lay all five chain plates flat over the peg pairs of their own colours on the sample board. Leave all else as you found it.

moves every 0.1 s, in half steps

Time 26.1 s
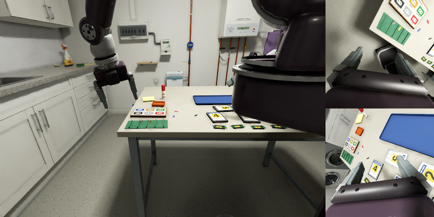C522 R581553435436567537573538557094e618445411 L460549378512597522593482531094e489440340

R501498498 L501498498
R500500497500498500500
R493502492498492499500
R486506486493482497500
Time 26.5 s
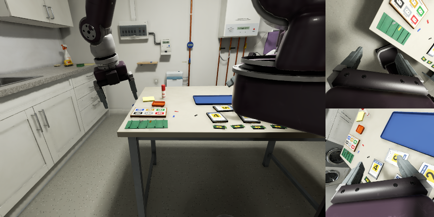C522 R580553434435568533571538559094e617445411 L460549378512597522593482531094e490440340

R478512480488472493500
R474520471486462489500
R475524467485452483500e460500530
R478530470487444474500e448498530
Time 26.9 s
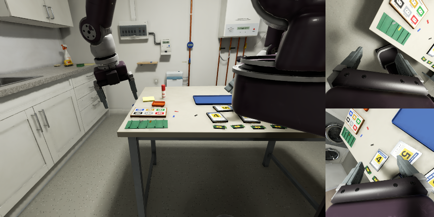C522 R574558428437578505553539575094e611445417 L460549378512597522593482531094e490440340

R484534479491438467500e433500535
R487538494499434460500e423502538 Le500498500
R483538517510432459500e410504532 Le501500498
R466536542523432459500e397506519 Le503500497
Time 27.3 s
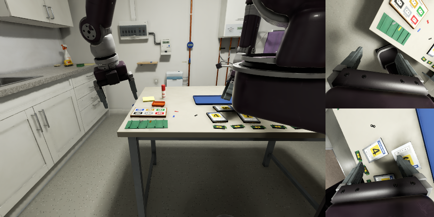C522 R569567430468593482519525595094e594446425 L460549379511597522593482531094e490440340

R438530563536432465500e388510505 Le503502497
R404520574546434475500e384512488 Le503502497
R364508570553436489500e385514474 Le501502498
R326498552554438503500e388516458 Le501502498
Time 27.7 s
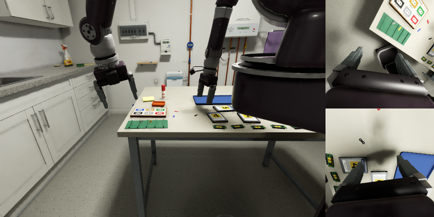C522 R544572445488599506471491595094e568448424 L460549378511597522594482531094e490440340

R302486522551442516500
R288476488544444525500
R292468455534448531500
R313466429525454533500
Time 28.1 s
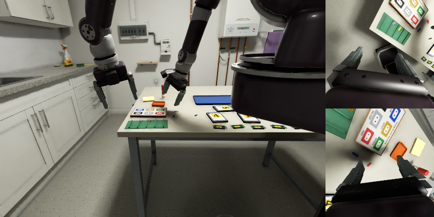C522 R503568442468591525444460572094e550454410 L460549378512597522593482531094e490440340

R342466416518460532500
R377470416510466529500
R415476431504474521500
R453482454503484513500
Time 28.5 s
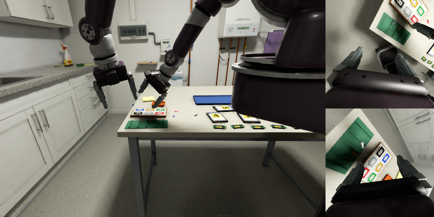C522 R474562424444580522437442551094e550464396 L460549378512597522593482530094e490440340

R480490476
hold
R500498497499500502500
hold
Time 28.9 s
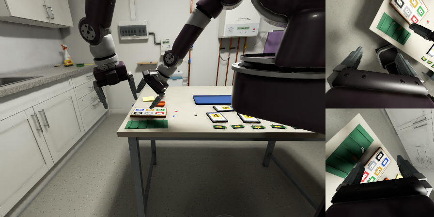C522 R472562422442579521437441550094e551466394 L460549378512597522593482531094e490441340

hold
hold
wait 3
R504498501
R506498499
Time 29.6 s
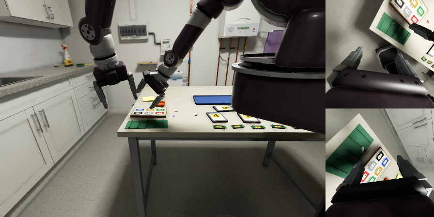C522 R473562423442579521437441550094e552466394 L460549378512597522593482531094e490441340

hold
R503498500
hold
hold
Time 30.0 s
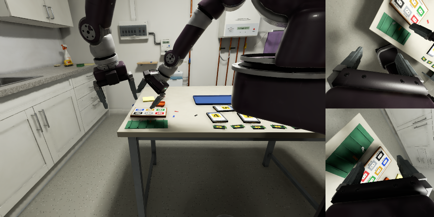C522 R473562423442579521437441550094e553467394 L460549378512597522593482531094e490441340

hold
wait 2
R501492493488516506460
R501486486474534510460
R499490479462550513460
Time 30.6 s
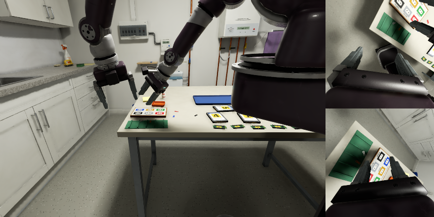C522 R473560420442579520450446568054e553466393 L460549378512597522593482531094e490441340

R499500476453556513470
R498506483467540506500
R500506490483520496500
R501506496491510492500
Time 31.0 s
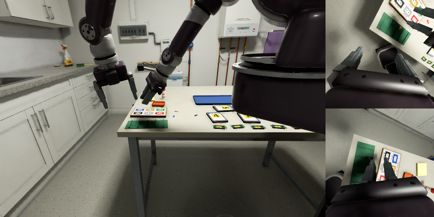C522 R472562417445582518472462588025e549464393 L460549378512597522593482531094e490441340

R503506497492508491500
R503506497492508491500
R503504497492508491500
R503504497492508491500
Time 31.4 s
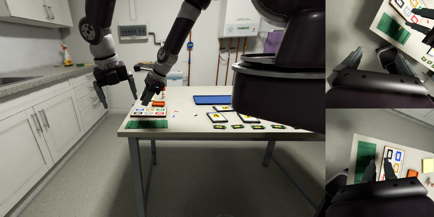C522 R472563417452586515476470592025e541458395 L460549378512597522593482531094e490440340

R503506497491508492500
R500504497491508492500
R497502497491508492500
R499506494491510492500
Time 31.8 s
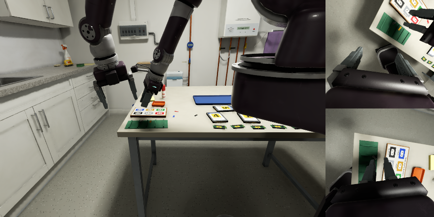C522 R471565416458590512480479596025e534456397 L460549378512597522593482531094e490440340

R501514493487514481500
R502524494485518467500
R502528501487522459500
R498532496486524460500
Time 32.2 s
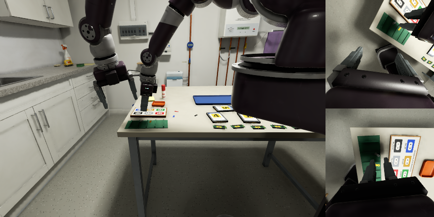C522 R471571415483598505491493599025e529463398 L460549378512597522593482531094e490440340

R498544493487524462500
R501550493491518467500
R504540495497510482500
R504526498
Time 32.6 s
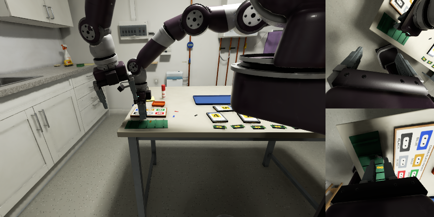C522 R471580413503600500501500600025e526485397 L460549378512597522593482531094e490440340

hold
R503500500499500502500
hold
hold
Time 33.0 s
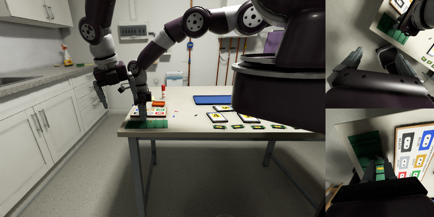C522 R471582413503600500502500600025e526487398 L460549378512597522593482531094e490440340

R501502498500500503500
R501504498502500504500
R503508500
R503512500500500503500
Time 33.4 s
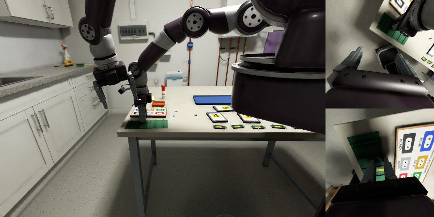C522 R471584413502600500502500600025e526487397 L460549378512597522593482531094e490440340

R503512500
R503508500
hold
R503500500
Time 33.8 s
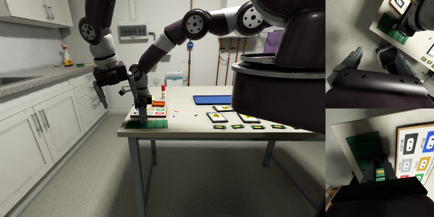C522 R471585413501600500502500600025e526489397 L460549378512597522593482531094e490440340

hold
hold
hold
hold
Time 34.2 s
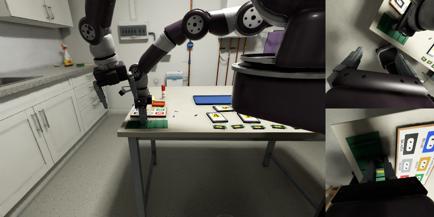C522 R471585413501600500502500600025e526489397 L460549378512597522593482531094e490440340

hold
R503498500500500500497
hold
R503498500500500500497
hold
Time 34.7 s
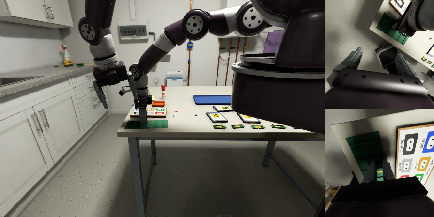C522 R471585413501600500502500600020e526489397 L460549378512597522593482531094e490440340

R503498500500500500497
hold
R503498500500500500497
hold
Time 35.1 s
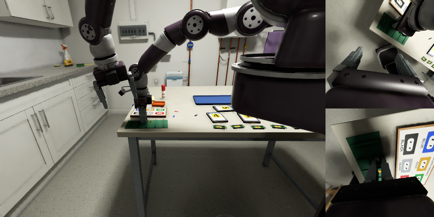C522 R471585413501600500502500600014e526489397 L460549378512597522593482531094e490440340

R504498501500500500497
hold
R503498500500500500497
hold
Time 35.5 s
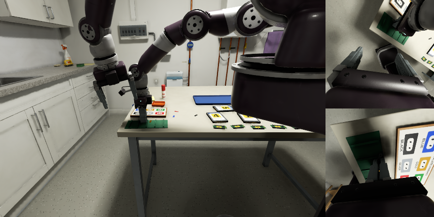C522 R471585413501600500502500600008e526489398 L460549378512597522593482531094e490440340

hold
R503490500
R503484500
R503488500500500500496
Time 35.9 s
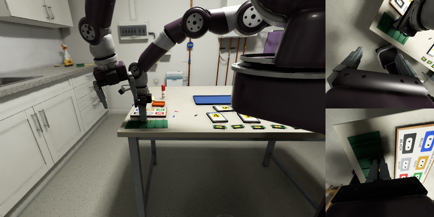C522 R471584413502600500502500600008e526487397 L460549378512597522593482531094e490440340

R503494500500500500497
hold
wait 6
R504496498
hold
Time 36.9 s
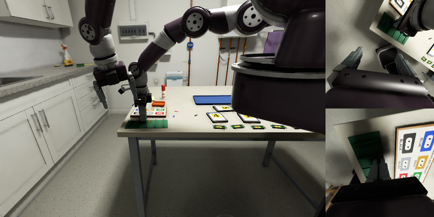C522 R471583413502600500502500600008e526487397 L460549378512597522593482531094e490440340

hold
hold
R504498498500480500500
R504498495499456502500
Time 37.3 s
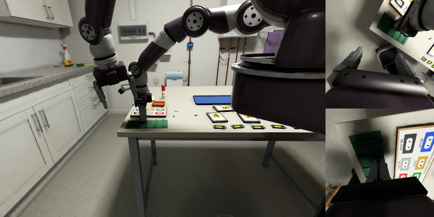C522 R471583413502600500496500600008e526486397 L460549378512597522593482531094e490440340

R503498493499434502500
R503498493500416500500
R502498491500410500500
R502498491497410500500
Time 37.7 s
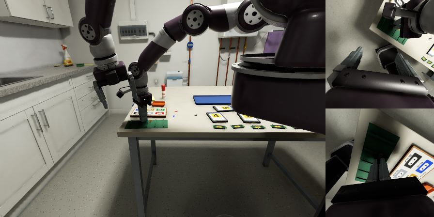C522 R471583411501600501440500580008e525485396 L460549378512597522593482531094e490440340

R503498490497410500500
R503498490498410499500
R503498490500410500500
R503498490499410502500
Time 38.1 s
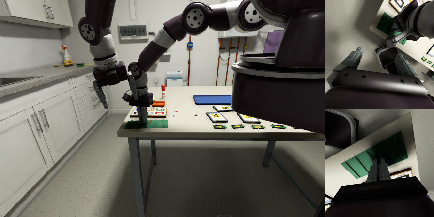C522 R471583409501600501403500524008e525484395 L460549378512597522593482531094e490440340

R505498491497410500500
R505498491498408499500
R506500489496400505500
R503498500500500500500 L503498500500500500500
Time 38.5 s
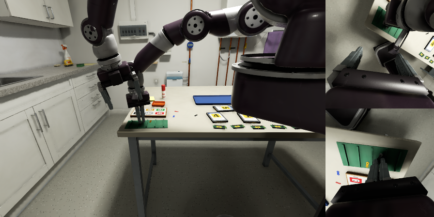C522 R470583408506600502403506476008e525491393 L464550377516596521594478527094e490441340

R504492501499502502500
hold
hold
R506500499499494507500
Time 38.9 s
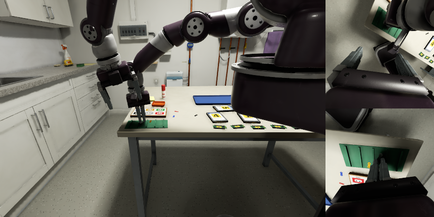C522 R471582407508600501403508478008e525490393 L464549377517596521594478527094e491440340

R496498502502496507509
R499494502502498504500
R497488500
R497486503501498508500
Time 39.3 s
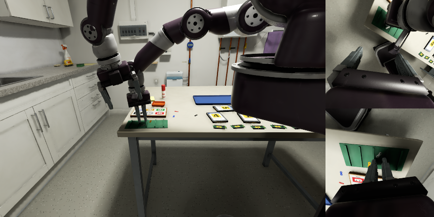C522 R471582408506600502403507477017e525488393 L464549377517596521594477527094e491440340

R497488503
R499492502
hold
hold
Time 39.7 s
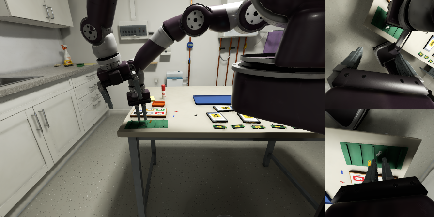C522 R470581408505600503403506478017e525486393 L464549377518596522594477527094e491440340

L512484492
L524468480
L520458470502492510500
L503452458505484517500
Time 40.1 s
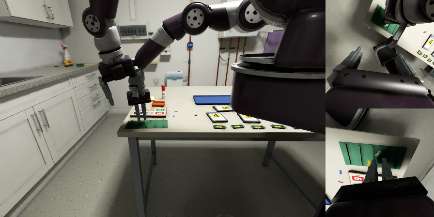C522 R470580408503600503403504477017e525485394 L467543373513596523594480529094e496434336

L476454437507476523500
L452460420509470530500
L434472413509468533500
L423486414508466535500
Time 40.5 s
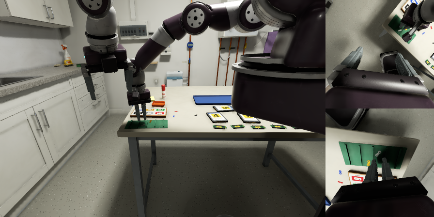C522 R470580408503600503403503476017e525485394 L457535358487595530588497548094e503426323

L417496415508466535500
L417502418508466535500
L427504428508470532500
L440504441506476528500
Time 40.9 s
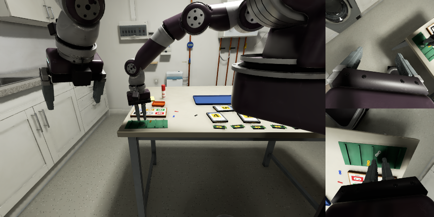C522 R470580408503600503403503476017e525485394 L439536341458586530572512568094e509435313

L454504458504482521500
L470502473501486514500e506530492
L486498486
L498498496500498503500
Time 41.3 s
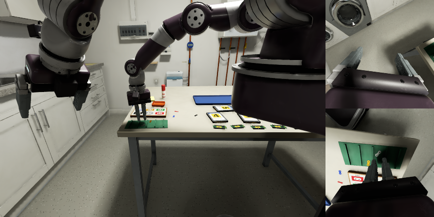C522 R470580408503600503403503476017e525485394 L432537334447580527564518575094e511441311

hold
hold
hold
hold
L503496500
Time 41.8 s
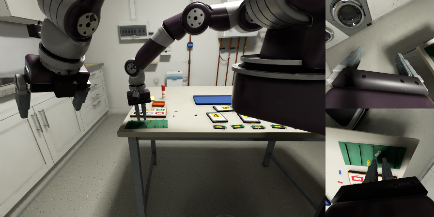C522 R470580408503600503403503476017e525485394 L431537334446580527564518575094e511442311

L504496501
L504496501
hold
hold
hold
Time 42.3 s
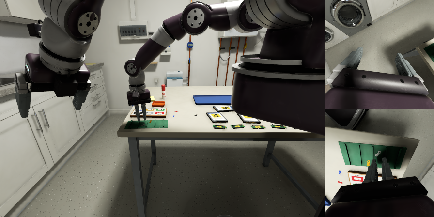C522 R470580408503600503403503476017e525485394 L432537334446580527564518575094e511441311

R503496505499526504483
R504496508498550506500
R504504508496548505500
R503514505497534503500
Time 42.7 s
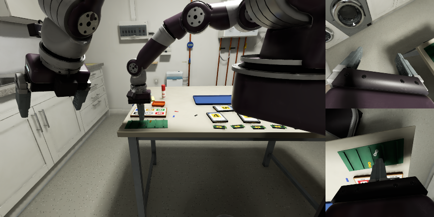C522 R470581410500600500400500506000e525484395 L432537334446580527564518575094e511441311

R503510503499518502500
hold
hold
R503500500503500503500
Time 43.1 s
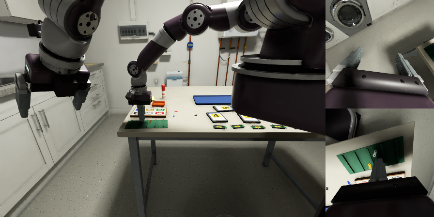C522 R470582410500600500401500511000e525485396 L432537334446580527564518575094e511441311

R506504499505500504500
R504510498
R503512500
R502510501
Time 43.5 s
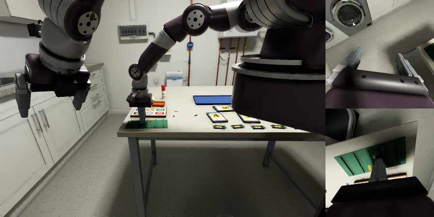C522 R470585410499600502401498511000e525486395 L432537334446580527564518575094e511441311

R502506501
hold
R503500500
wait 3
R503498500
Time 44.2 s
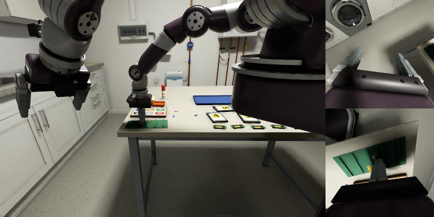C522 R470585410498600502401498511000e525487395 L432537334446580527564518575094e511441311

R504498495502504501500
R505498491502506501500
R504498488500504500500
R502498488
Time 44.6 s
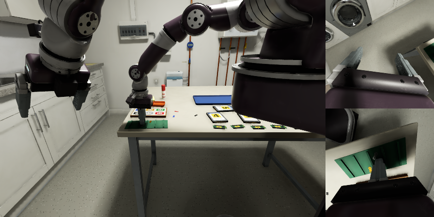C522 R470585408498600503401498514000e525485394 L432537334446580527564518575094e511441311

R503498490
R503498493
hold
R501498498
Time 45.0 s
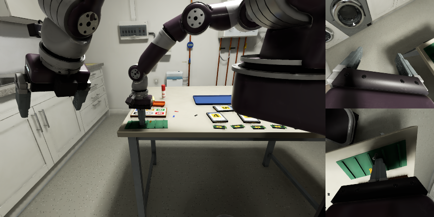C522 R470585407498600503401498514000e525485393 L432537334446580527564518575094e511441311

hold
hold
R503498500
R504498498
R503498493
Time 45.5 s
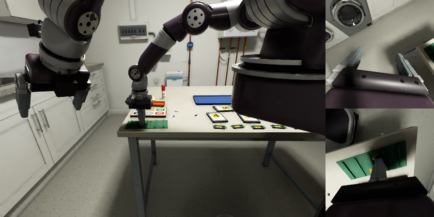C522 R470585407498600503401498514000e525485393 L432537334446580527564518575094e511441311

R501498486500502500500
R501498483
R504498483
R503498484500494500500
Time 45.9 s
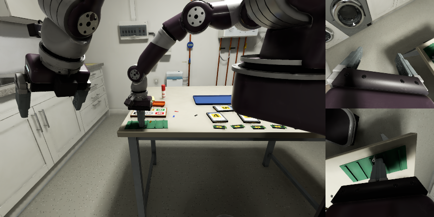C522 R470585403498600503401498515000e524484391 L432537334446580527564518575094e511441311

R503498484500488500500
R503498487499482502500
R505498491499480502500
R504498495500488500500
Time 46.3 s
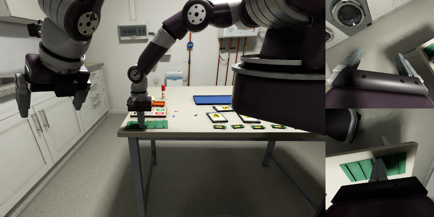C522 R470585400497600502400497503000e524483390 L432537334446580527564518575094e511441311

hold
hold
hold
R503498500500498500500
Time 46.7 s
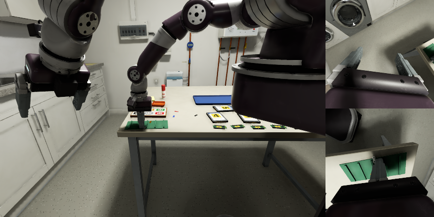C522 R470585400498600502400498501000e524483390 L432537334446580527564518575094e511441311

R504498498
R504498495500498500500
R504498495
hold
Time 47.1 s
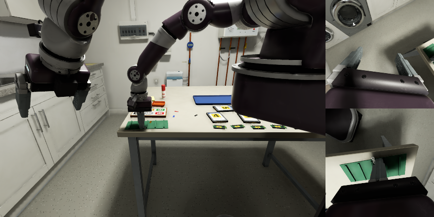C522 R471585399498600502400498500000e524483389 L432537334446580527564518575094e511441311

hold
hold
R503492500
R503484503
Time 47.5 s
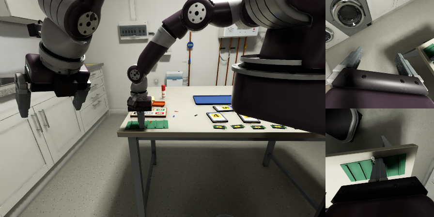C522 R471584399498600502400498500000e524482389 L432537334446580527564518575094e511441311

R502476510
R503472518
R502480523
R501492524
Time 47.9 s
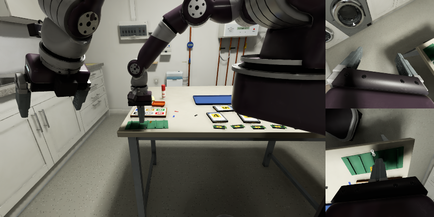C522 R471580403498600502400498500000e525479391 L432537334446580527564518575094e511441311

R503498515
hold
hold
hold
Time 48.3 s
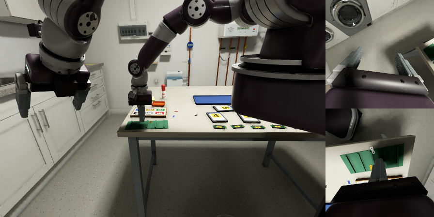C522 R471580405498600502400498500000e525479392 L432537334446580527564518575094e511441311

R503496497500474500517
R503492493500446500500
R507492488501420498500
R507494485500402497500
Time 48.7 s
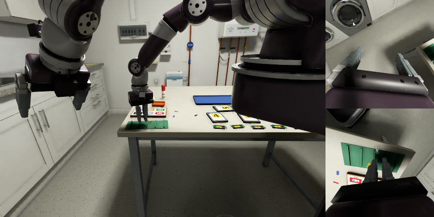C522 R471579403498600502411499454017e525477391 L432537334446580527564518575094e511441311

R507496485500394497500
R507498485500392497500
R508498483501392498500
R508498483501392498500
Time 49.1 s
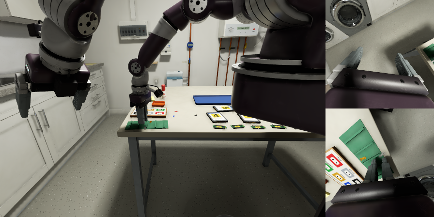C522 R472579400498600501464500407017e525476390 L432537334446580527564518575094e511441311

R507498485500392497500
R507500485500392497500
R507500485500392497500
R508502483498392499500
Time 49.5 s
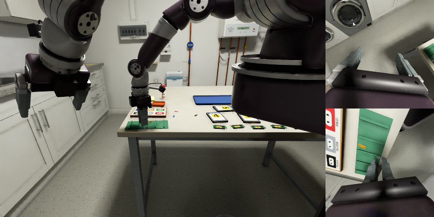C522 R473580396500600500554500416017e525476388 L432537334446580527564518575094e511441311

R508502483498392499500
R507504485500394500500
R507506488500406500500
R506508489500422500500
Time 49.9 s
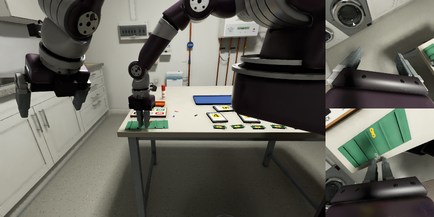C522 R474581392500600500597500475017e525476386 L432537334446580527564518575094e511441311

R505508491498442499500
R505508494498462499500
R504506498500482500500
R503502500
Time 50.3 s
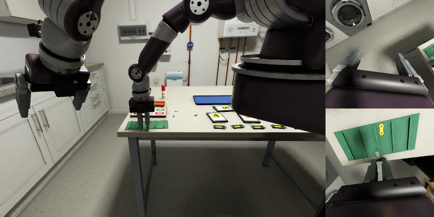C522 R475583391501600500600499500017e524477386 L432537334446580527564518575094e511441311

hold
hold
R503500500
R501504498500500503500
R501510498
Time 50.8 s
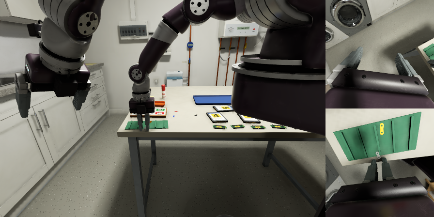C522 R474584391500600500600500500017e524478385 L432537334446580527564518575094e511441311

R503514500
R502512501
R502508501
R503504500
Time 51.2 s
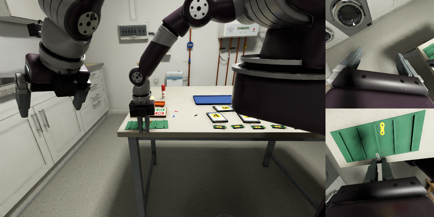C522 R474586391500600500600500499017e524480385 L432537334446580527564518575094e511441311

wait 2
R503500500
R503496500
R503496503
R503496505
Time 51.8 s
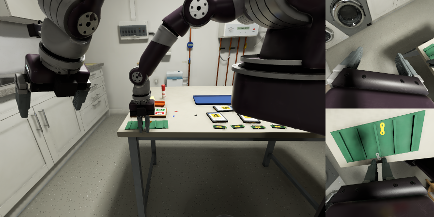C522 R474586391500600500600500499017e524480385 L431537334446580527564518575094e511441311

R503498505
R503498503
hold
R503498500500500500497
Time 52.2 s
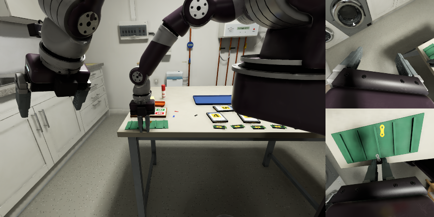C522 R475586392500600500600500499017e524480386 L432537334446580527564518575094e511441311

R503498500500500500496
hold
R502498501500500500497
hold
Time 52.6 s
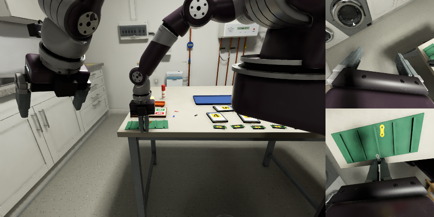C522 R475586392500600500600500499010e524480386 L432537334446580527564518575094e511441311

R503498500500500500497
hold
hold
R503496500
R503492500
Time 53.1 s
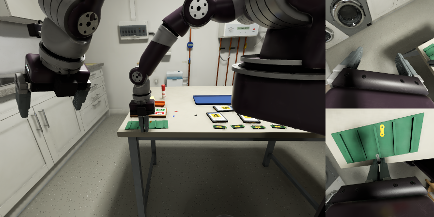C522 R475586392500600500600500499008e524480386 L432537334446580527564518575094e511441311

R503486500
R503474500
R502468501
R502478501
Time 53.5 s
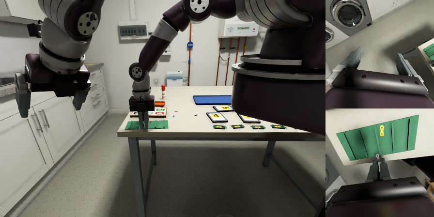C522 R474581392500600500600500499008e525476386 L432537334446580527564518575094e511441311

hold
hold
hold
R503482513501516514500
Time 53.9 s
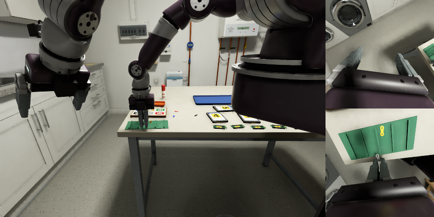C522 R474580393499600500600501498008e525475386 L431537334446580527564518575094e511441311

R502466523503532528500
R502470523502532530500
R502482520499526527500
R501488518500524526500
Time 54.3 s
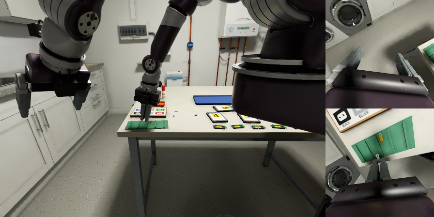C522 R474575398477597504594523475008e528464388 L432537334446580527564518575094e511441311

R499490520500526526500
R501490518497524526500
R501488518497524526500
R501488527495532529500
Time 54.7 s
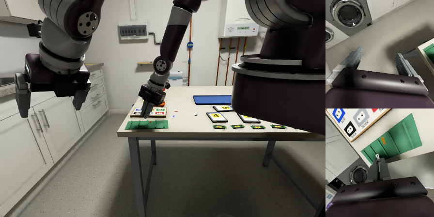C522 R474573402459591508581540457008e530460390 L432537334446580527564518575094e511441311

R501490534489540532500
R501490537487544536500
R499492543482552529500
R498498560466568511500
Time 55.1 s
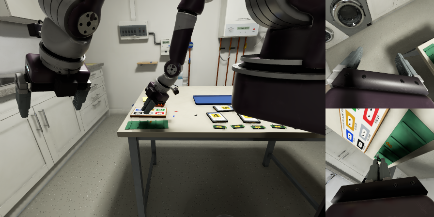C522 R473572411445582516548546425008e532460394 L432537334446580527564518575094e511441311

R496504569454578493500
R497512564456574472500
R499516556459568459500
R499520548465562454500
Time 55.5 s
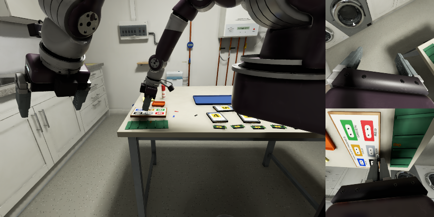C522 R472575425473596509503511401008e531466402 L432537334446580527564518575094e511441311

R500524544472554455500
R503526531481540466500
R503526518489524481500
R504516508496510492500
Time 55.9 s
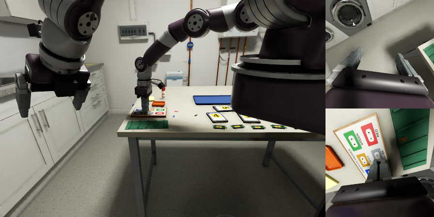C522 R472580431495600501479500402008e529486407 L431537334446580527564518575094e512441311

hold
R503500500502500501500
hold
hold
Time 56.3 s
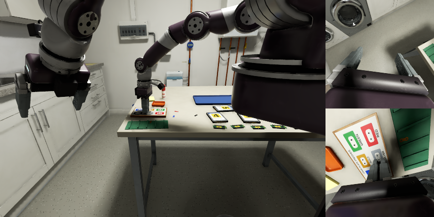C522 R472581431496600501478500402008e529489407 L432537334446580527564518575094e511441311

R500498500
R500498500
R502500501
R502502501
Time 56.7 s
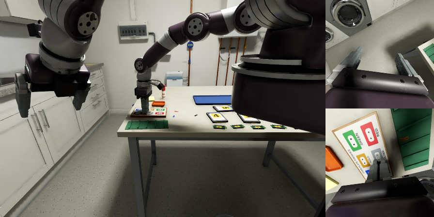C522 R472581431496600501478500402008e530489407 L432537334446580527564518575094e511441311

hold
hold
hold
R503502500
R503504500
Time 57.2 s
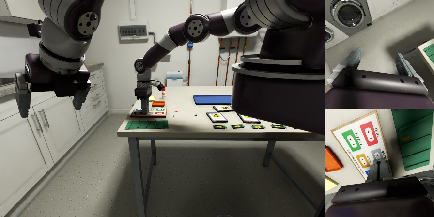C522 R471582431496600501478500402008e530490407 L432537334446580527564518575094e511441311

hold
hold
hold
R503498500500502500507
hold
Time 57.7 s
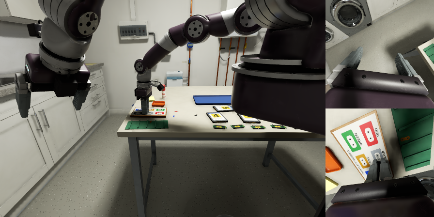C522 R471582431496600501477500403015e530491407 L432537334446580527564518575094e511441311

hold
hold
R503494500
R503486500
R503478500
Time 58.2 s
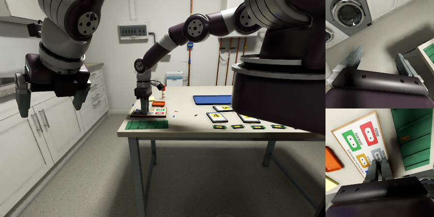C522 R471582431496600501477500403015e530490407 L432537334446580527564518575094e511441311

R503472500
R504474501
hold
hold
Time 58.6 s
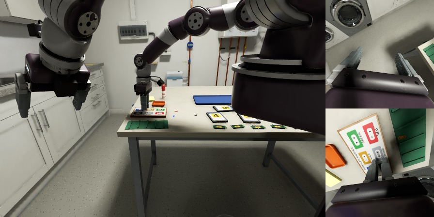C522 R472577431496600501477500403015e529485407 L432537334446580527564518575094e511441311

hold
hold
R504482488505480509485
R510468475513456519500
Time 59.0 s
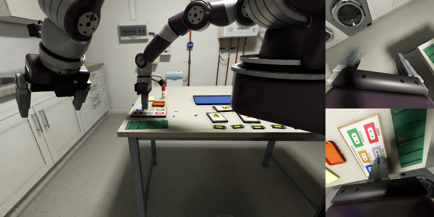C522 R472575430491600504488502401000e529481407 L431537334446580527564518575094e511441311

R516466461523434526500
R520474450527416530500
R523484444528406520500
R521496445527402501500
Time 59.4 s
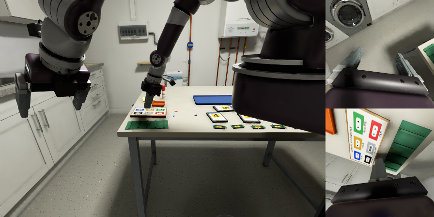C522 R476571418470595510548525416000e532461400 L432537334446580527564518575094e511441311

R519512448519402480500
R517524450509408464500
R515532456501420457500
R513536464497434462500
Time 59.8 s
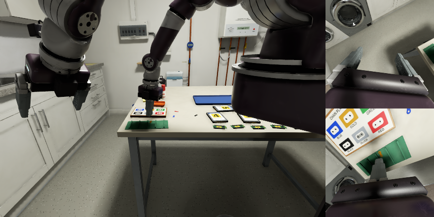C522 R479577408492600502594509466000e529466396 L431537334446580527564518575094e511441311

R510536478496458476500
R507530488496478489500
R507518495498490496500
hold
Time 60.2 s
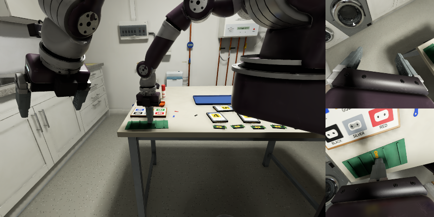C522 R480582406501600500598499482000e527475394 L432537334446580527564518575094e511441311

hold
hold
R506500528503500500500
R510500554503498500500
R512502556503496500500
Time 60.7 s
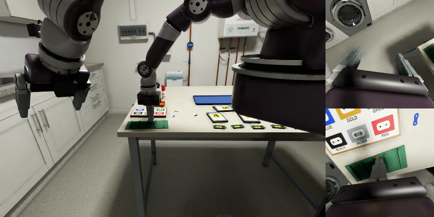C522 R481582411501600501598500483000e527476398 L431537334446580527564518575094e511441311

R510504544
R507506523
R503508505501500498500
R503510500
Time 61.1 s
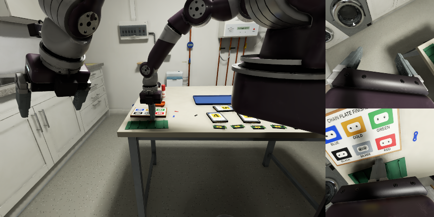C522 R482584417502600502599499484000e528478401 L432537334446580527564518575094e511441311

R503508500
R502504501
hold
hold
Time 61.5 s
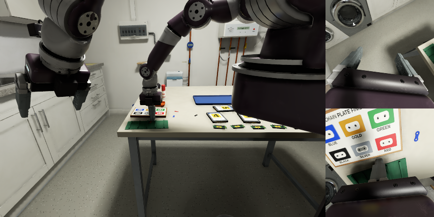C522 R482585417502600502599499484000e528479401 L432537334446580527564518575094e511441311

hold
R503498500
hold
R503498497
R502498491
R500498487
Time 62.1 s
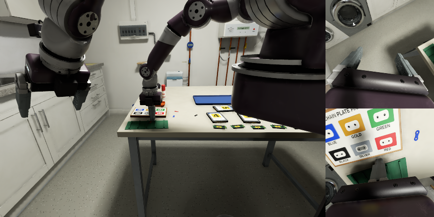C522 R482585417502600502599499484000e528479400 L432537334446580527564518575094e511441311

R500498487
R499498489
R499498492
hold
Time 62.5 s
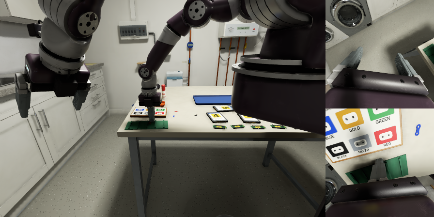C522 R481585414502600502599499484000e527479399 L432537334446580527564518575094e511441311

R503498500
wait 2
R503498500
hold
R502498491
R500498484500498500500
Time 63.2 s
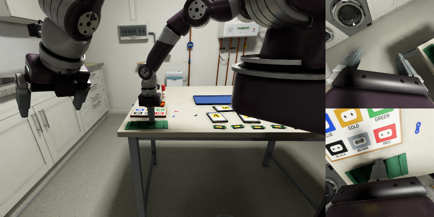C522 R481585413502600502599499484000e527479398 L432537334446580527564518575094e511441311

R498498483
R498498483
R499498486
R500498487
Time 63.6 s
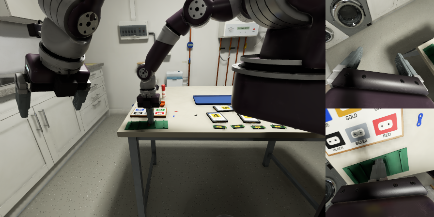C522 R480585410502600502599498485000e527479396 L432537334446580527564518575094e511441311

R500498487
R500498490
R502498494
hold
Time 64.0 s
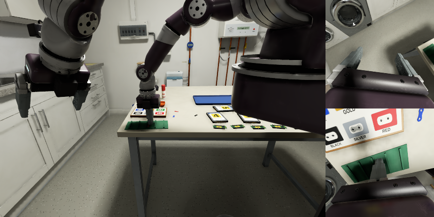C522 R480585408502600502599498485000e526478395 L432537334446580527564518575094e511441311

hold
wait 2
R501498498
R502498494500498503500
R502498488500496503500
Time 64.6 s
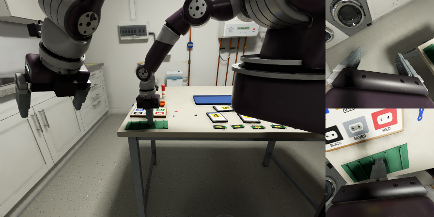C522 R480585407501600502599499485000e526478394 L432537334446580527564518575094e511441311

R503498487500496500500
R503498487
R501498486500498500500
R501498486
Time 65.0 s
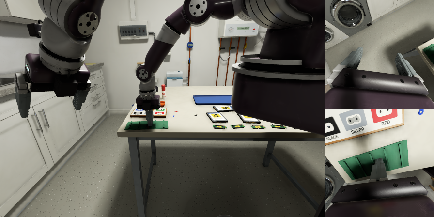C522 R480585404501600502599499487000e526478392 L432537334446580527564518575094e511441311

R502498488500498500500
R502498491500498500500
hold
hold
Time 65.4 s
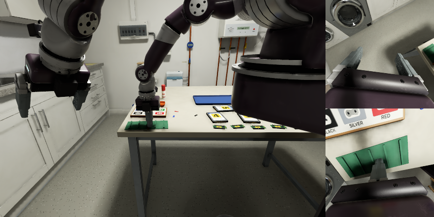C522 R479585402501600502599499489000e526477391 L432537334446580527564518575094e511441311

R503498500
hold
R503496500
R503488500
R501480496500498500500
R497482472497492500500
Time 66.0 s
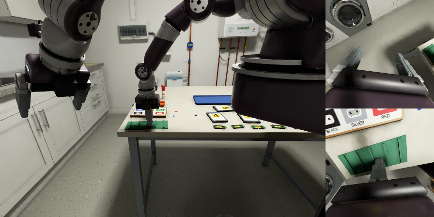C522 R479583402501600502599499489000e526475391 L432537334446580527564518575094e511441311

R492490450496486502517
R493500448497488503500
R494506459499490502500
R498504477
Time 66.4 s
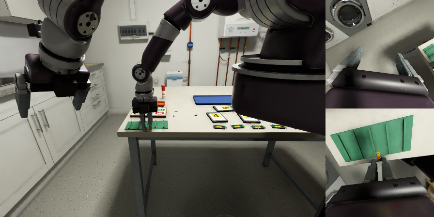C522 R477583391500600501600500499017e525475385 L432537334446580527564518575094e511441311

hold
R503498500499500502500
hold
R502498501
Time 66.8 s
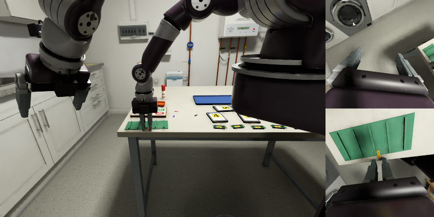C522 R477583390500600500600500499017e525475385 L432537334446580527564518575094e511441311

R502500501498500499500
R504508501492500501500
R504514501486500501500
R503510505490498500500
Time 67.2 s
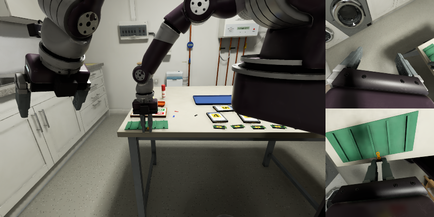C522 R477586391500600494600500499017e525477387 L432537334446580527564518575094e511441311

R504502508
R503498505
hold
hold
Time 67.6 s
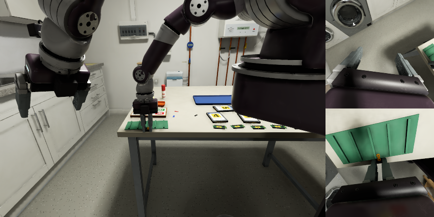C522 R477586392500600493600500500017e525478388 L432537334446580527564518575094e511441311

R503498500500500500497
hold
R503498500500500500497
hold
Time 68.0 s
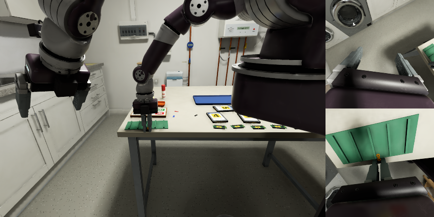C522 R477586392500600493600500500011e525478388 L432537334446580527564518575094e511441311

R503498500500500500497
hold
hold
R502494501
R502486501
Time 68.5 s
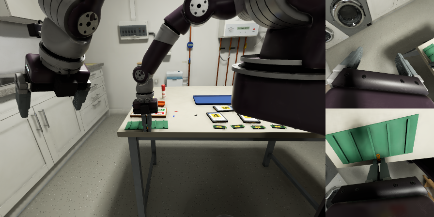C522 R477585392500600493600500500008e525478388 L432537334446580527564518575094e511441311

R503474500499500502496
R501468498
R503478500
R503492500501500498509
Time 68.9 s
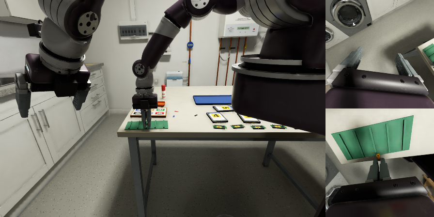C522 R477581392499600493600501500008e526473388 L432537334446580527564518575094e511441311

hold
hold
hold
hold
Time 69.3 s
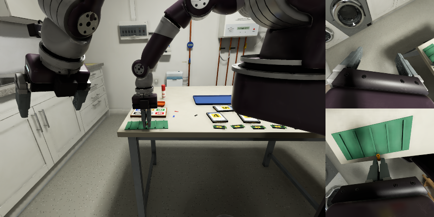C522 R477580392500600493600500500008e526474388 L431537334446580527564518575094e511441311

R503482513506514512500
R501468524511524522500
R501472521509522520500
R500486516506516518500
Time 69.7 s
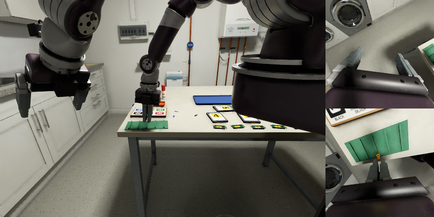C522 R477576396486599500598514486009e528465388 L432537334446580527564518575094e511441311

R500492516503514518500
R500492516502512517500
R501492514503512515500
R501492514503514515500
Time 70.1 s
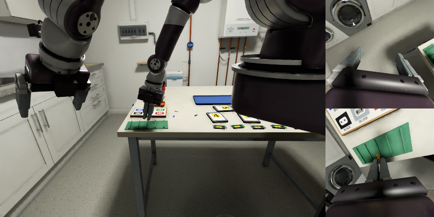C522 R477575399474597504594526477009e530461389 L431537334446580527564518575094e511441311

R500492513503514515500
R500492513503512515500
R499492514503514518500
R501494518500518523500
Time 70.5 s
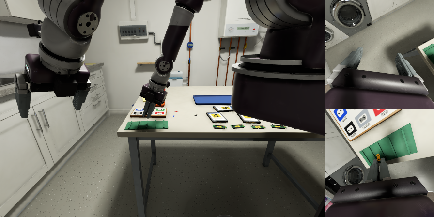C522 R476573402464593508588536469009e532460390 L431537334446580527564518575094e511441311

R501492521498520524500
R502492523500520526500
R504496524500522526500
R503496528498522524500
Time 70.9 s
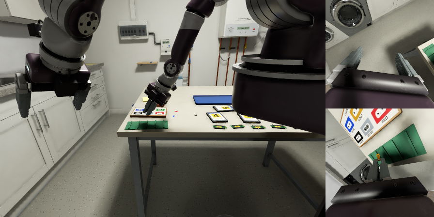C522 R476572407447583514571553454009e541464391 L432537334446580527564518575094e511441311

R498492540489532527500
R499494536486528520500
R502496517494512508500
Re626602466
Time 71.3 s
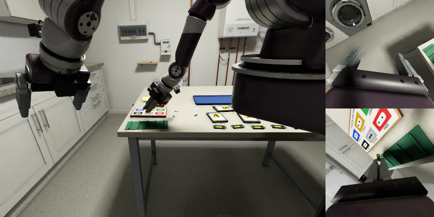C522 R475571413440578518557557440009e542465393 L432537334446580527564518575094e511441311

Re627600464
R503498500500500500500
Re626602466
R503500500
Re627602464
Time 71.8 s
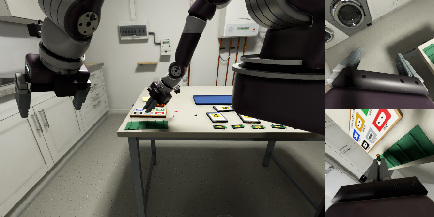C522 R475571413440578518557557440009e542465393 L432537334446580527564518575094e511441311

hold
hold
R502496504499504502500
R500494526489520504500
R497492552477540507500
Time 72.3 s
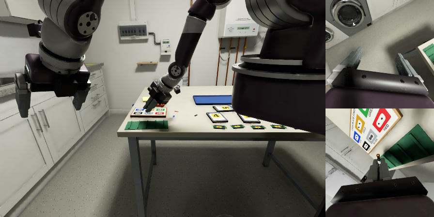C522 R475571415440578519552555435009e542465394 L432537334446580527564518575094e511441311

R494498577465560505500
R494504590459570503500
R496504566470552496500
R499502533483526489500
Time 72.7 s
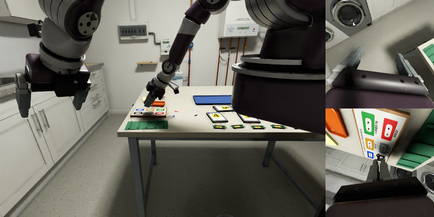C522 R473572431449583522516535408009e541468402 L432537334446580527564518575094e511441311

R500502516489514486500
R498502509489510486500
R501504511490510487500
R506506515491512485500
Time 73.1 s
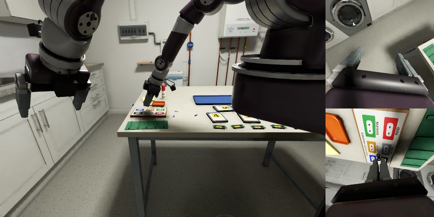C522 R473573434460590518511524404009e538468405 L432537334446580527564518575094e511441311

R505504517491512485500
R501502514489512486500
R499510517482516481500
R497522526476522470500e471566533
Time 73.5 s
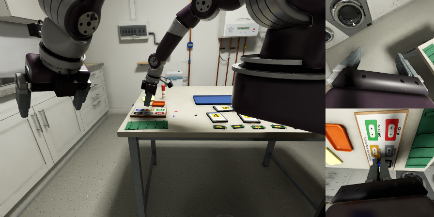C522 R473575438474596512503513401009e535474408 L432537334446580527564518575094e511441311

R498528524476520473500e471578533
R502530517484514482500
R502518507492506494500
R503504503498502499500
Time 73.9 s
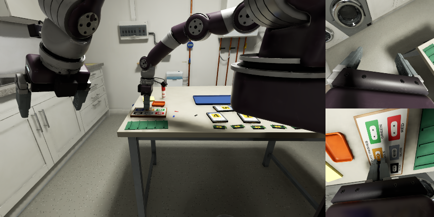C522 R472580442490599501493500400009e532489413 L431537334446580527564518575094e511441311

hold
hold
hold
hold
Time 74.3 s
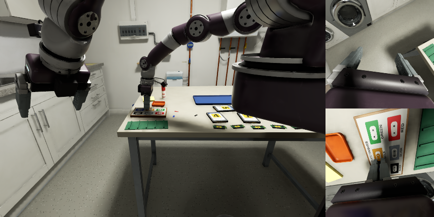C522 R472580442490599501493500400009e532490413 L432537334446580527564518575094e511441311

hold
R503500500499498502500
R503504500
R503508500
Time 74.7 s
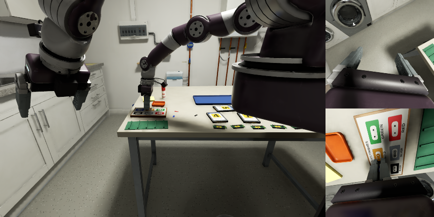C522 R472581442489599500494500400009e533491413 L432537334446580527564518575094e511441311

R503506500
hold
hold
R503498500500500500510
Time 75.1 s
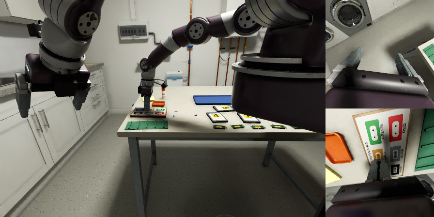C522 R472582442489599500494500400009e533492413 L432537334446580527564518575094e511441311

R503498500500500500507
hold
hold
hold
R504490498
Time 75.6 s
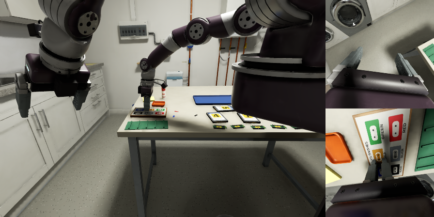C522 R472582442489599500494500400016e533492413 L432537334446580527564518575094e511441311

R504482498
R501472498
R503470500
R503480500
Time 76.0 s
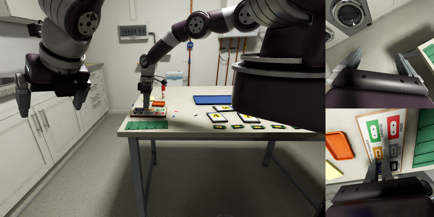C522 R472577442489599501494500400016e532487413 L432537334446580527564518575094e511441311

hold
hold
hold
R518482497508498509484
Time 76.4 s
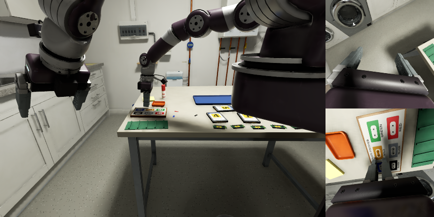C522 R472577442489599500494500400016e532486413 L432537334446580527564518575094e511441311

R538468495518498519500
R559464491525498533500
R574468485532496544500
R588474484533496545500
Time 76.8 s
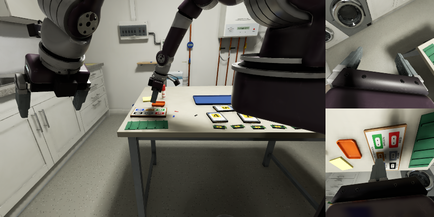C522 R483571440466592518493517402000e538460411 L432537334446580527564518575094e511441311

R596482483530496540500
R609494483520496519500
R619506480505496494500
R620524482483498461500
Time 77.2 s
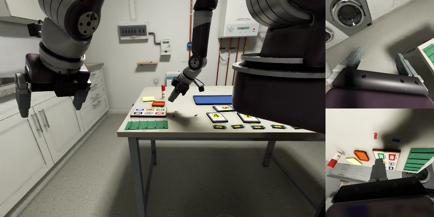C522 R507569436452583530493530405000e545453412 L432537334446580527564518575094e511441311

R616538484466500434500
R598546484462500433500
R575548486463500447500
R546542494475500467500
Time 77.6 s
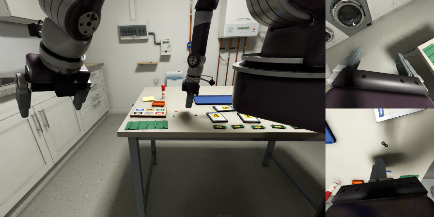C522 R526577432489599508502509400000e547454418 L432537334446580527564518575094e511441311

R525534497490500484500
R510520498
hold
R500498500500500500500
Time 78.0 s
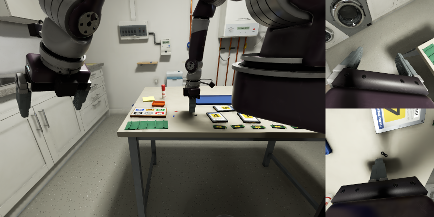C522 R531583432500600500502500400000e546459420 L432537334446580527564518575094e511441311

hold
hold
hold
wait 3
R500500500
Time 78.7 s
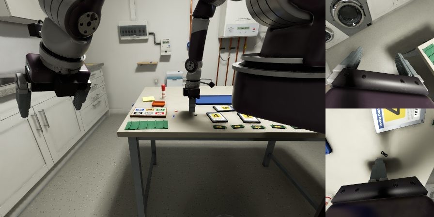C522 R531583432500600500502500400000e546459420 L432537334446580527564518575094e511441311

hold
hold
hold
R515500504502500501500
R525504507503500505500
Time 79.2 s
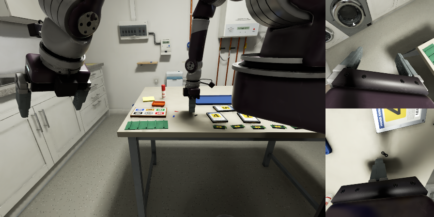C522 R532584432500600501502501400000e546459421 L432537334446580527564518575094e511441311

R519508505
R509508502
R503510500
R501512498
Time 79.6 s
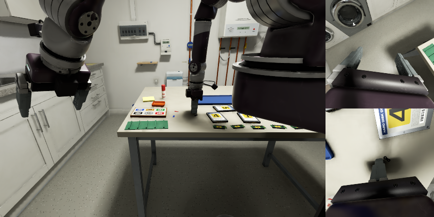C522 R534586433498600502502502400000e547460422 L432537334446580527564518575094e511441311

hold
hold
R502502488
R503500477
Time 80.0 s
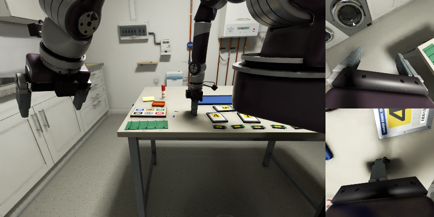C522 R534586433498600502502502400000e547461422 L432537334446580527564518575094e511441311

R503500471
R501500473
R502500476
R502500476
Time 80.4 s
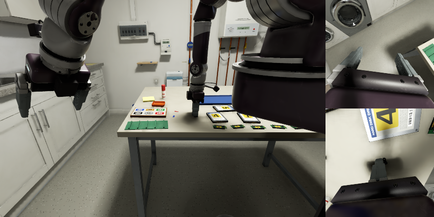C522 R534586427498600502502502400000e545460419 L432537334446580527564518575094e511441311

R502500476
R502500476
R500500474
R500500477
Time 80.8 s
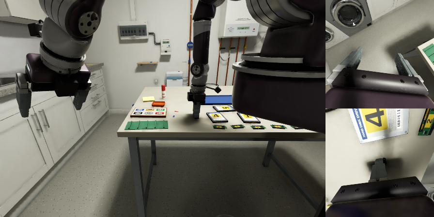C522 R534587422498600502502502400000e543460416 L432537334446580527564518575094e511441311

R500500477
R500500477
R500500477
R502500478
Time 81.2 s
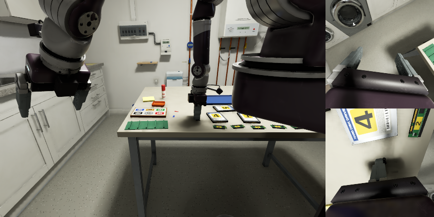C522 R534587417498600502502502400000e541460412 L432537334446580527564518575094e511441311

R502500478
R501500480
R501500483
R501500486
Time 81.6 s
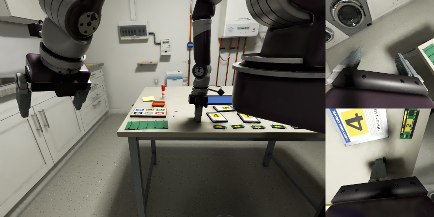C522 R534587413498600502502502400000e540460409 L432537334446580527564518575094e511441311

R502500491
hold
Re511504499
hold
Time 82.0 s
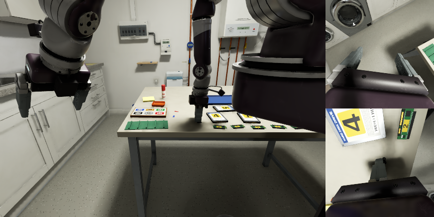C522 R534587412498600502502502400000e540460408 L432537334446580527564518575094e511441311

hold
R500500490
R502500481
R503500477
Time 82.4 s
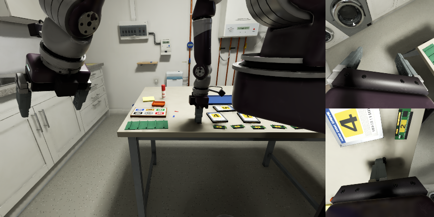C522 R534587410498600502502502400000e540460407 L432537334446580527564518575094e511441311

R502500478
R501500480
R499500482499500502500
R501500483
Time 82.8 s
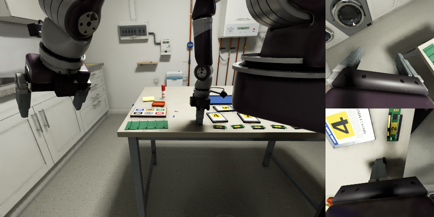C522 R535587406498600502502502400000e538460403 L432537334446580527564518575094e511441311

R502500481
R502500481
R501500483
R503500484
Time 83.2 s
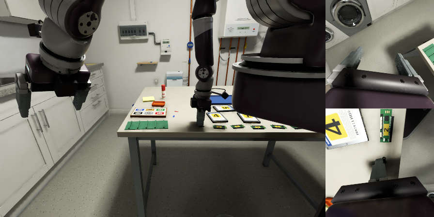C522 R535587402498600501502502400000e537460400 L432537334446580527564518575094e511441311

R503500484
R503500484
R501500486
R501500486
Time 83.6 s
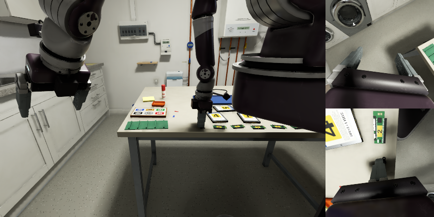C522 R535587399498600501502501400000e537460397 L432537334446580527564518575094e511441311

R501500486500494500500
R499500489500478500500
R498500490500466500500
R499500492500466500500
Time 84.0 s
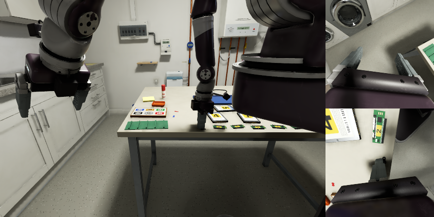C522 R534587396498600501517502401000e536460395 L432537334446580527564518575094e511441311

R500500490499468502500
R502500488499470502500
R503500487500470500500
R504500488500466500500
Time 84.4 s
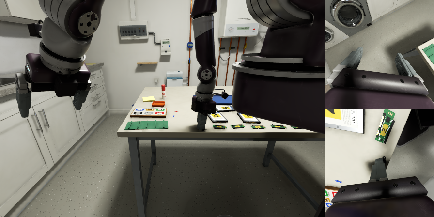C522 R534587394497600501540502408000e536460393 L432537334446580527564518575094e511441311

R504500488500462500500
R506500487500460500500
R506500487500462500500
R507500488500466500500
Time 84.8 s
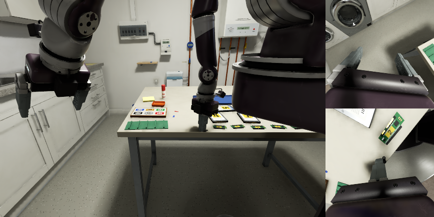C522 R535587391498600501565502424000e535460391 L432537334446580527564518575094e511441311

R506500489502470501500
R505500494
R504500498499496502500
hold
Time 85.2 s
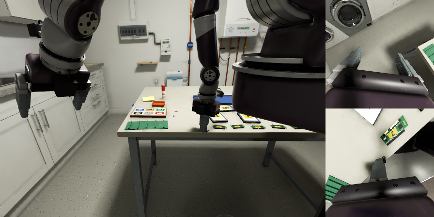C522 R535587389497600501575503434000e535460389 L432537334446580527564518575094e511441311

hold
R505500497500484500500
R506500492501466498500
R506500492501460498500
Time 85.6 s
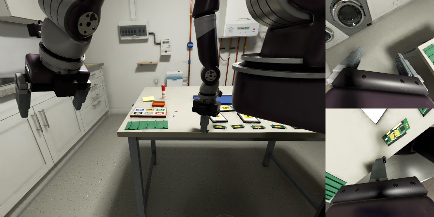C522 R536587389498600501583503445000e535460389 L432537334446580527564518575094e511441311

R506500492500460500500
R506500492499464502500
R507500495500472500500
R504500498500484500500
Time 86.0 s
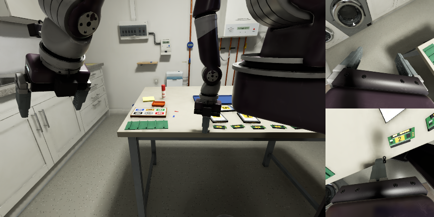C522 R537587387498600501595502469000e535460387 L432537334446580527564518575094e511441311

hold
hold
R503492500
R503486497497498500500
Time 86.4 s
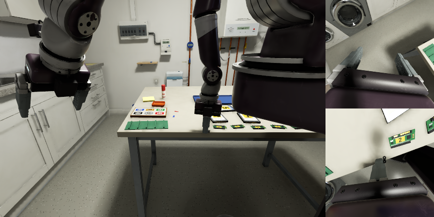C522 R537586387498600500596502471000e535459388 L432537334446580527564518575094e511441311

R507486488487484500500
R514490480476472501517
R516498480473472501500
R514504483479478501500
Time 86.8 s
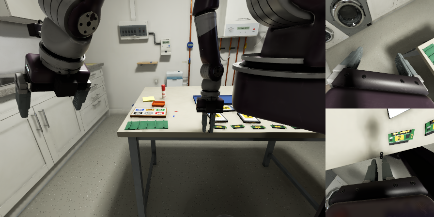C522 R538584384498599489599500485017e535458393 L432537334446580527564518575094e511441311

R509504489489488501500
R505500497494496501500
hold
hold
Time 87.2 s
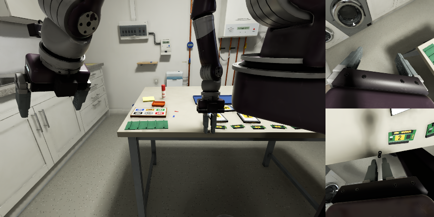C522 R539585383499598481600500493017e534459396 L432537334446580527564518575094e511441311

R504506501
R504512501502498501500
R505508504
R502502507
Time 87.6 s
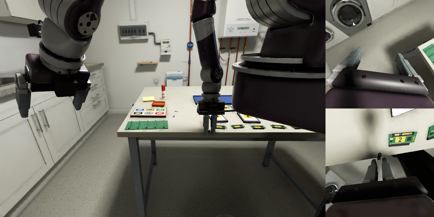C522 R540587383499598481600500494017e534461396 L432537334446580527564518575094e511441311

R503498505
hold
hold
R502498501500500500497
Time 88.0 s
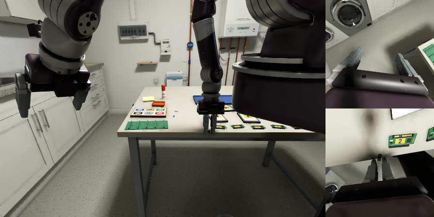C522 R540587384499598481600500494017e534461397 L432537334446580527564518575094e511441311

hold
hold
R502498501500500500497
hold
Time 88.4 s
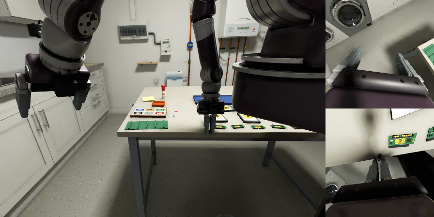C522 R540587384499598481600500494011e534461397 L432537334446580527564518575094e511441311

R502498501500500500497
hold
hold
R502498501502500501500
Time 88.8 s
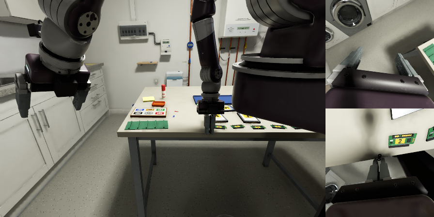C522 R540587384499598481600500494009e534461397 L432537334446580527564518575094e511441311

R502494501
R502486501500500500496
R503476500500500500497
R503470500
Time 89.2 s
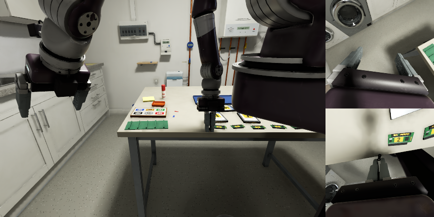C522 R540584384499598481600500494008e535458397 L432537334446580527564518575094e511441311

R503480500
R503492500
R503498500
hold
hold
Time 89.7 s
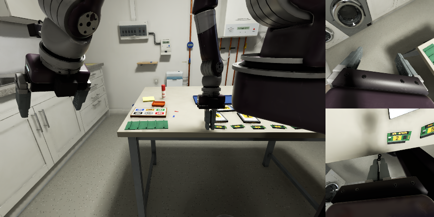C522 R540581384499598481600500494008e535455397 L432537334446580527564518575094e511441311

hold
R483484512512512510500
R457470524525526523500
R433468535527538543500e530476463
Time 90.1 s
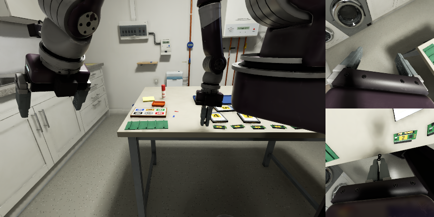C522 R533577387484599493597514481008e539452392 L432537334446580527564518575094e511441311

R410472551526548560500
R399476565517550565500
R395480566503548559500
R393486565493546543500
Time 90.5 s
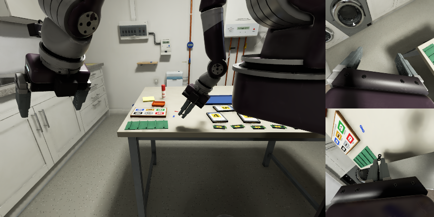C522 R511573401446583514569553452008e541455392 L432537334446580527564518575094e511441311

R391490561486542527500
R391494561482538516500
R393496562480538509500
R393502562476538498500
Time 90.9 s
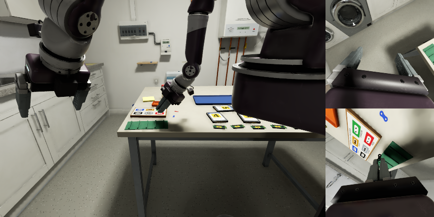C522 R486572415444580519546550427008e538459397 L432537334446580527564518575094e511441311

R395506559473536486500
R405510557472534475500
R414514552471530469500
R431516544467524474500
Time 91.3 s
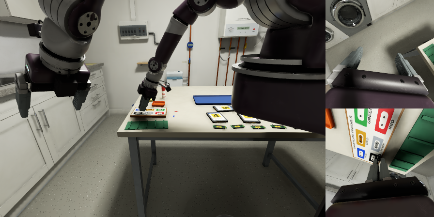C522 R466575426464593511533524409008e532469402 L431537334446580527564518575094e511441311

R443516536460518483500
R458518523465510492500
R477520515477506497500
R491514508
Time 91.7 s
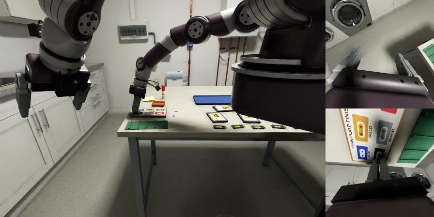C522 R458580431471596492527500404008e531492409 L432537334446580527564518575094e512441311

R499506504497502500500
R502500501
hold
hold
R503500500
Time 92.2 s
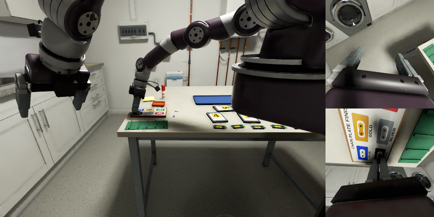C522 R457580431471595492526500403008e531495409 L432537334446580527564518575094e511441311

hold
R501502498
R501506498
R504506498500498500500
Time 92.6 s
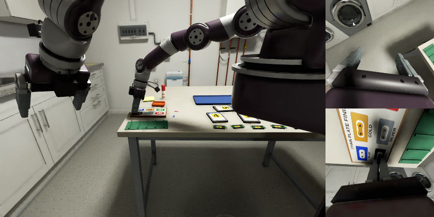C522 R457581431471595492526500404008e531497409 L432537334446580527564518575094e511441311

hold
hold
hold
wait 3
R504496501
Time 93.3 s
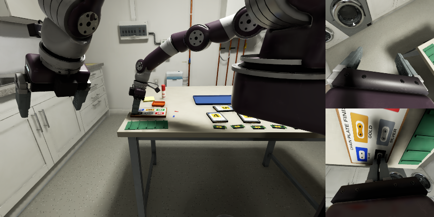C522 R457581431471595492527500404008e532498409 L432537334446580527564518575094e511441311

hold
hold
hold
R504498498500500500507
hold
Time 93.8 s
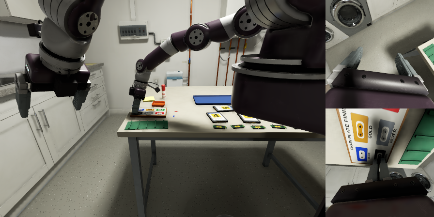C522 R457581431471595492527500404015e532497409 L432537334446580527564518575094e511441311

hold
hold
R503496500
R503488500
R506480499
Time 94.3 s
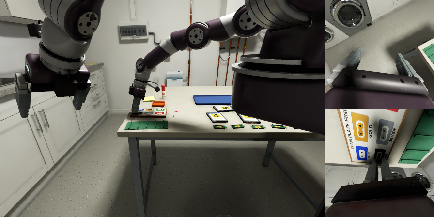C522 R458580431471595492527500404015e531496409 L432537334446580527564518575094e511441311

R506472499
R503472500
R503482500
hold
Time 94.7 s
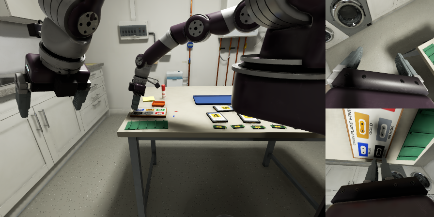C522 R458576431471595492527500404015e531490410 L432537334446580527564518575094e511441311

R503498500
hold
hold
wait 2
Re503508500
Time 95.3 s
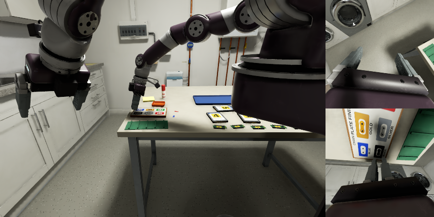C522 R458576431471595492527500404015e531490410 L432537334446580527564518575094e511441311

hold
hold
hold
R511484499513500506485
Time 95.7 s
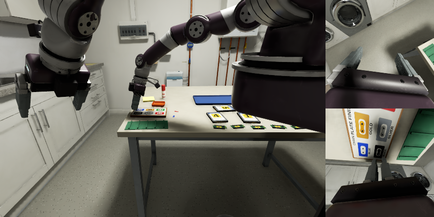C522 R458576431471595493527501404015e531491409 L432537334446580527564518575094e511441311

R523470498525498510500e519430474
R538466495531494515500e553456460
R553470494537492527500
R569472491539488534500
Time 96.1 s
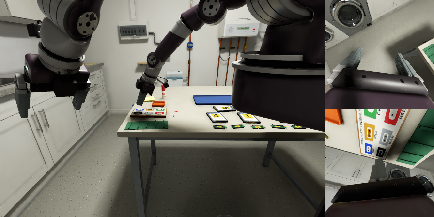C522 R466569430455588516528531409000e540476402 L431537334446580527564518575094e511441311

R591480489537482527500
R605492488528476510500
R604512492508476471500
R596528493489478434500
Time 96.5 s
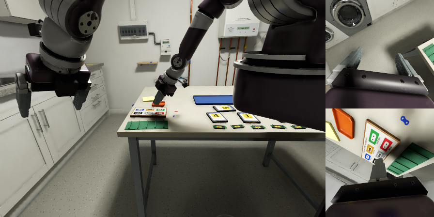C522 R488569427457588519546539420000e552465398 L432536334446580527564518575094e511441311

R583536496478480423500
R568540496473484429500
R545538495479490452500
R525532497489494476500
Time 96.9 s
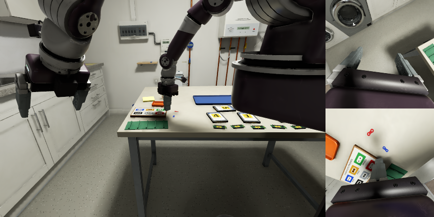C522 R500578426497600501564503423000e545469404 L431537334446580527564518575094e511441311

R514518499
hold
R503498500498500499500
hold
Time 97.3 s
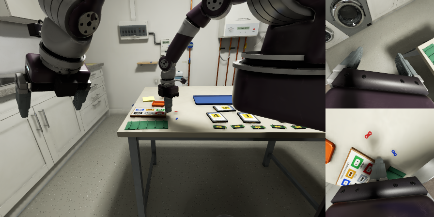C522 R501580426500600500564500423000e544472405 L432537334446580527564518575094e511441311

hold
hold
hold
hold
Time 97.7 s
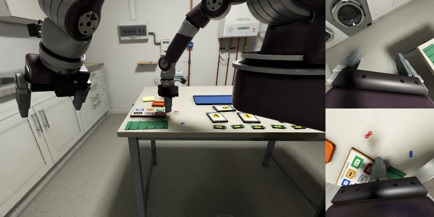C522 R501580426500600499564500423000e544472405 L432537334446580527564518575094e511441311

hold
hold
R507488488507496511500
R514476470512490520500
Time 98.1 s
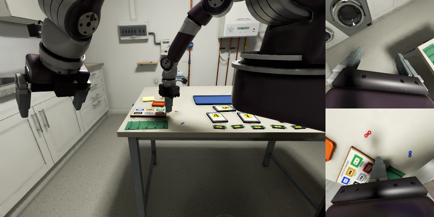C522 R501578424494600503566506425000e545470404 L431537334446580527564518575094e511441311

R526478446511482524500
R534490427509474520500
R534512427501472496500
R529530439490476471500
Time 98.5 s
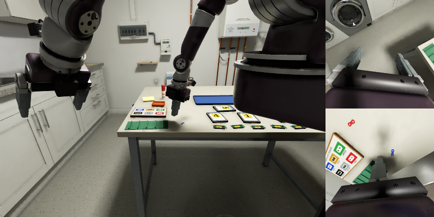C522 R508578409489599505578511439000e550462395 L432536334446580527564518575094e511441311

R519534461490486471500
R509528482494494485500
R505516494497496495500
hold
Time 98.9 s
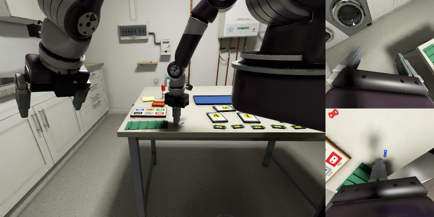C522 R509584406500600500582500443000e546468394 L431537334446580527564518575094e511441311

hold
hold
hold
hold
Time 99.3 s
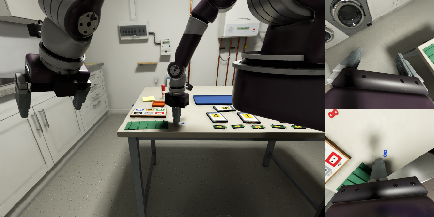C522 R509584406500600500582500443000e546468394 L431537334446580527564518575094e511441311

hold
R500500500
hold
hold
hold
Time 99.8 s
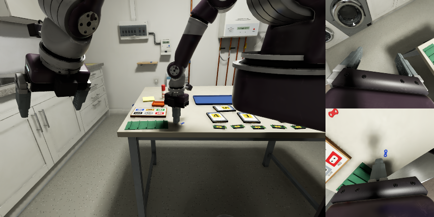C522 R509584406500600500582500443000e545468394 L432537334446580527564518575094e511441311

R514500514502500504500
R524504527502500507500
R518508519
R508510506
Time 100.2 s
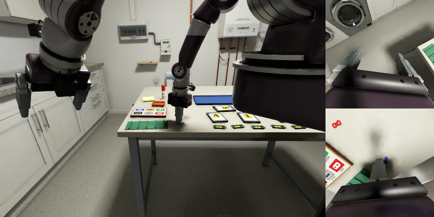C522 R512585409497600501582503443000e547468396 L432537334446580527564518575094e511441311

R502508501
R503508500
hold
hold
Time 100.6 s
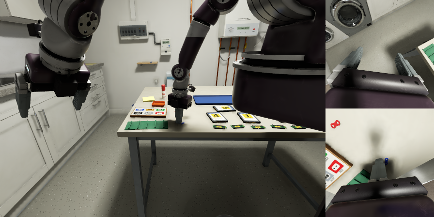C522 R512586410497600501582503443000e547469397 L432537334446580527564518575094e511441311

hold
R512502492
R523502485
R528502481
R528502481
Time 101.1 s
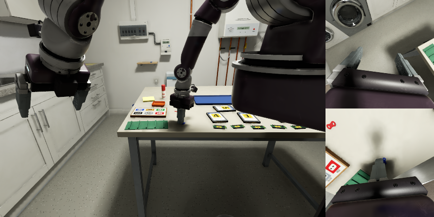C522 R515586408496600502582504443000e548468395 L431537334446580527564518575094e511441311

R527502483
R525502485
R525502485
R525502485
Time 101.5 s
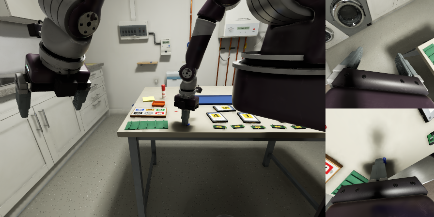C522 R519586405496600502582504443000e550466394 L432537334446580527564518575094e511441311

R527502483
R525502482
R524502483
R524502483
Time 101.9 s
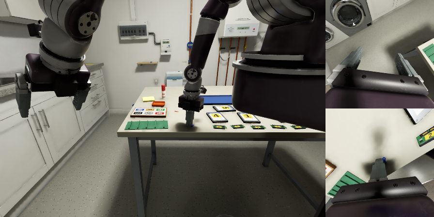C522 R523586402497600502582504443000e551465392 L432537334446580527564518575094e511441311

R525502485
R525502485497504500500
R522502489497520500500e509500495
R519502492498532499500e508502496
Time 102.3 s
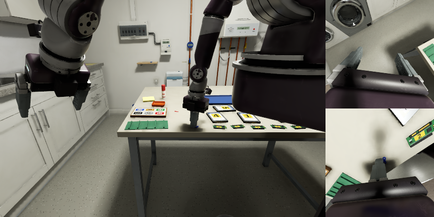C522 R527586399496600501578504438000e553464391 L432537334446580527564518575094e511441311

R520502488498526499500e507500495
R521502484
R521502481
R521502481
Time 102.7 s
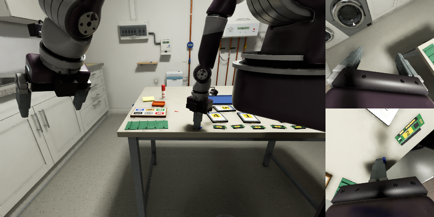C522 R531586396496600501571503430000e554463390 L432537334446580527564518575094e511441311

R519502482
R518502484
R515502484
R515502484
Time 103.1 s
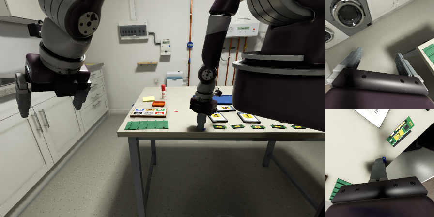C522 R534586393496600501571504430000e555462388 L432537334446580527564518575094e511441311

R513502484500490500500
R509502486500482500500
R505502491498486499500
hold
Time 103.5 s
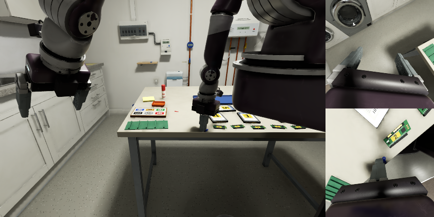C522 R535586391497600501577503436000e555462387 L432537334446580527564518575094e511441311

R503502497499500502500
hold
hold
R506502492500498500500
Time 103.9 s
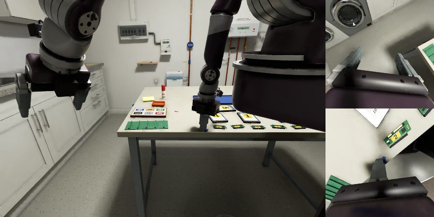C522 R535586391497600501577503437000e555462387 L432537334446580527564518575094e511441311

R512502489500494500500
R514502486500482500500
R514502486500472500500e502502494
R510502488500468500500e502502494
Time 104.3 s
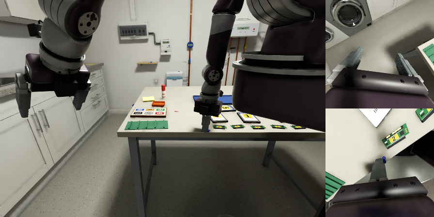C522 R537586389496600501585504447000e556461385 L432537334446580527564518575094e511441311

R512502489500468500500e501500496
R513502490500468500500e498500496
R513502490500466500500e497500497
R513502490500466500500e497500497
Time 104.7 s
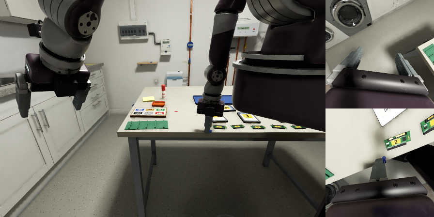C522 R539586388496600501595504470000e557461384 L432537334446580527564518575094e511441311

R516502490498468499500e490498500
R515502491498472499500
R512502494500476500500
R508502496500486500500
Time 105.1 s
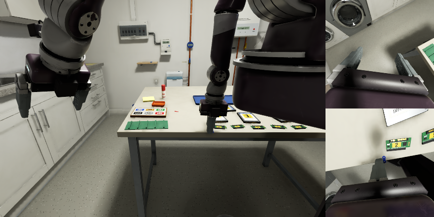C522 R541587386496600501600504492000e556461384 L432537334446580527564518575094e511441311

R507502498
hold
hold
hold
hold
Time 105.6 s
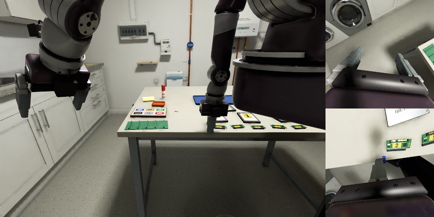C522 R541587386496600501600504494000e556461384 L432537334446580527564518575094e511441311

hold
hold
R504494498
R503486500498500499500
R501486496490500500500
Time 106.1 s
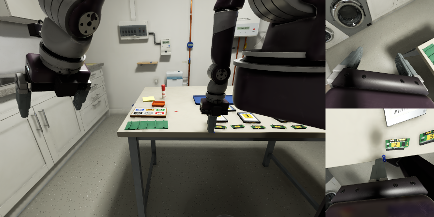C522 R541585386496600500600504494000e554459384 L432536334446580527564518575094e511441311

R508492491480500499500
R511496486474500497517
R511498486474500497500e468508549 Le500502500
R514502486474500500500
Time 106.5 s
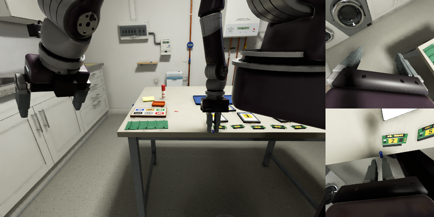C522 R543584384498599484600501494017e541458394 L431537334446580527564518575094e511441311

R512502489480502499500
hold
hold
hold
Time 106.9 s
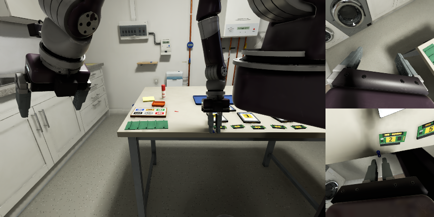C522 R544585382499597476600500493017e539460399 L431537334446580527564518575094e511441311

hold
R505500504
R506500505500498500500
R505506504
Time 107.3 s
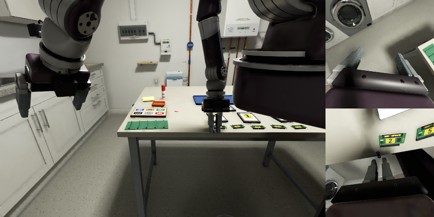C522 R545585383499597476600500494017e539460400 L432537334446580527564518575094e511441311

R503510503
R505506504
R503502505
R502500504
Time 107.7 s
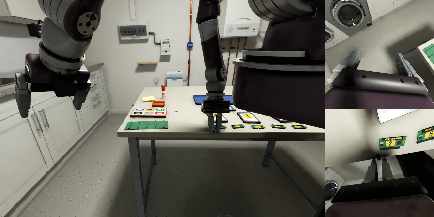C522 R545586384499597475600500494017e539462401 L432537334446580527564518575094e511441311

R502500504502500501500
hold
R502500504500500500497
hold
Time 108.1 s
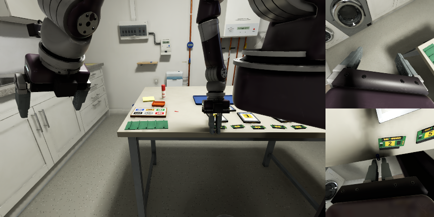C522 R545586384499597475600500494014e539462401 L432537334446580527564518575094e511442311

R500500503502500501497
hold
R497500503502498501497
hold
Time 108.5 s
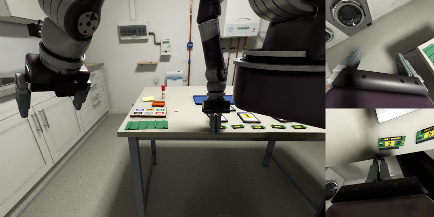C522 R545586384499597476600500494009e539462401 L432537334446580527564518575094e511441311

hold
hold
R499496504
R499490504
R500480503
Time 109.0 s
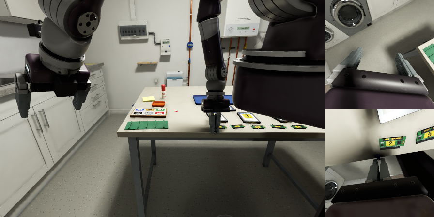C522 R545585384499597476600500495009e539461401 L432537334446580527564518575094e511441311

R502470501
R503474500
hold
hold
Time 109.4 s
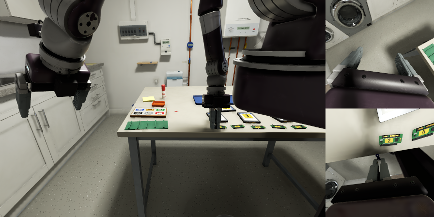C522 R545581384498597476600500495009e540456400 L432537334446580527564518575094e511441311

R501498498
hold
hold
R486486511515514507500
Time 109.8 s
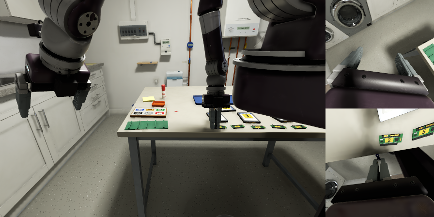C522 R545581384499597476600500495009e540456400 L432537334446580527564518575094e511441311

R467472525530528517500
R449472534533538529500
R438478542532546544500e566494453
R425480555522552552500e536512478 Le500500500
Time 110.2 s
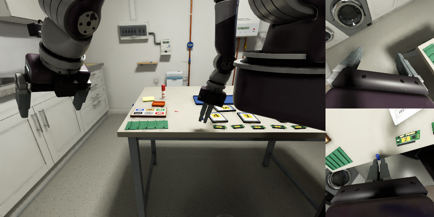C522 R532575392470595505589530466009e554451389 L432537334446580527564518575094e511442311

R412480568509556559500
R403482568497554554500
R403486568489550540500
R405490567481548526500
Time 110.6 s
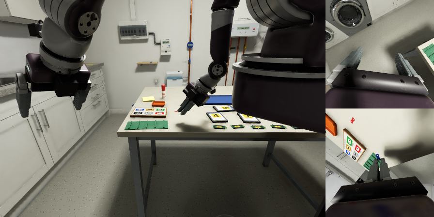C522 R511572407445581519554553435009e554456392 L432537334446580527564518575094e511441311

R403492566478546518500
R402496567475546515500
R402498567473544514500
R403500568472544509500
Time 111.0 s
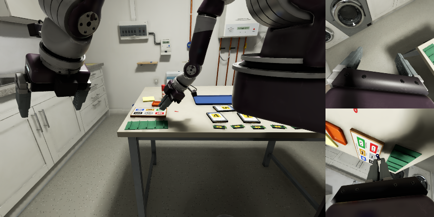C522 R489572422443579523523541412009e548462398 L432537334446580527564518575094e511441311

R403504568472542500500
R405508567469542490500
R407512567467544481500
R418516560466538478500
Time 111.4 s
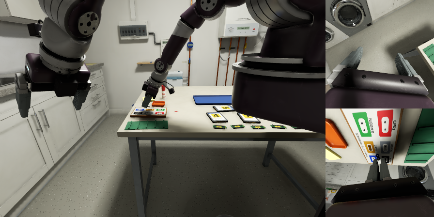C522 R468574436458589518495518402009e539472404 L432537334446580527563518575094e511441311

R433520551467530481500
R453522536473522489500
R474522523483514496500
R489514514491508498500
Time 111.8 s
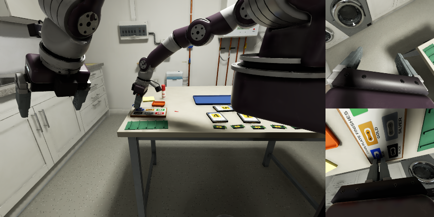C522 R459579443468595506482500402009e534493411 L431537334446580527564518575094e512441311

R498506506
hold
hold
hold
hold
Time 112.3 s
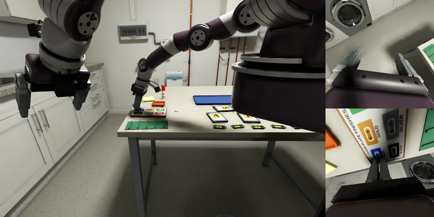C522 R458580443468595506481500402009e534498411 L432537334446580527564518575094e511441311

hold
R506498499
hold
hold
hold
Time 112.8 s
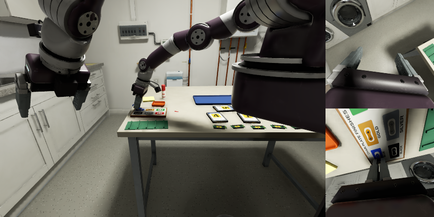C522 R458580443468595506481500402009e534497411 L432537334446580527564518575094e511441311

R502498501
hold
R502504501
R503508500
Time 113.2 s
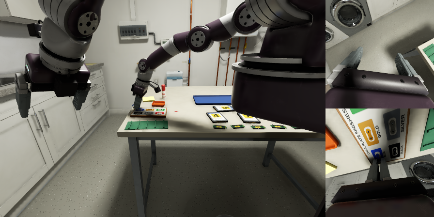C522 R458580444468595506481500402009e534499411 L432537334446580527564518575094e511441311

hold
R503500500
hold
hold
R503496500500500500506
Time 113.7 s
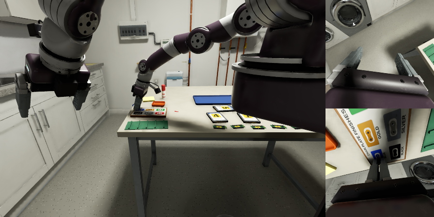C522 R458581444468595506481500402009e534500411 L432537334446580527564518575094e511441311

hold
hold
hold
hold
hold
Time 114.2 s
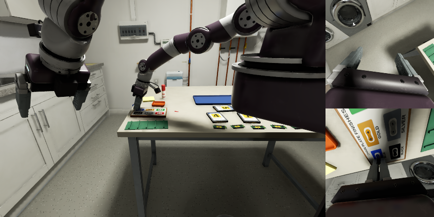C522 R458581444468595506481500402014e534500411 L432537334446580527564518575094e511441311

hold
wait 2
R504490498
R504482498
R503474500
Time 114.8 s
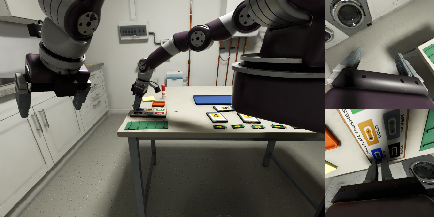C522 R458580443468595506481500402015e534498411 L432537334446580527564518575094e511441311

R503470500
R503478500
hold
hold
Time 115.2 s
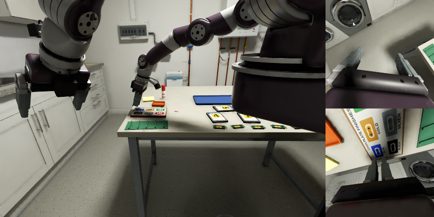C522 R458576444468595506481500402015e533493411 L432537334446580527564518575094e511441311

hold
Re504508498
Re508520496
Re512530494
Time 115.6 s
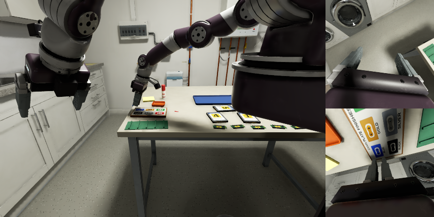C522 R458576444468595506481500402015e534495411 L431537334446580527564518575094e511441311

Re512534494
R504498501502500501485e512532494
R514488501509498505500
R526474500518496507500
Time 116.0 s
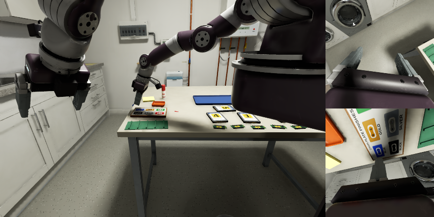C522 R459575444467594509482503402000e537499409 L431537334446580527564518575094e511441311

R534470499521496509500
R547474499524492515500
R561478501528488523500
R571482501528486523500
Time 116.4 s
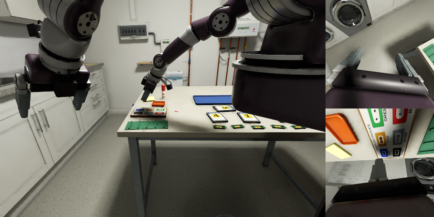C522 R469569444455586524486520403000e550487403 L431537334446580527564518575094e511441311

R591490502524484512500
R610500501518480497500
R614518502496478463500
R610536504474478430500
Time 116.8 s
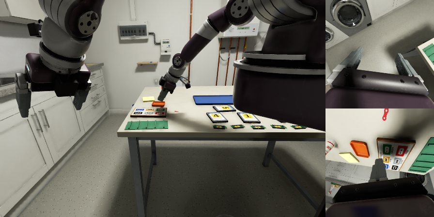C522 R493571444461589522506526404000e563478400 L432536334446580527564518575094e511441311

R591546505465482425500e445496561
R572552504466486434500e436518564
R546546501477492458500e452530543
R526536500489496481500e475526524
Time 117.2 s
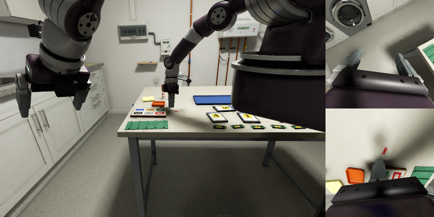C522 R506582445498600500520500402000e552481412 L431537335446580527564518575094e511441311

R513518497e490514510
R507504498501500498500e497506500
hold
hold
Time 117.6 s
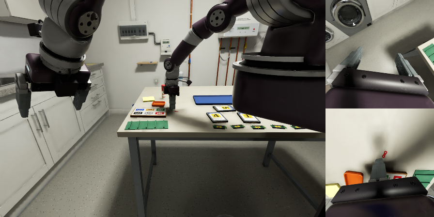C522 R507583445500600500521500402000e551483413 L432537334446580527564518575094e511441311

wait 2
R501498498
hold
R500498500
hold
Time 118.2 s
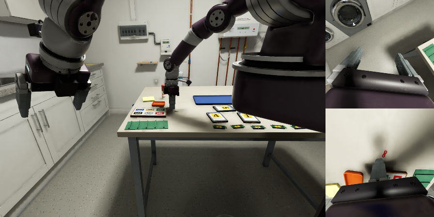C522 R506583445500600500521500402000e551483413 L432537334446580527564518575094e511441311

hold
hold
R522502505500500503500
R537504512502500504500
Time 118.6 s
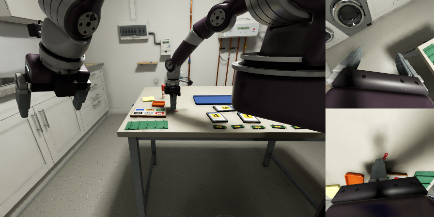C522 R509584445499600500521501402000e552482413 L431537334446580527564518575094e511441311

R526508509503500503500
R510512503
R503512500
R500508500
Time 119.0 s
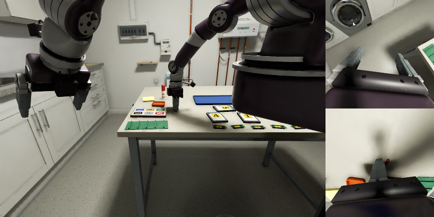C522 R511586446498600501521502402000e554483414 L432537334446580527564518575094e511441311

hold
hold
hold
R503502490
R505500478
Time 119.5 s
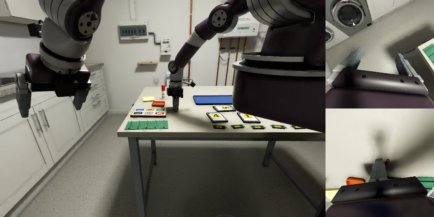C522 R511586446498600502521502402000e554483414 L432537334446580527564518575094e511441311

R508500471
R508500471
R509500474499500502500
R507500475
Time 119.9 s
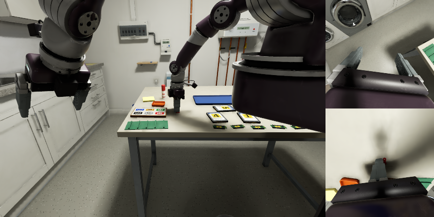C522 R513586440498600502521502402000e554480411 L432537334446580527564518575094e511441311

R506502477
R506502477
R509502474
R509502474
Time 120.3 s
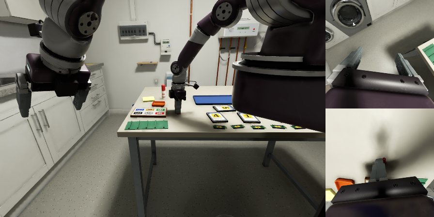C522 R513586436497600502521502402000e555478408 L432537334446580527564518575094e511441311

R509502474
R509502474
R509502474
R507502472
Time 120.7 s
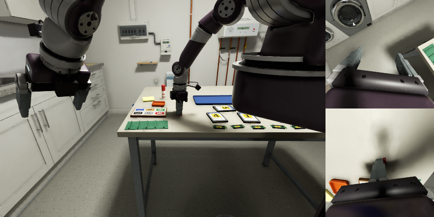C522 R515586431498600502521502402000e555477405 L432537334446580527564518575094e511441311

R506502474
R507502475
R507502475e504500488
R507502475e506500487
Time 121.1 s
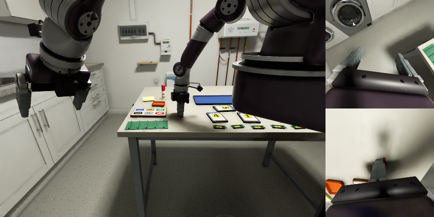C522 R516586426498600502521502402000e556475403 L432537334446580527564518575094e511441311

R507502475e504498488
R507502475e503498487
R506502477e500496490
R506502479e498496493
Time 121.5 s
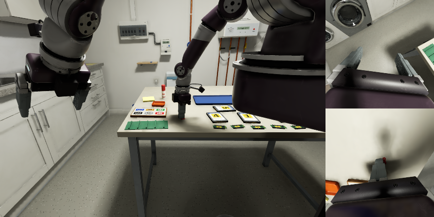C522 R516586421498600502521502402000e557474400 L432537334446580527564518575094e511441311

Re498498496
R502502494
hold
hold
hold
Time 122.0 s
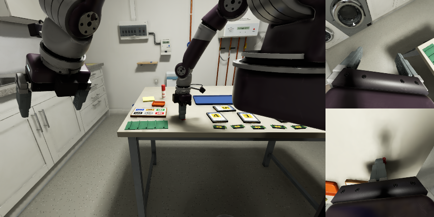C522 R517586420498600502521502402000e556474399 L432537334446580527564518575094e511441311

R503502487
R506500477e495492493 Le500502500
R507502472
R507502475
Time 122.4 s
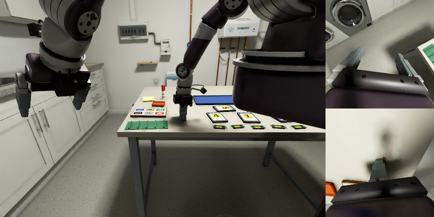C522 R518586416498600502521502402000e556472398 L432536334446580527563518575094e511441311

R507502475
R507502475
R509502474
R507502472
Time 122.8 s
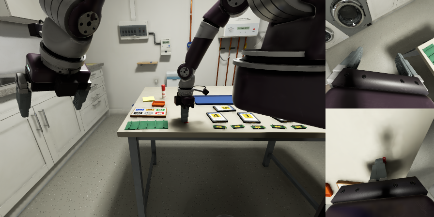C522 R519586411498600501521502402000e556471395 L432537334446580527564518575094e511442311

R506502474499500502500
R507502475
R506502477
R506502477
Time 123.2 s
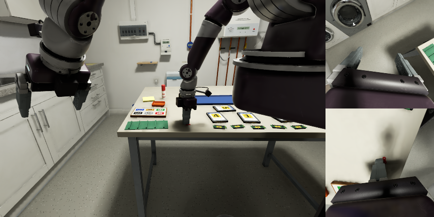C522 R520586406497600501521502402000e557470393 L432537334446580527564518575094e511442311

R507502475
R506502477
R506502477
R506502477
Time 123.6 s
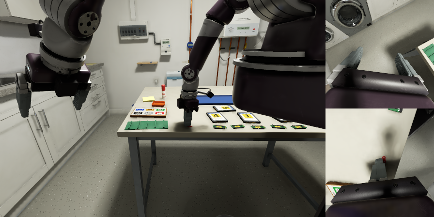C522 R521586401497600501521502402000e557469390 L432537334446580527564518575094e511442311

R505502478499498502500
R504502480499494502500
R501502483498484499500
R501502486498476499500
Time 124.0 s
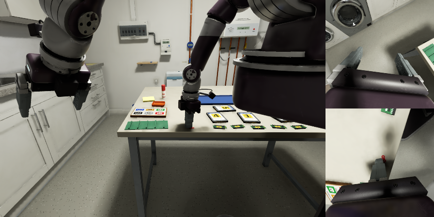C522 R521586398498600501527502404000e557469388 L432537334446580527564518575094e511442311

R500502487499472502500
R500502487499468502500
R501502486499466502500
R504502485499462502500
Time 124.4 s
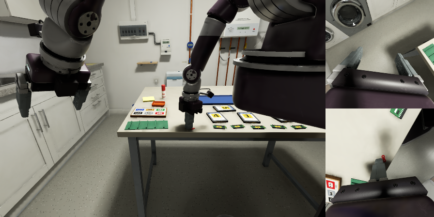C522 R521586396498600501546502411000e557469387 L432537334446580527564518575094e511442311

R505502484500460500500
R508502483500462500500
R507502485499466502500
R506502489499472502500
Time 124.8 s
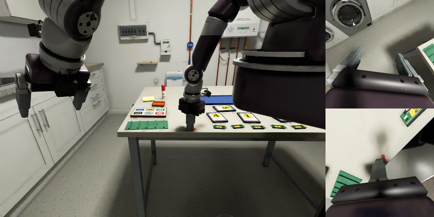C522 R522586393497600501572502431000e557468385 L432537334446580527564518575094e511442311

R505502494500484500500
hold
hold
R501490498
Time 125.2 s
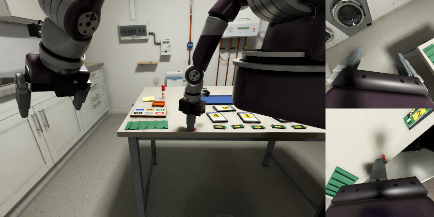C522 R522586392498600501577503437000e557468385 L432537334446580527564518575094e511442311

R501480498
R497472497
R495472496
R493480492
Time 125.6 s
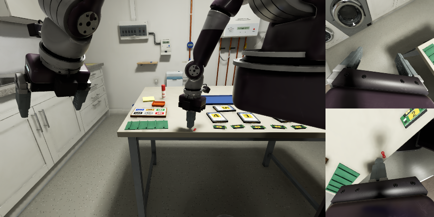C522 R522581391497600501577502436000e558464384 L432537334446580527564518575094e511442311

R492490491
R495496493
hold
hold
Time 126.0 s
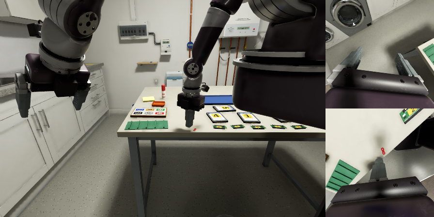C522 R521580390498600501577502436000e558464383 L432537334446580527564518575094e511442311

hold
R512502517499498502500
R519508531500496503500e495498519
R515522523e482506516
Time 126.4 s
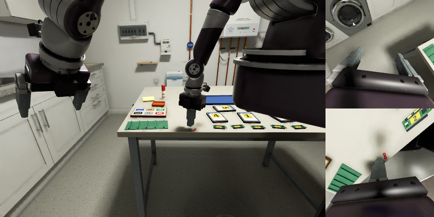C522 R523581393497600500578503437000e558463386 L432537334446580527564518575094e511441311

R507532508e477518510
R502524501e483516505
R500510500e493508502
Re500504500
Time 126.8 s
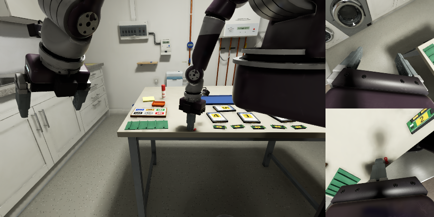C522 R523586394497600501578503438000e554466387 L431537334446580527564518575094e511441311

R504502498500500500500
hold
hold
R509502495
R516502490
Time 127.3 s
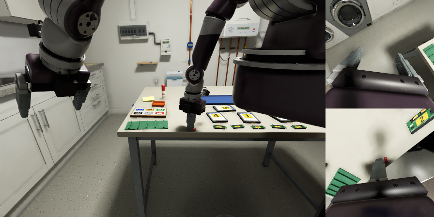C522 R523586394497600501578503438000e555466387 L432537334446580527564518575094e511442311

R519502487
R519502487
R516502490
R515502491
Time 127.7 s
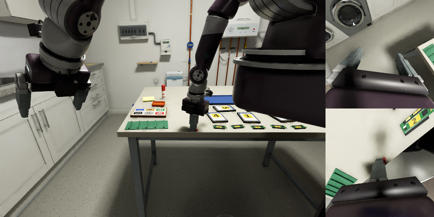C522 R526586392496600501578503438000e556465386 L432537334446580527564518575094e511441311

hold
hold
hold
hold
R509502492498490499500
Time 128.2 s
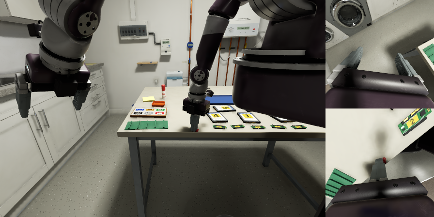C522 R526586392496600501578503438000e556465386 L432537334446580527564518575094e511442311

R512502489498480499500
R513502487500472500500
R513502487500466500500
R514502489500462500500
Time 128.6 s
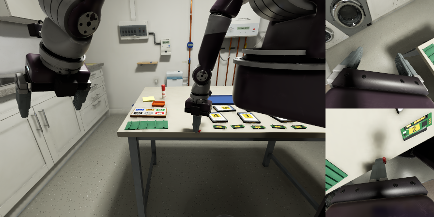C522 R528586389496600501591504458000e556465384 L432537334446580527564518575094e511442311

R514502489500462500500
R516502490498464499500
R515502491498464499500
R515502494501468498500
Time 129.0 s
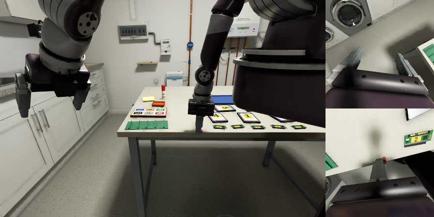C522 R530586388496600500598504482000e557464384 L432537334446580527564518575094e511442311

R515502494501474498500
R511502496498486499500
R507502498498496499500
hold
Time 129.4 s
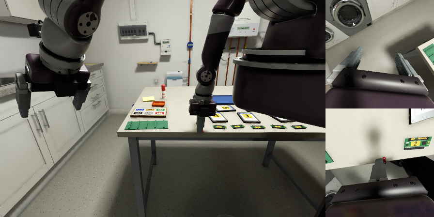C522 R531586387497600500600503494000e557464383 L432537334446580527564518575094e511442311

hold
R504494498
R504486498e498486499
R506486489498500499500
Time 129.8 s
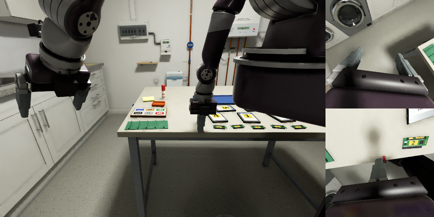C522 R531585387497600500600503494000e557462383 L432537334446580527564518575094e511441311

R514492480498500496517
R515500479
R513506484500500497500
hold
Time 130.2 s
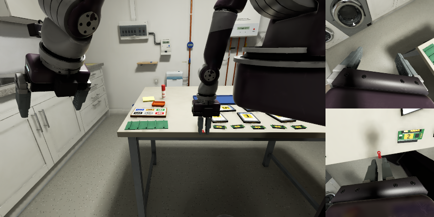C522 R534585383500600500600500494017e557462381 L432537334446580527564518575094e511441311

hold
R503500500
hold
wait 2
R503504500
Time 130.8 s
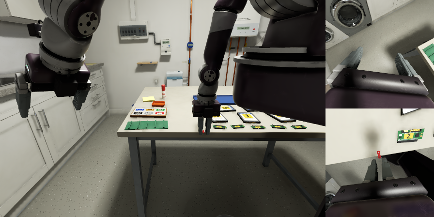C522 R534585383500600500600500494017e557462381 L432537334446580527564518575094e511441311

R504510501
R505506504
R502500507
R503498505
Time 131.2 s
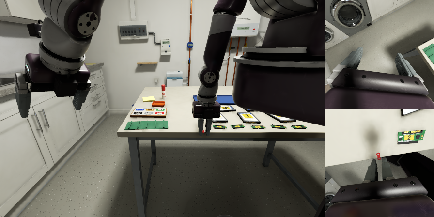C522 R534587383500600500600500494017e556463381 L432537334446580527564518575094e511441311

hold
hold
R502500501500500500497
hold
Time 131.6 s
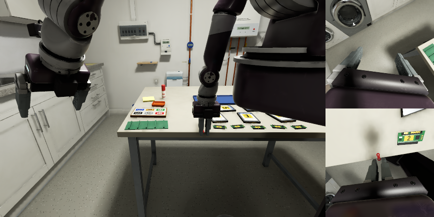C522 R535587384500600499600500494014e556463381 L432537334446580527564518575094e511441311

R502500501500500500497
hold
R502498501500500500497
hold
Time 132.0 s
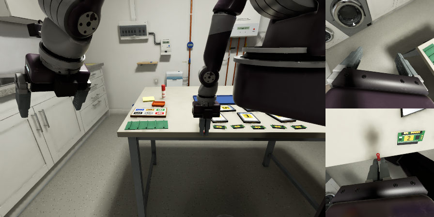C522 R535587384500600499600500494008e556463382 L432537334446580527564518575094e511441311

hold
R502494501
R502486501
R503476500502500501496
R503470500502500501497
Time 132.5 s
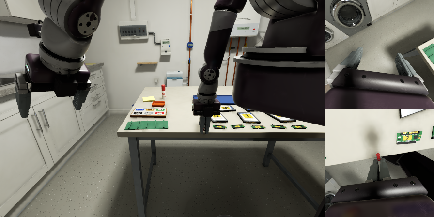C522 R535584384500600500600500494008e557461381 L432537334446580527564518575094e511441311

R503478500
hold
hold
hold
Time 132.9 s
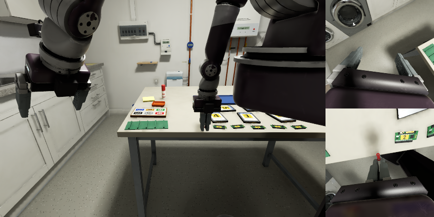C522 R535581384500600500600500494008e558458381 L432537334446580527564518575094e511441311

hold
hold
R487482513501514511500
R472466529503532525500
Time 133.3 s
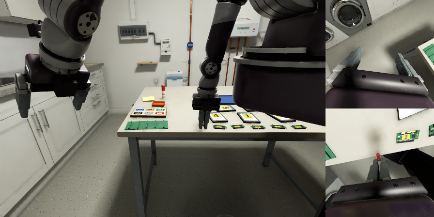C522 R532579386493600501599507486008e559457382 L431537334446580527564518575094e511441311

R457466540502546542500
R447474550502556555500
R434476562498564563500
R425480573491568565500
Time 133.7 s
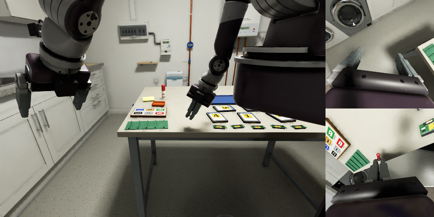C522 R519573398456589511573543446008e566455385 L432536334446580527564518575094e511441311

R419486578484570549500
R415492580473570527500
R418500575466564501500
R427508567462556477500
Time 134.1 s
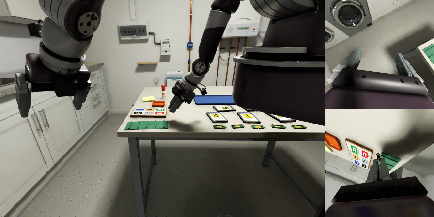C522 R501573414453587517531534411008e559460392 L432537334446580527564518575094e511441311

R447506550470542473500
R473504530482524481500
R485500519489514488500
R490500515493510489500
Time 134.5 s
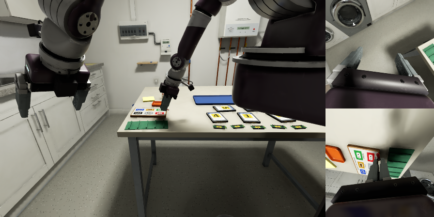C522 R494574421469594512517518403008e550462398 L432537334446580527564518575094e511441311

R492502517494510488500
R490504515493512489500
R490506510492512488500
R488506508492510488500
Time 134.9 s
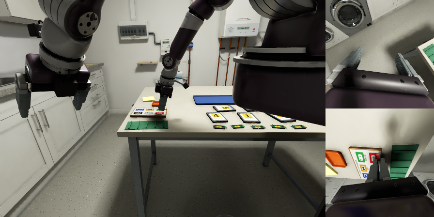C522 R491575424479597508510511401008e545465401 L432537334446580527564518575094e511441311

R481510518488516483500
R472518529485526475500
R475522528488524477500
R485522519494516485500
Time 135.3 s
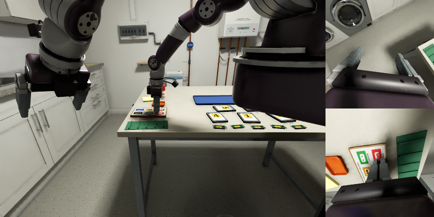C522 R486579429496600501495500400008e538477406 L431537334446580527564518575094e511441311

R494514508498508493500
hold
hold
hold
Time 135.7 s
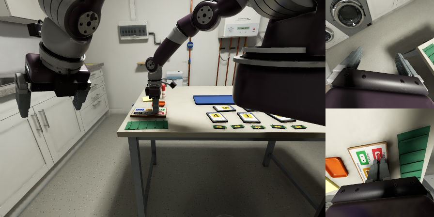C522 R485581429498600500493500400008e537481406 L432537334446580527564518575094e512441311

hold
hold
hold
R502498501
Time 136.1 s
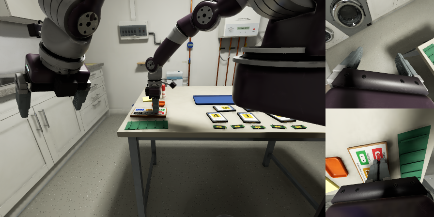C522 R485581429498600500493500400008e537481406 L432537334446580527564518575094e511441311

R500500503
R500504503
R502510501
hold
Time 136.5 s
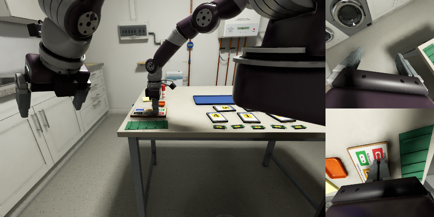C522 R485583430498600500493500400008e537483407 L432537334446580527564518575094e511441311

hold
hold
R503498500500502500500
hold
hold
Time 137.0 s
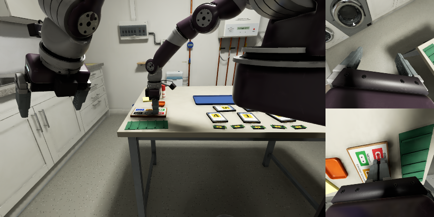C522 R485582430498600500492500400008e537483407 L432537334446580527564518575094e511441311

R503498500499500502507
hold
hold
hold
hold
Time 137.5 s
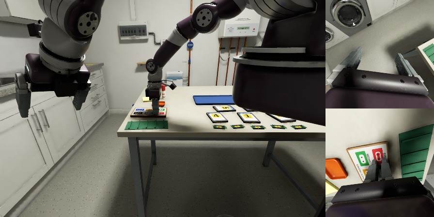C522 R485582430498600500492499400015e537483407 L432537334446580527564518575094e511441311

R500490500
R502482501
R503474500
R504472498
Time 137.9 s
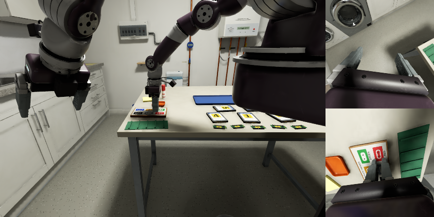C522 R485579430497600500492500400015e537480407 L432537334446580527564518575094e511441311

R503480500
hold
hold
hold
R504474498503500503540
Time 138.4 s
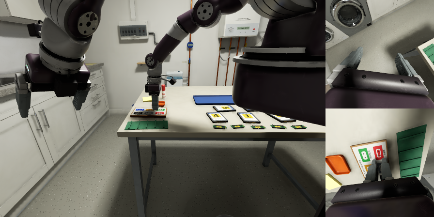C522 R485577430498600500492499400015e537478407 L432537334446580527564518575094e511441311

R505446497505500509540
R511424496514500527540
R518416494522500546500
R524424489526500560500
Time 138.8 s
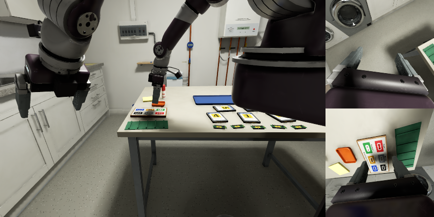C522 R486562429477597511491509401070e546459402 L431537334446580527564518575094e511441311

R529438487528500564500
R538452482521500548500
R545468480513500526500
R539486483506500512500
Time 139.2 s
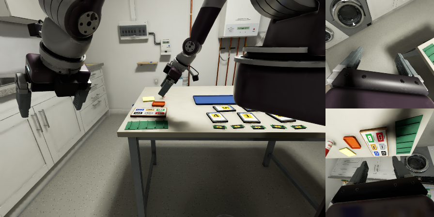C522 R495552425445580525486521403070e561448395 L432537334446580527564518575094e511441311

R530500488e507486498 Le500502500
R516502493
hold
hold
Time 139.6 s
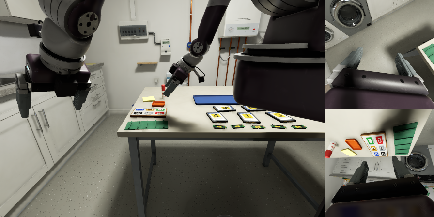C522 R499552423444579526485521403070e562446395 L432537334446580527564518575094e511442311

hold
hold
hold
hold
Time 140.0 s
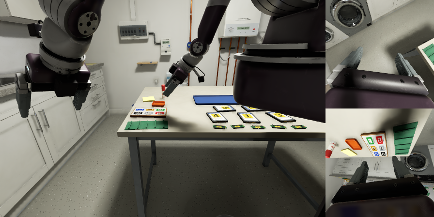C522 R499552424444579526486521403070e562446395 L432537334446580527564518575094e511442311

hold
hold
hold
hold
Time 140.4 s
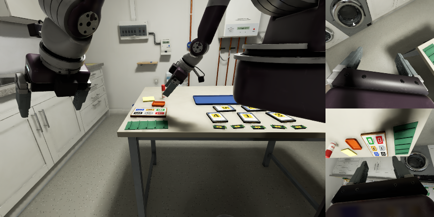C522 R498552424444579526486521403070e562446395 L432537334446580527564518575094e511442311

done
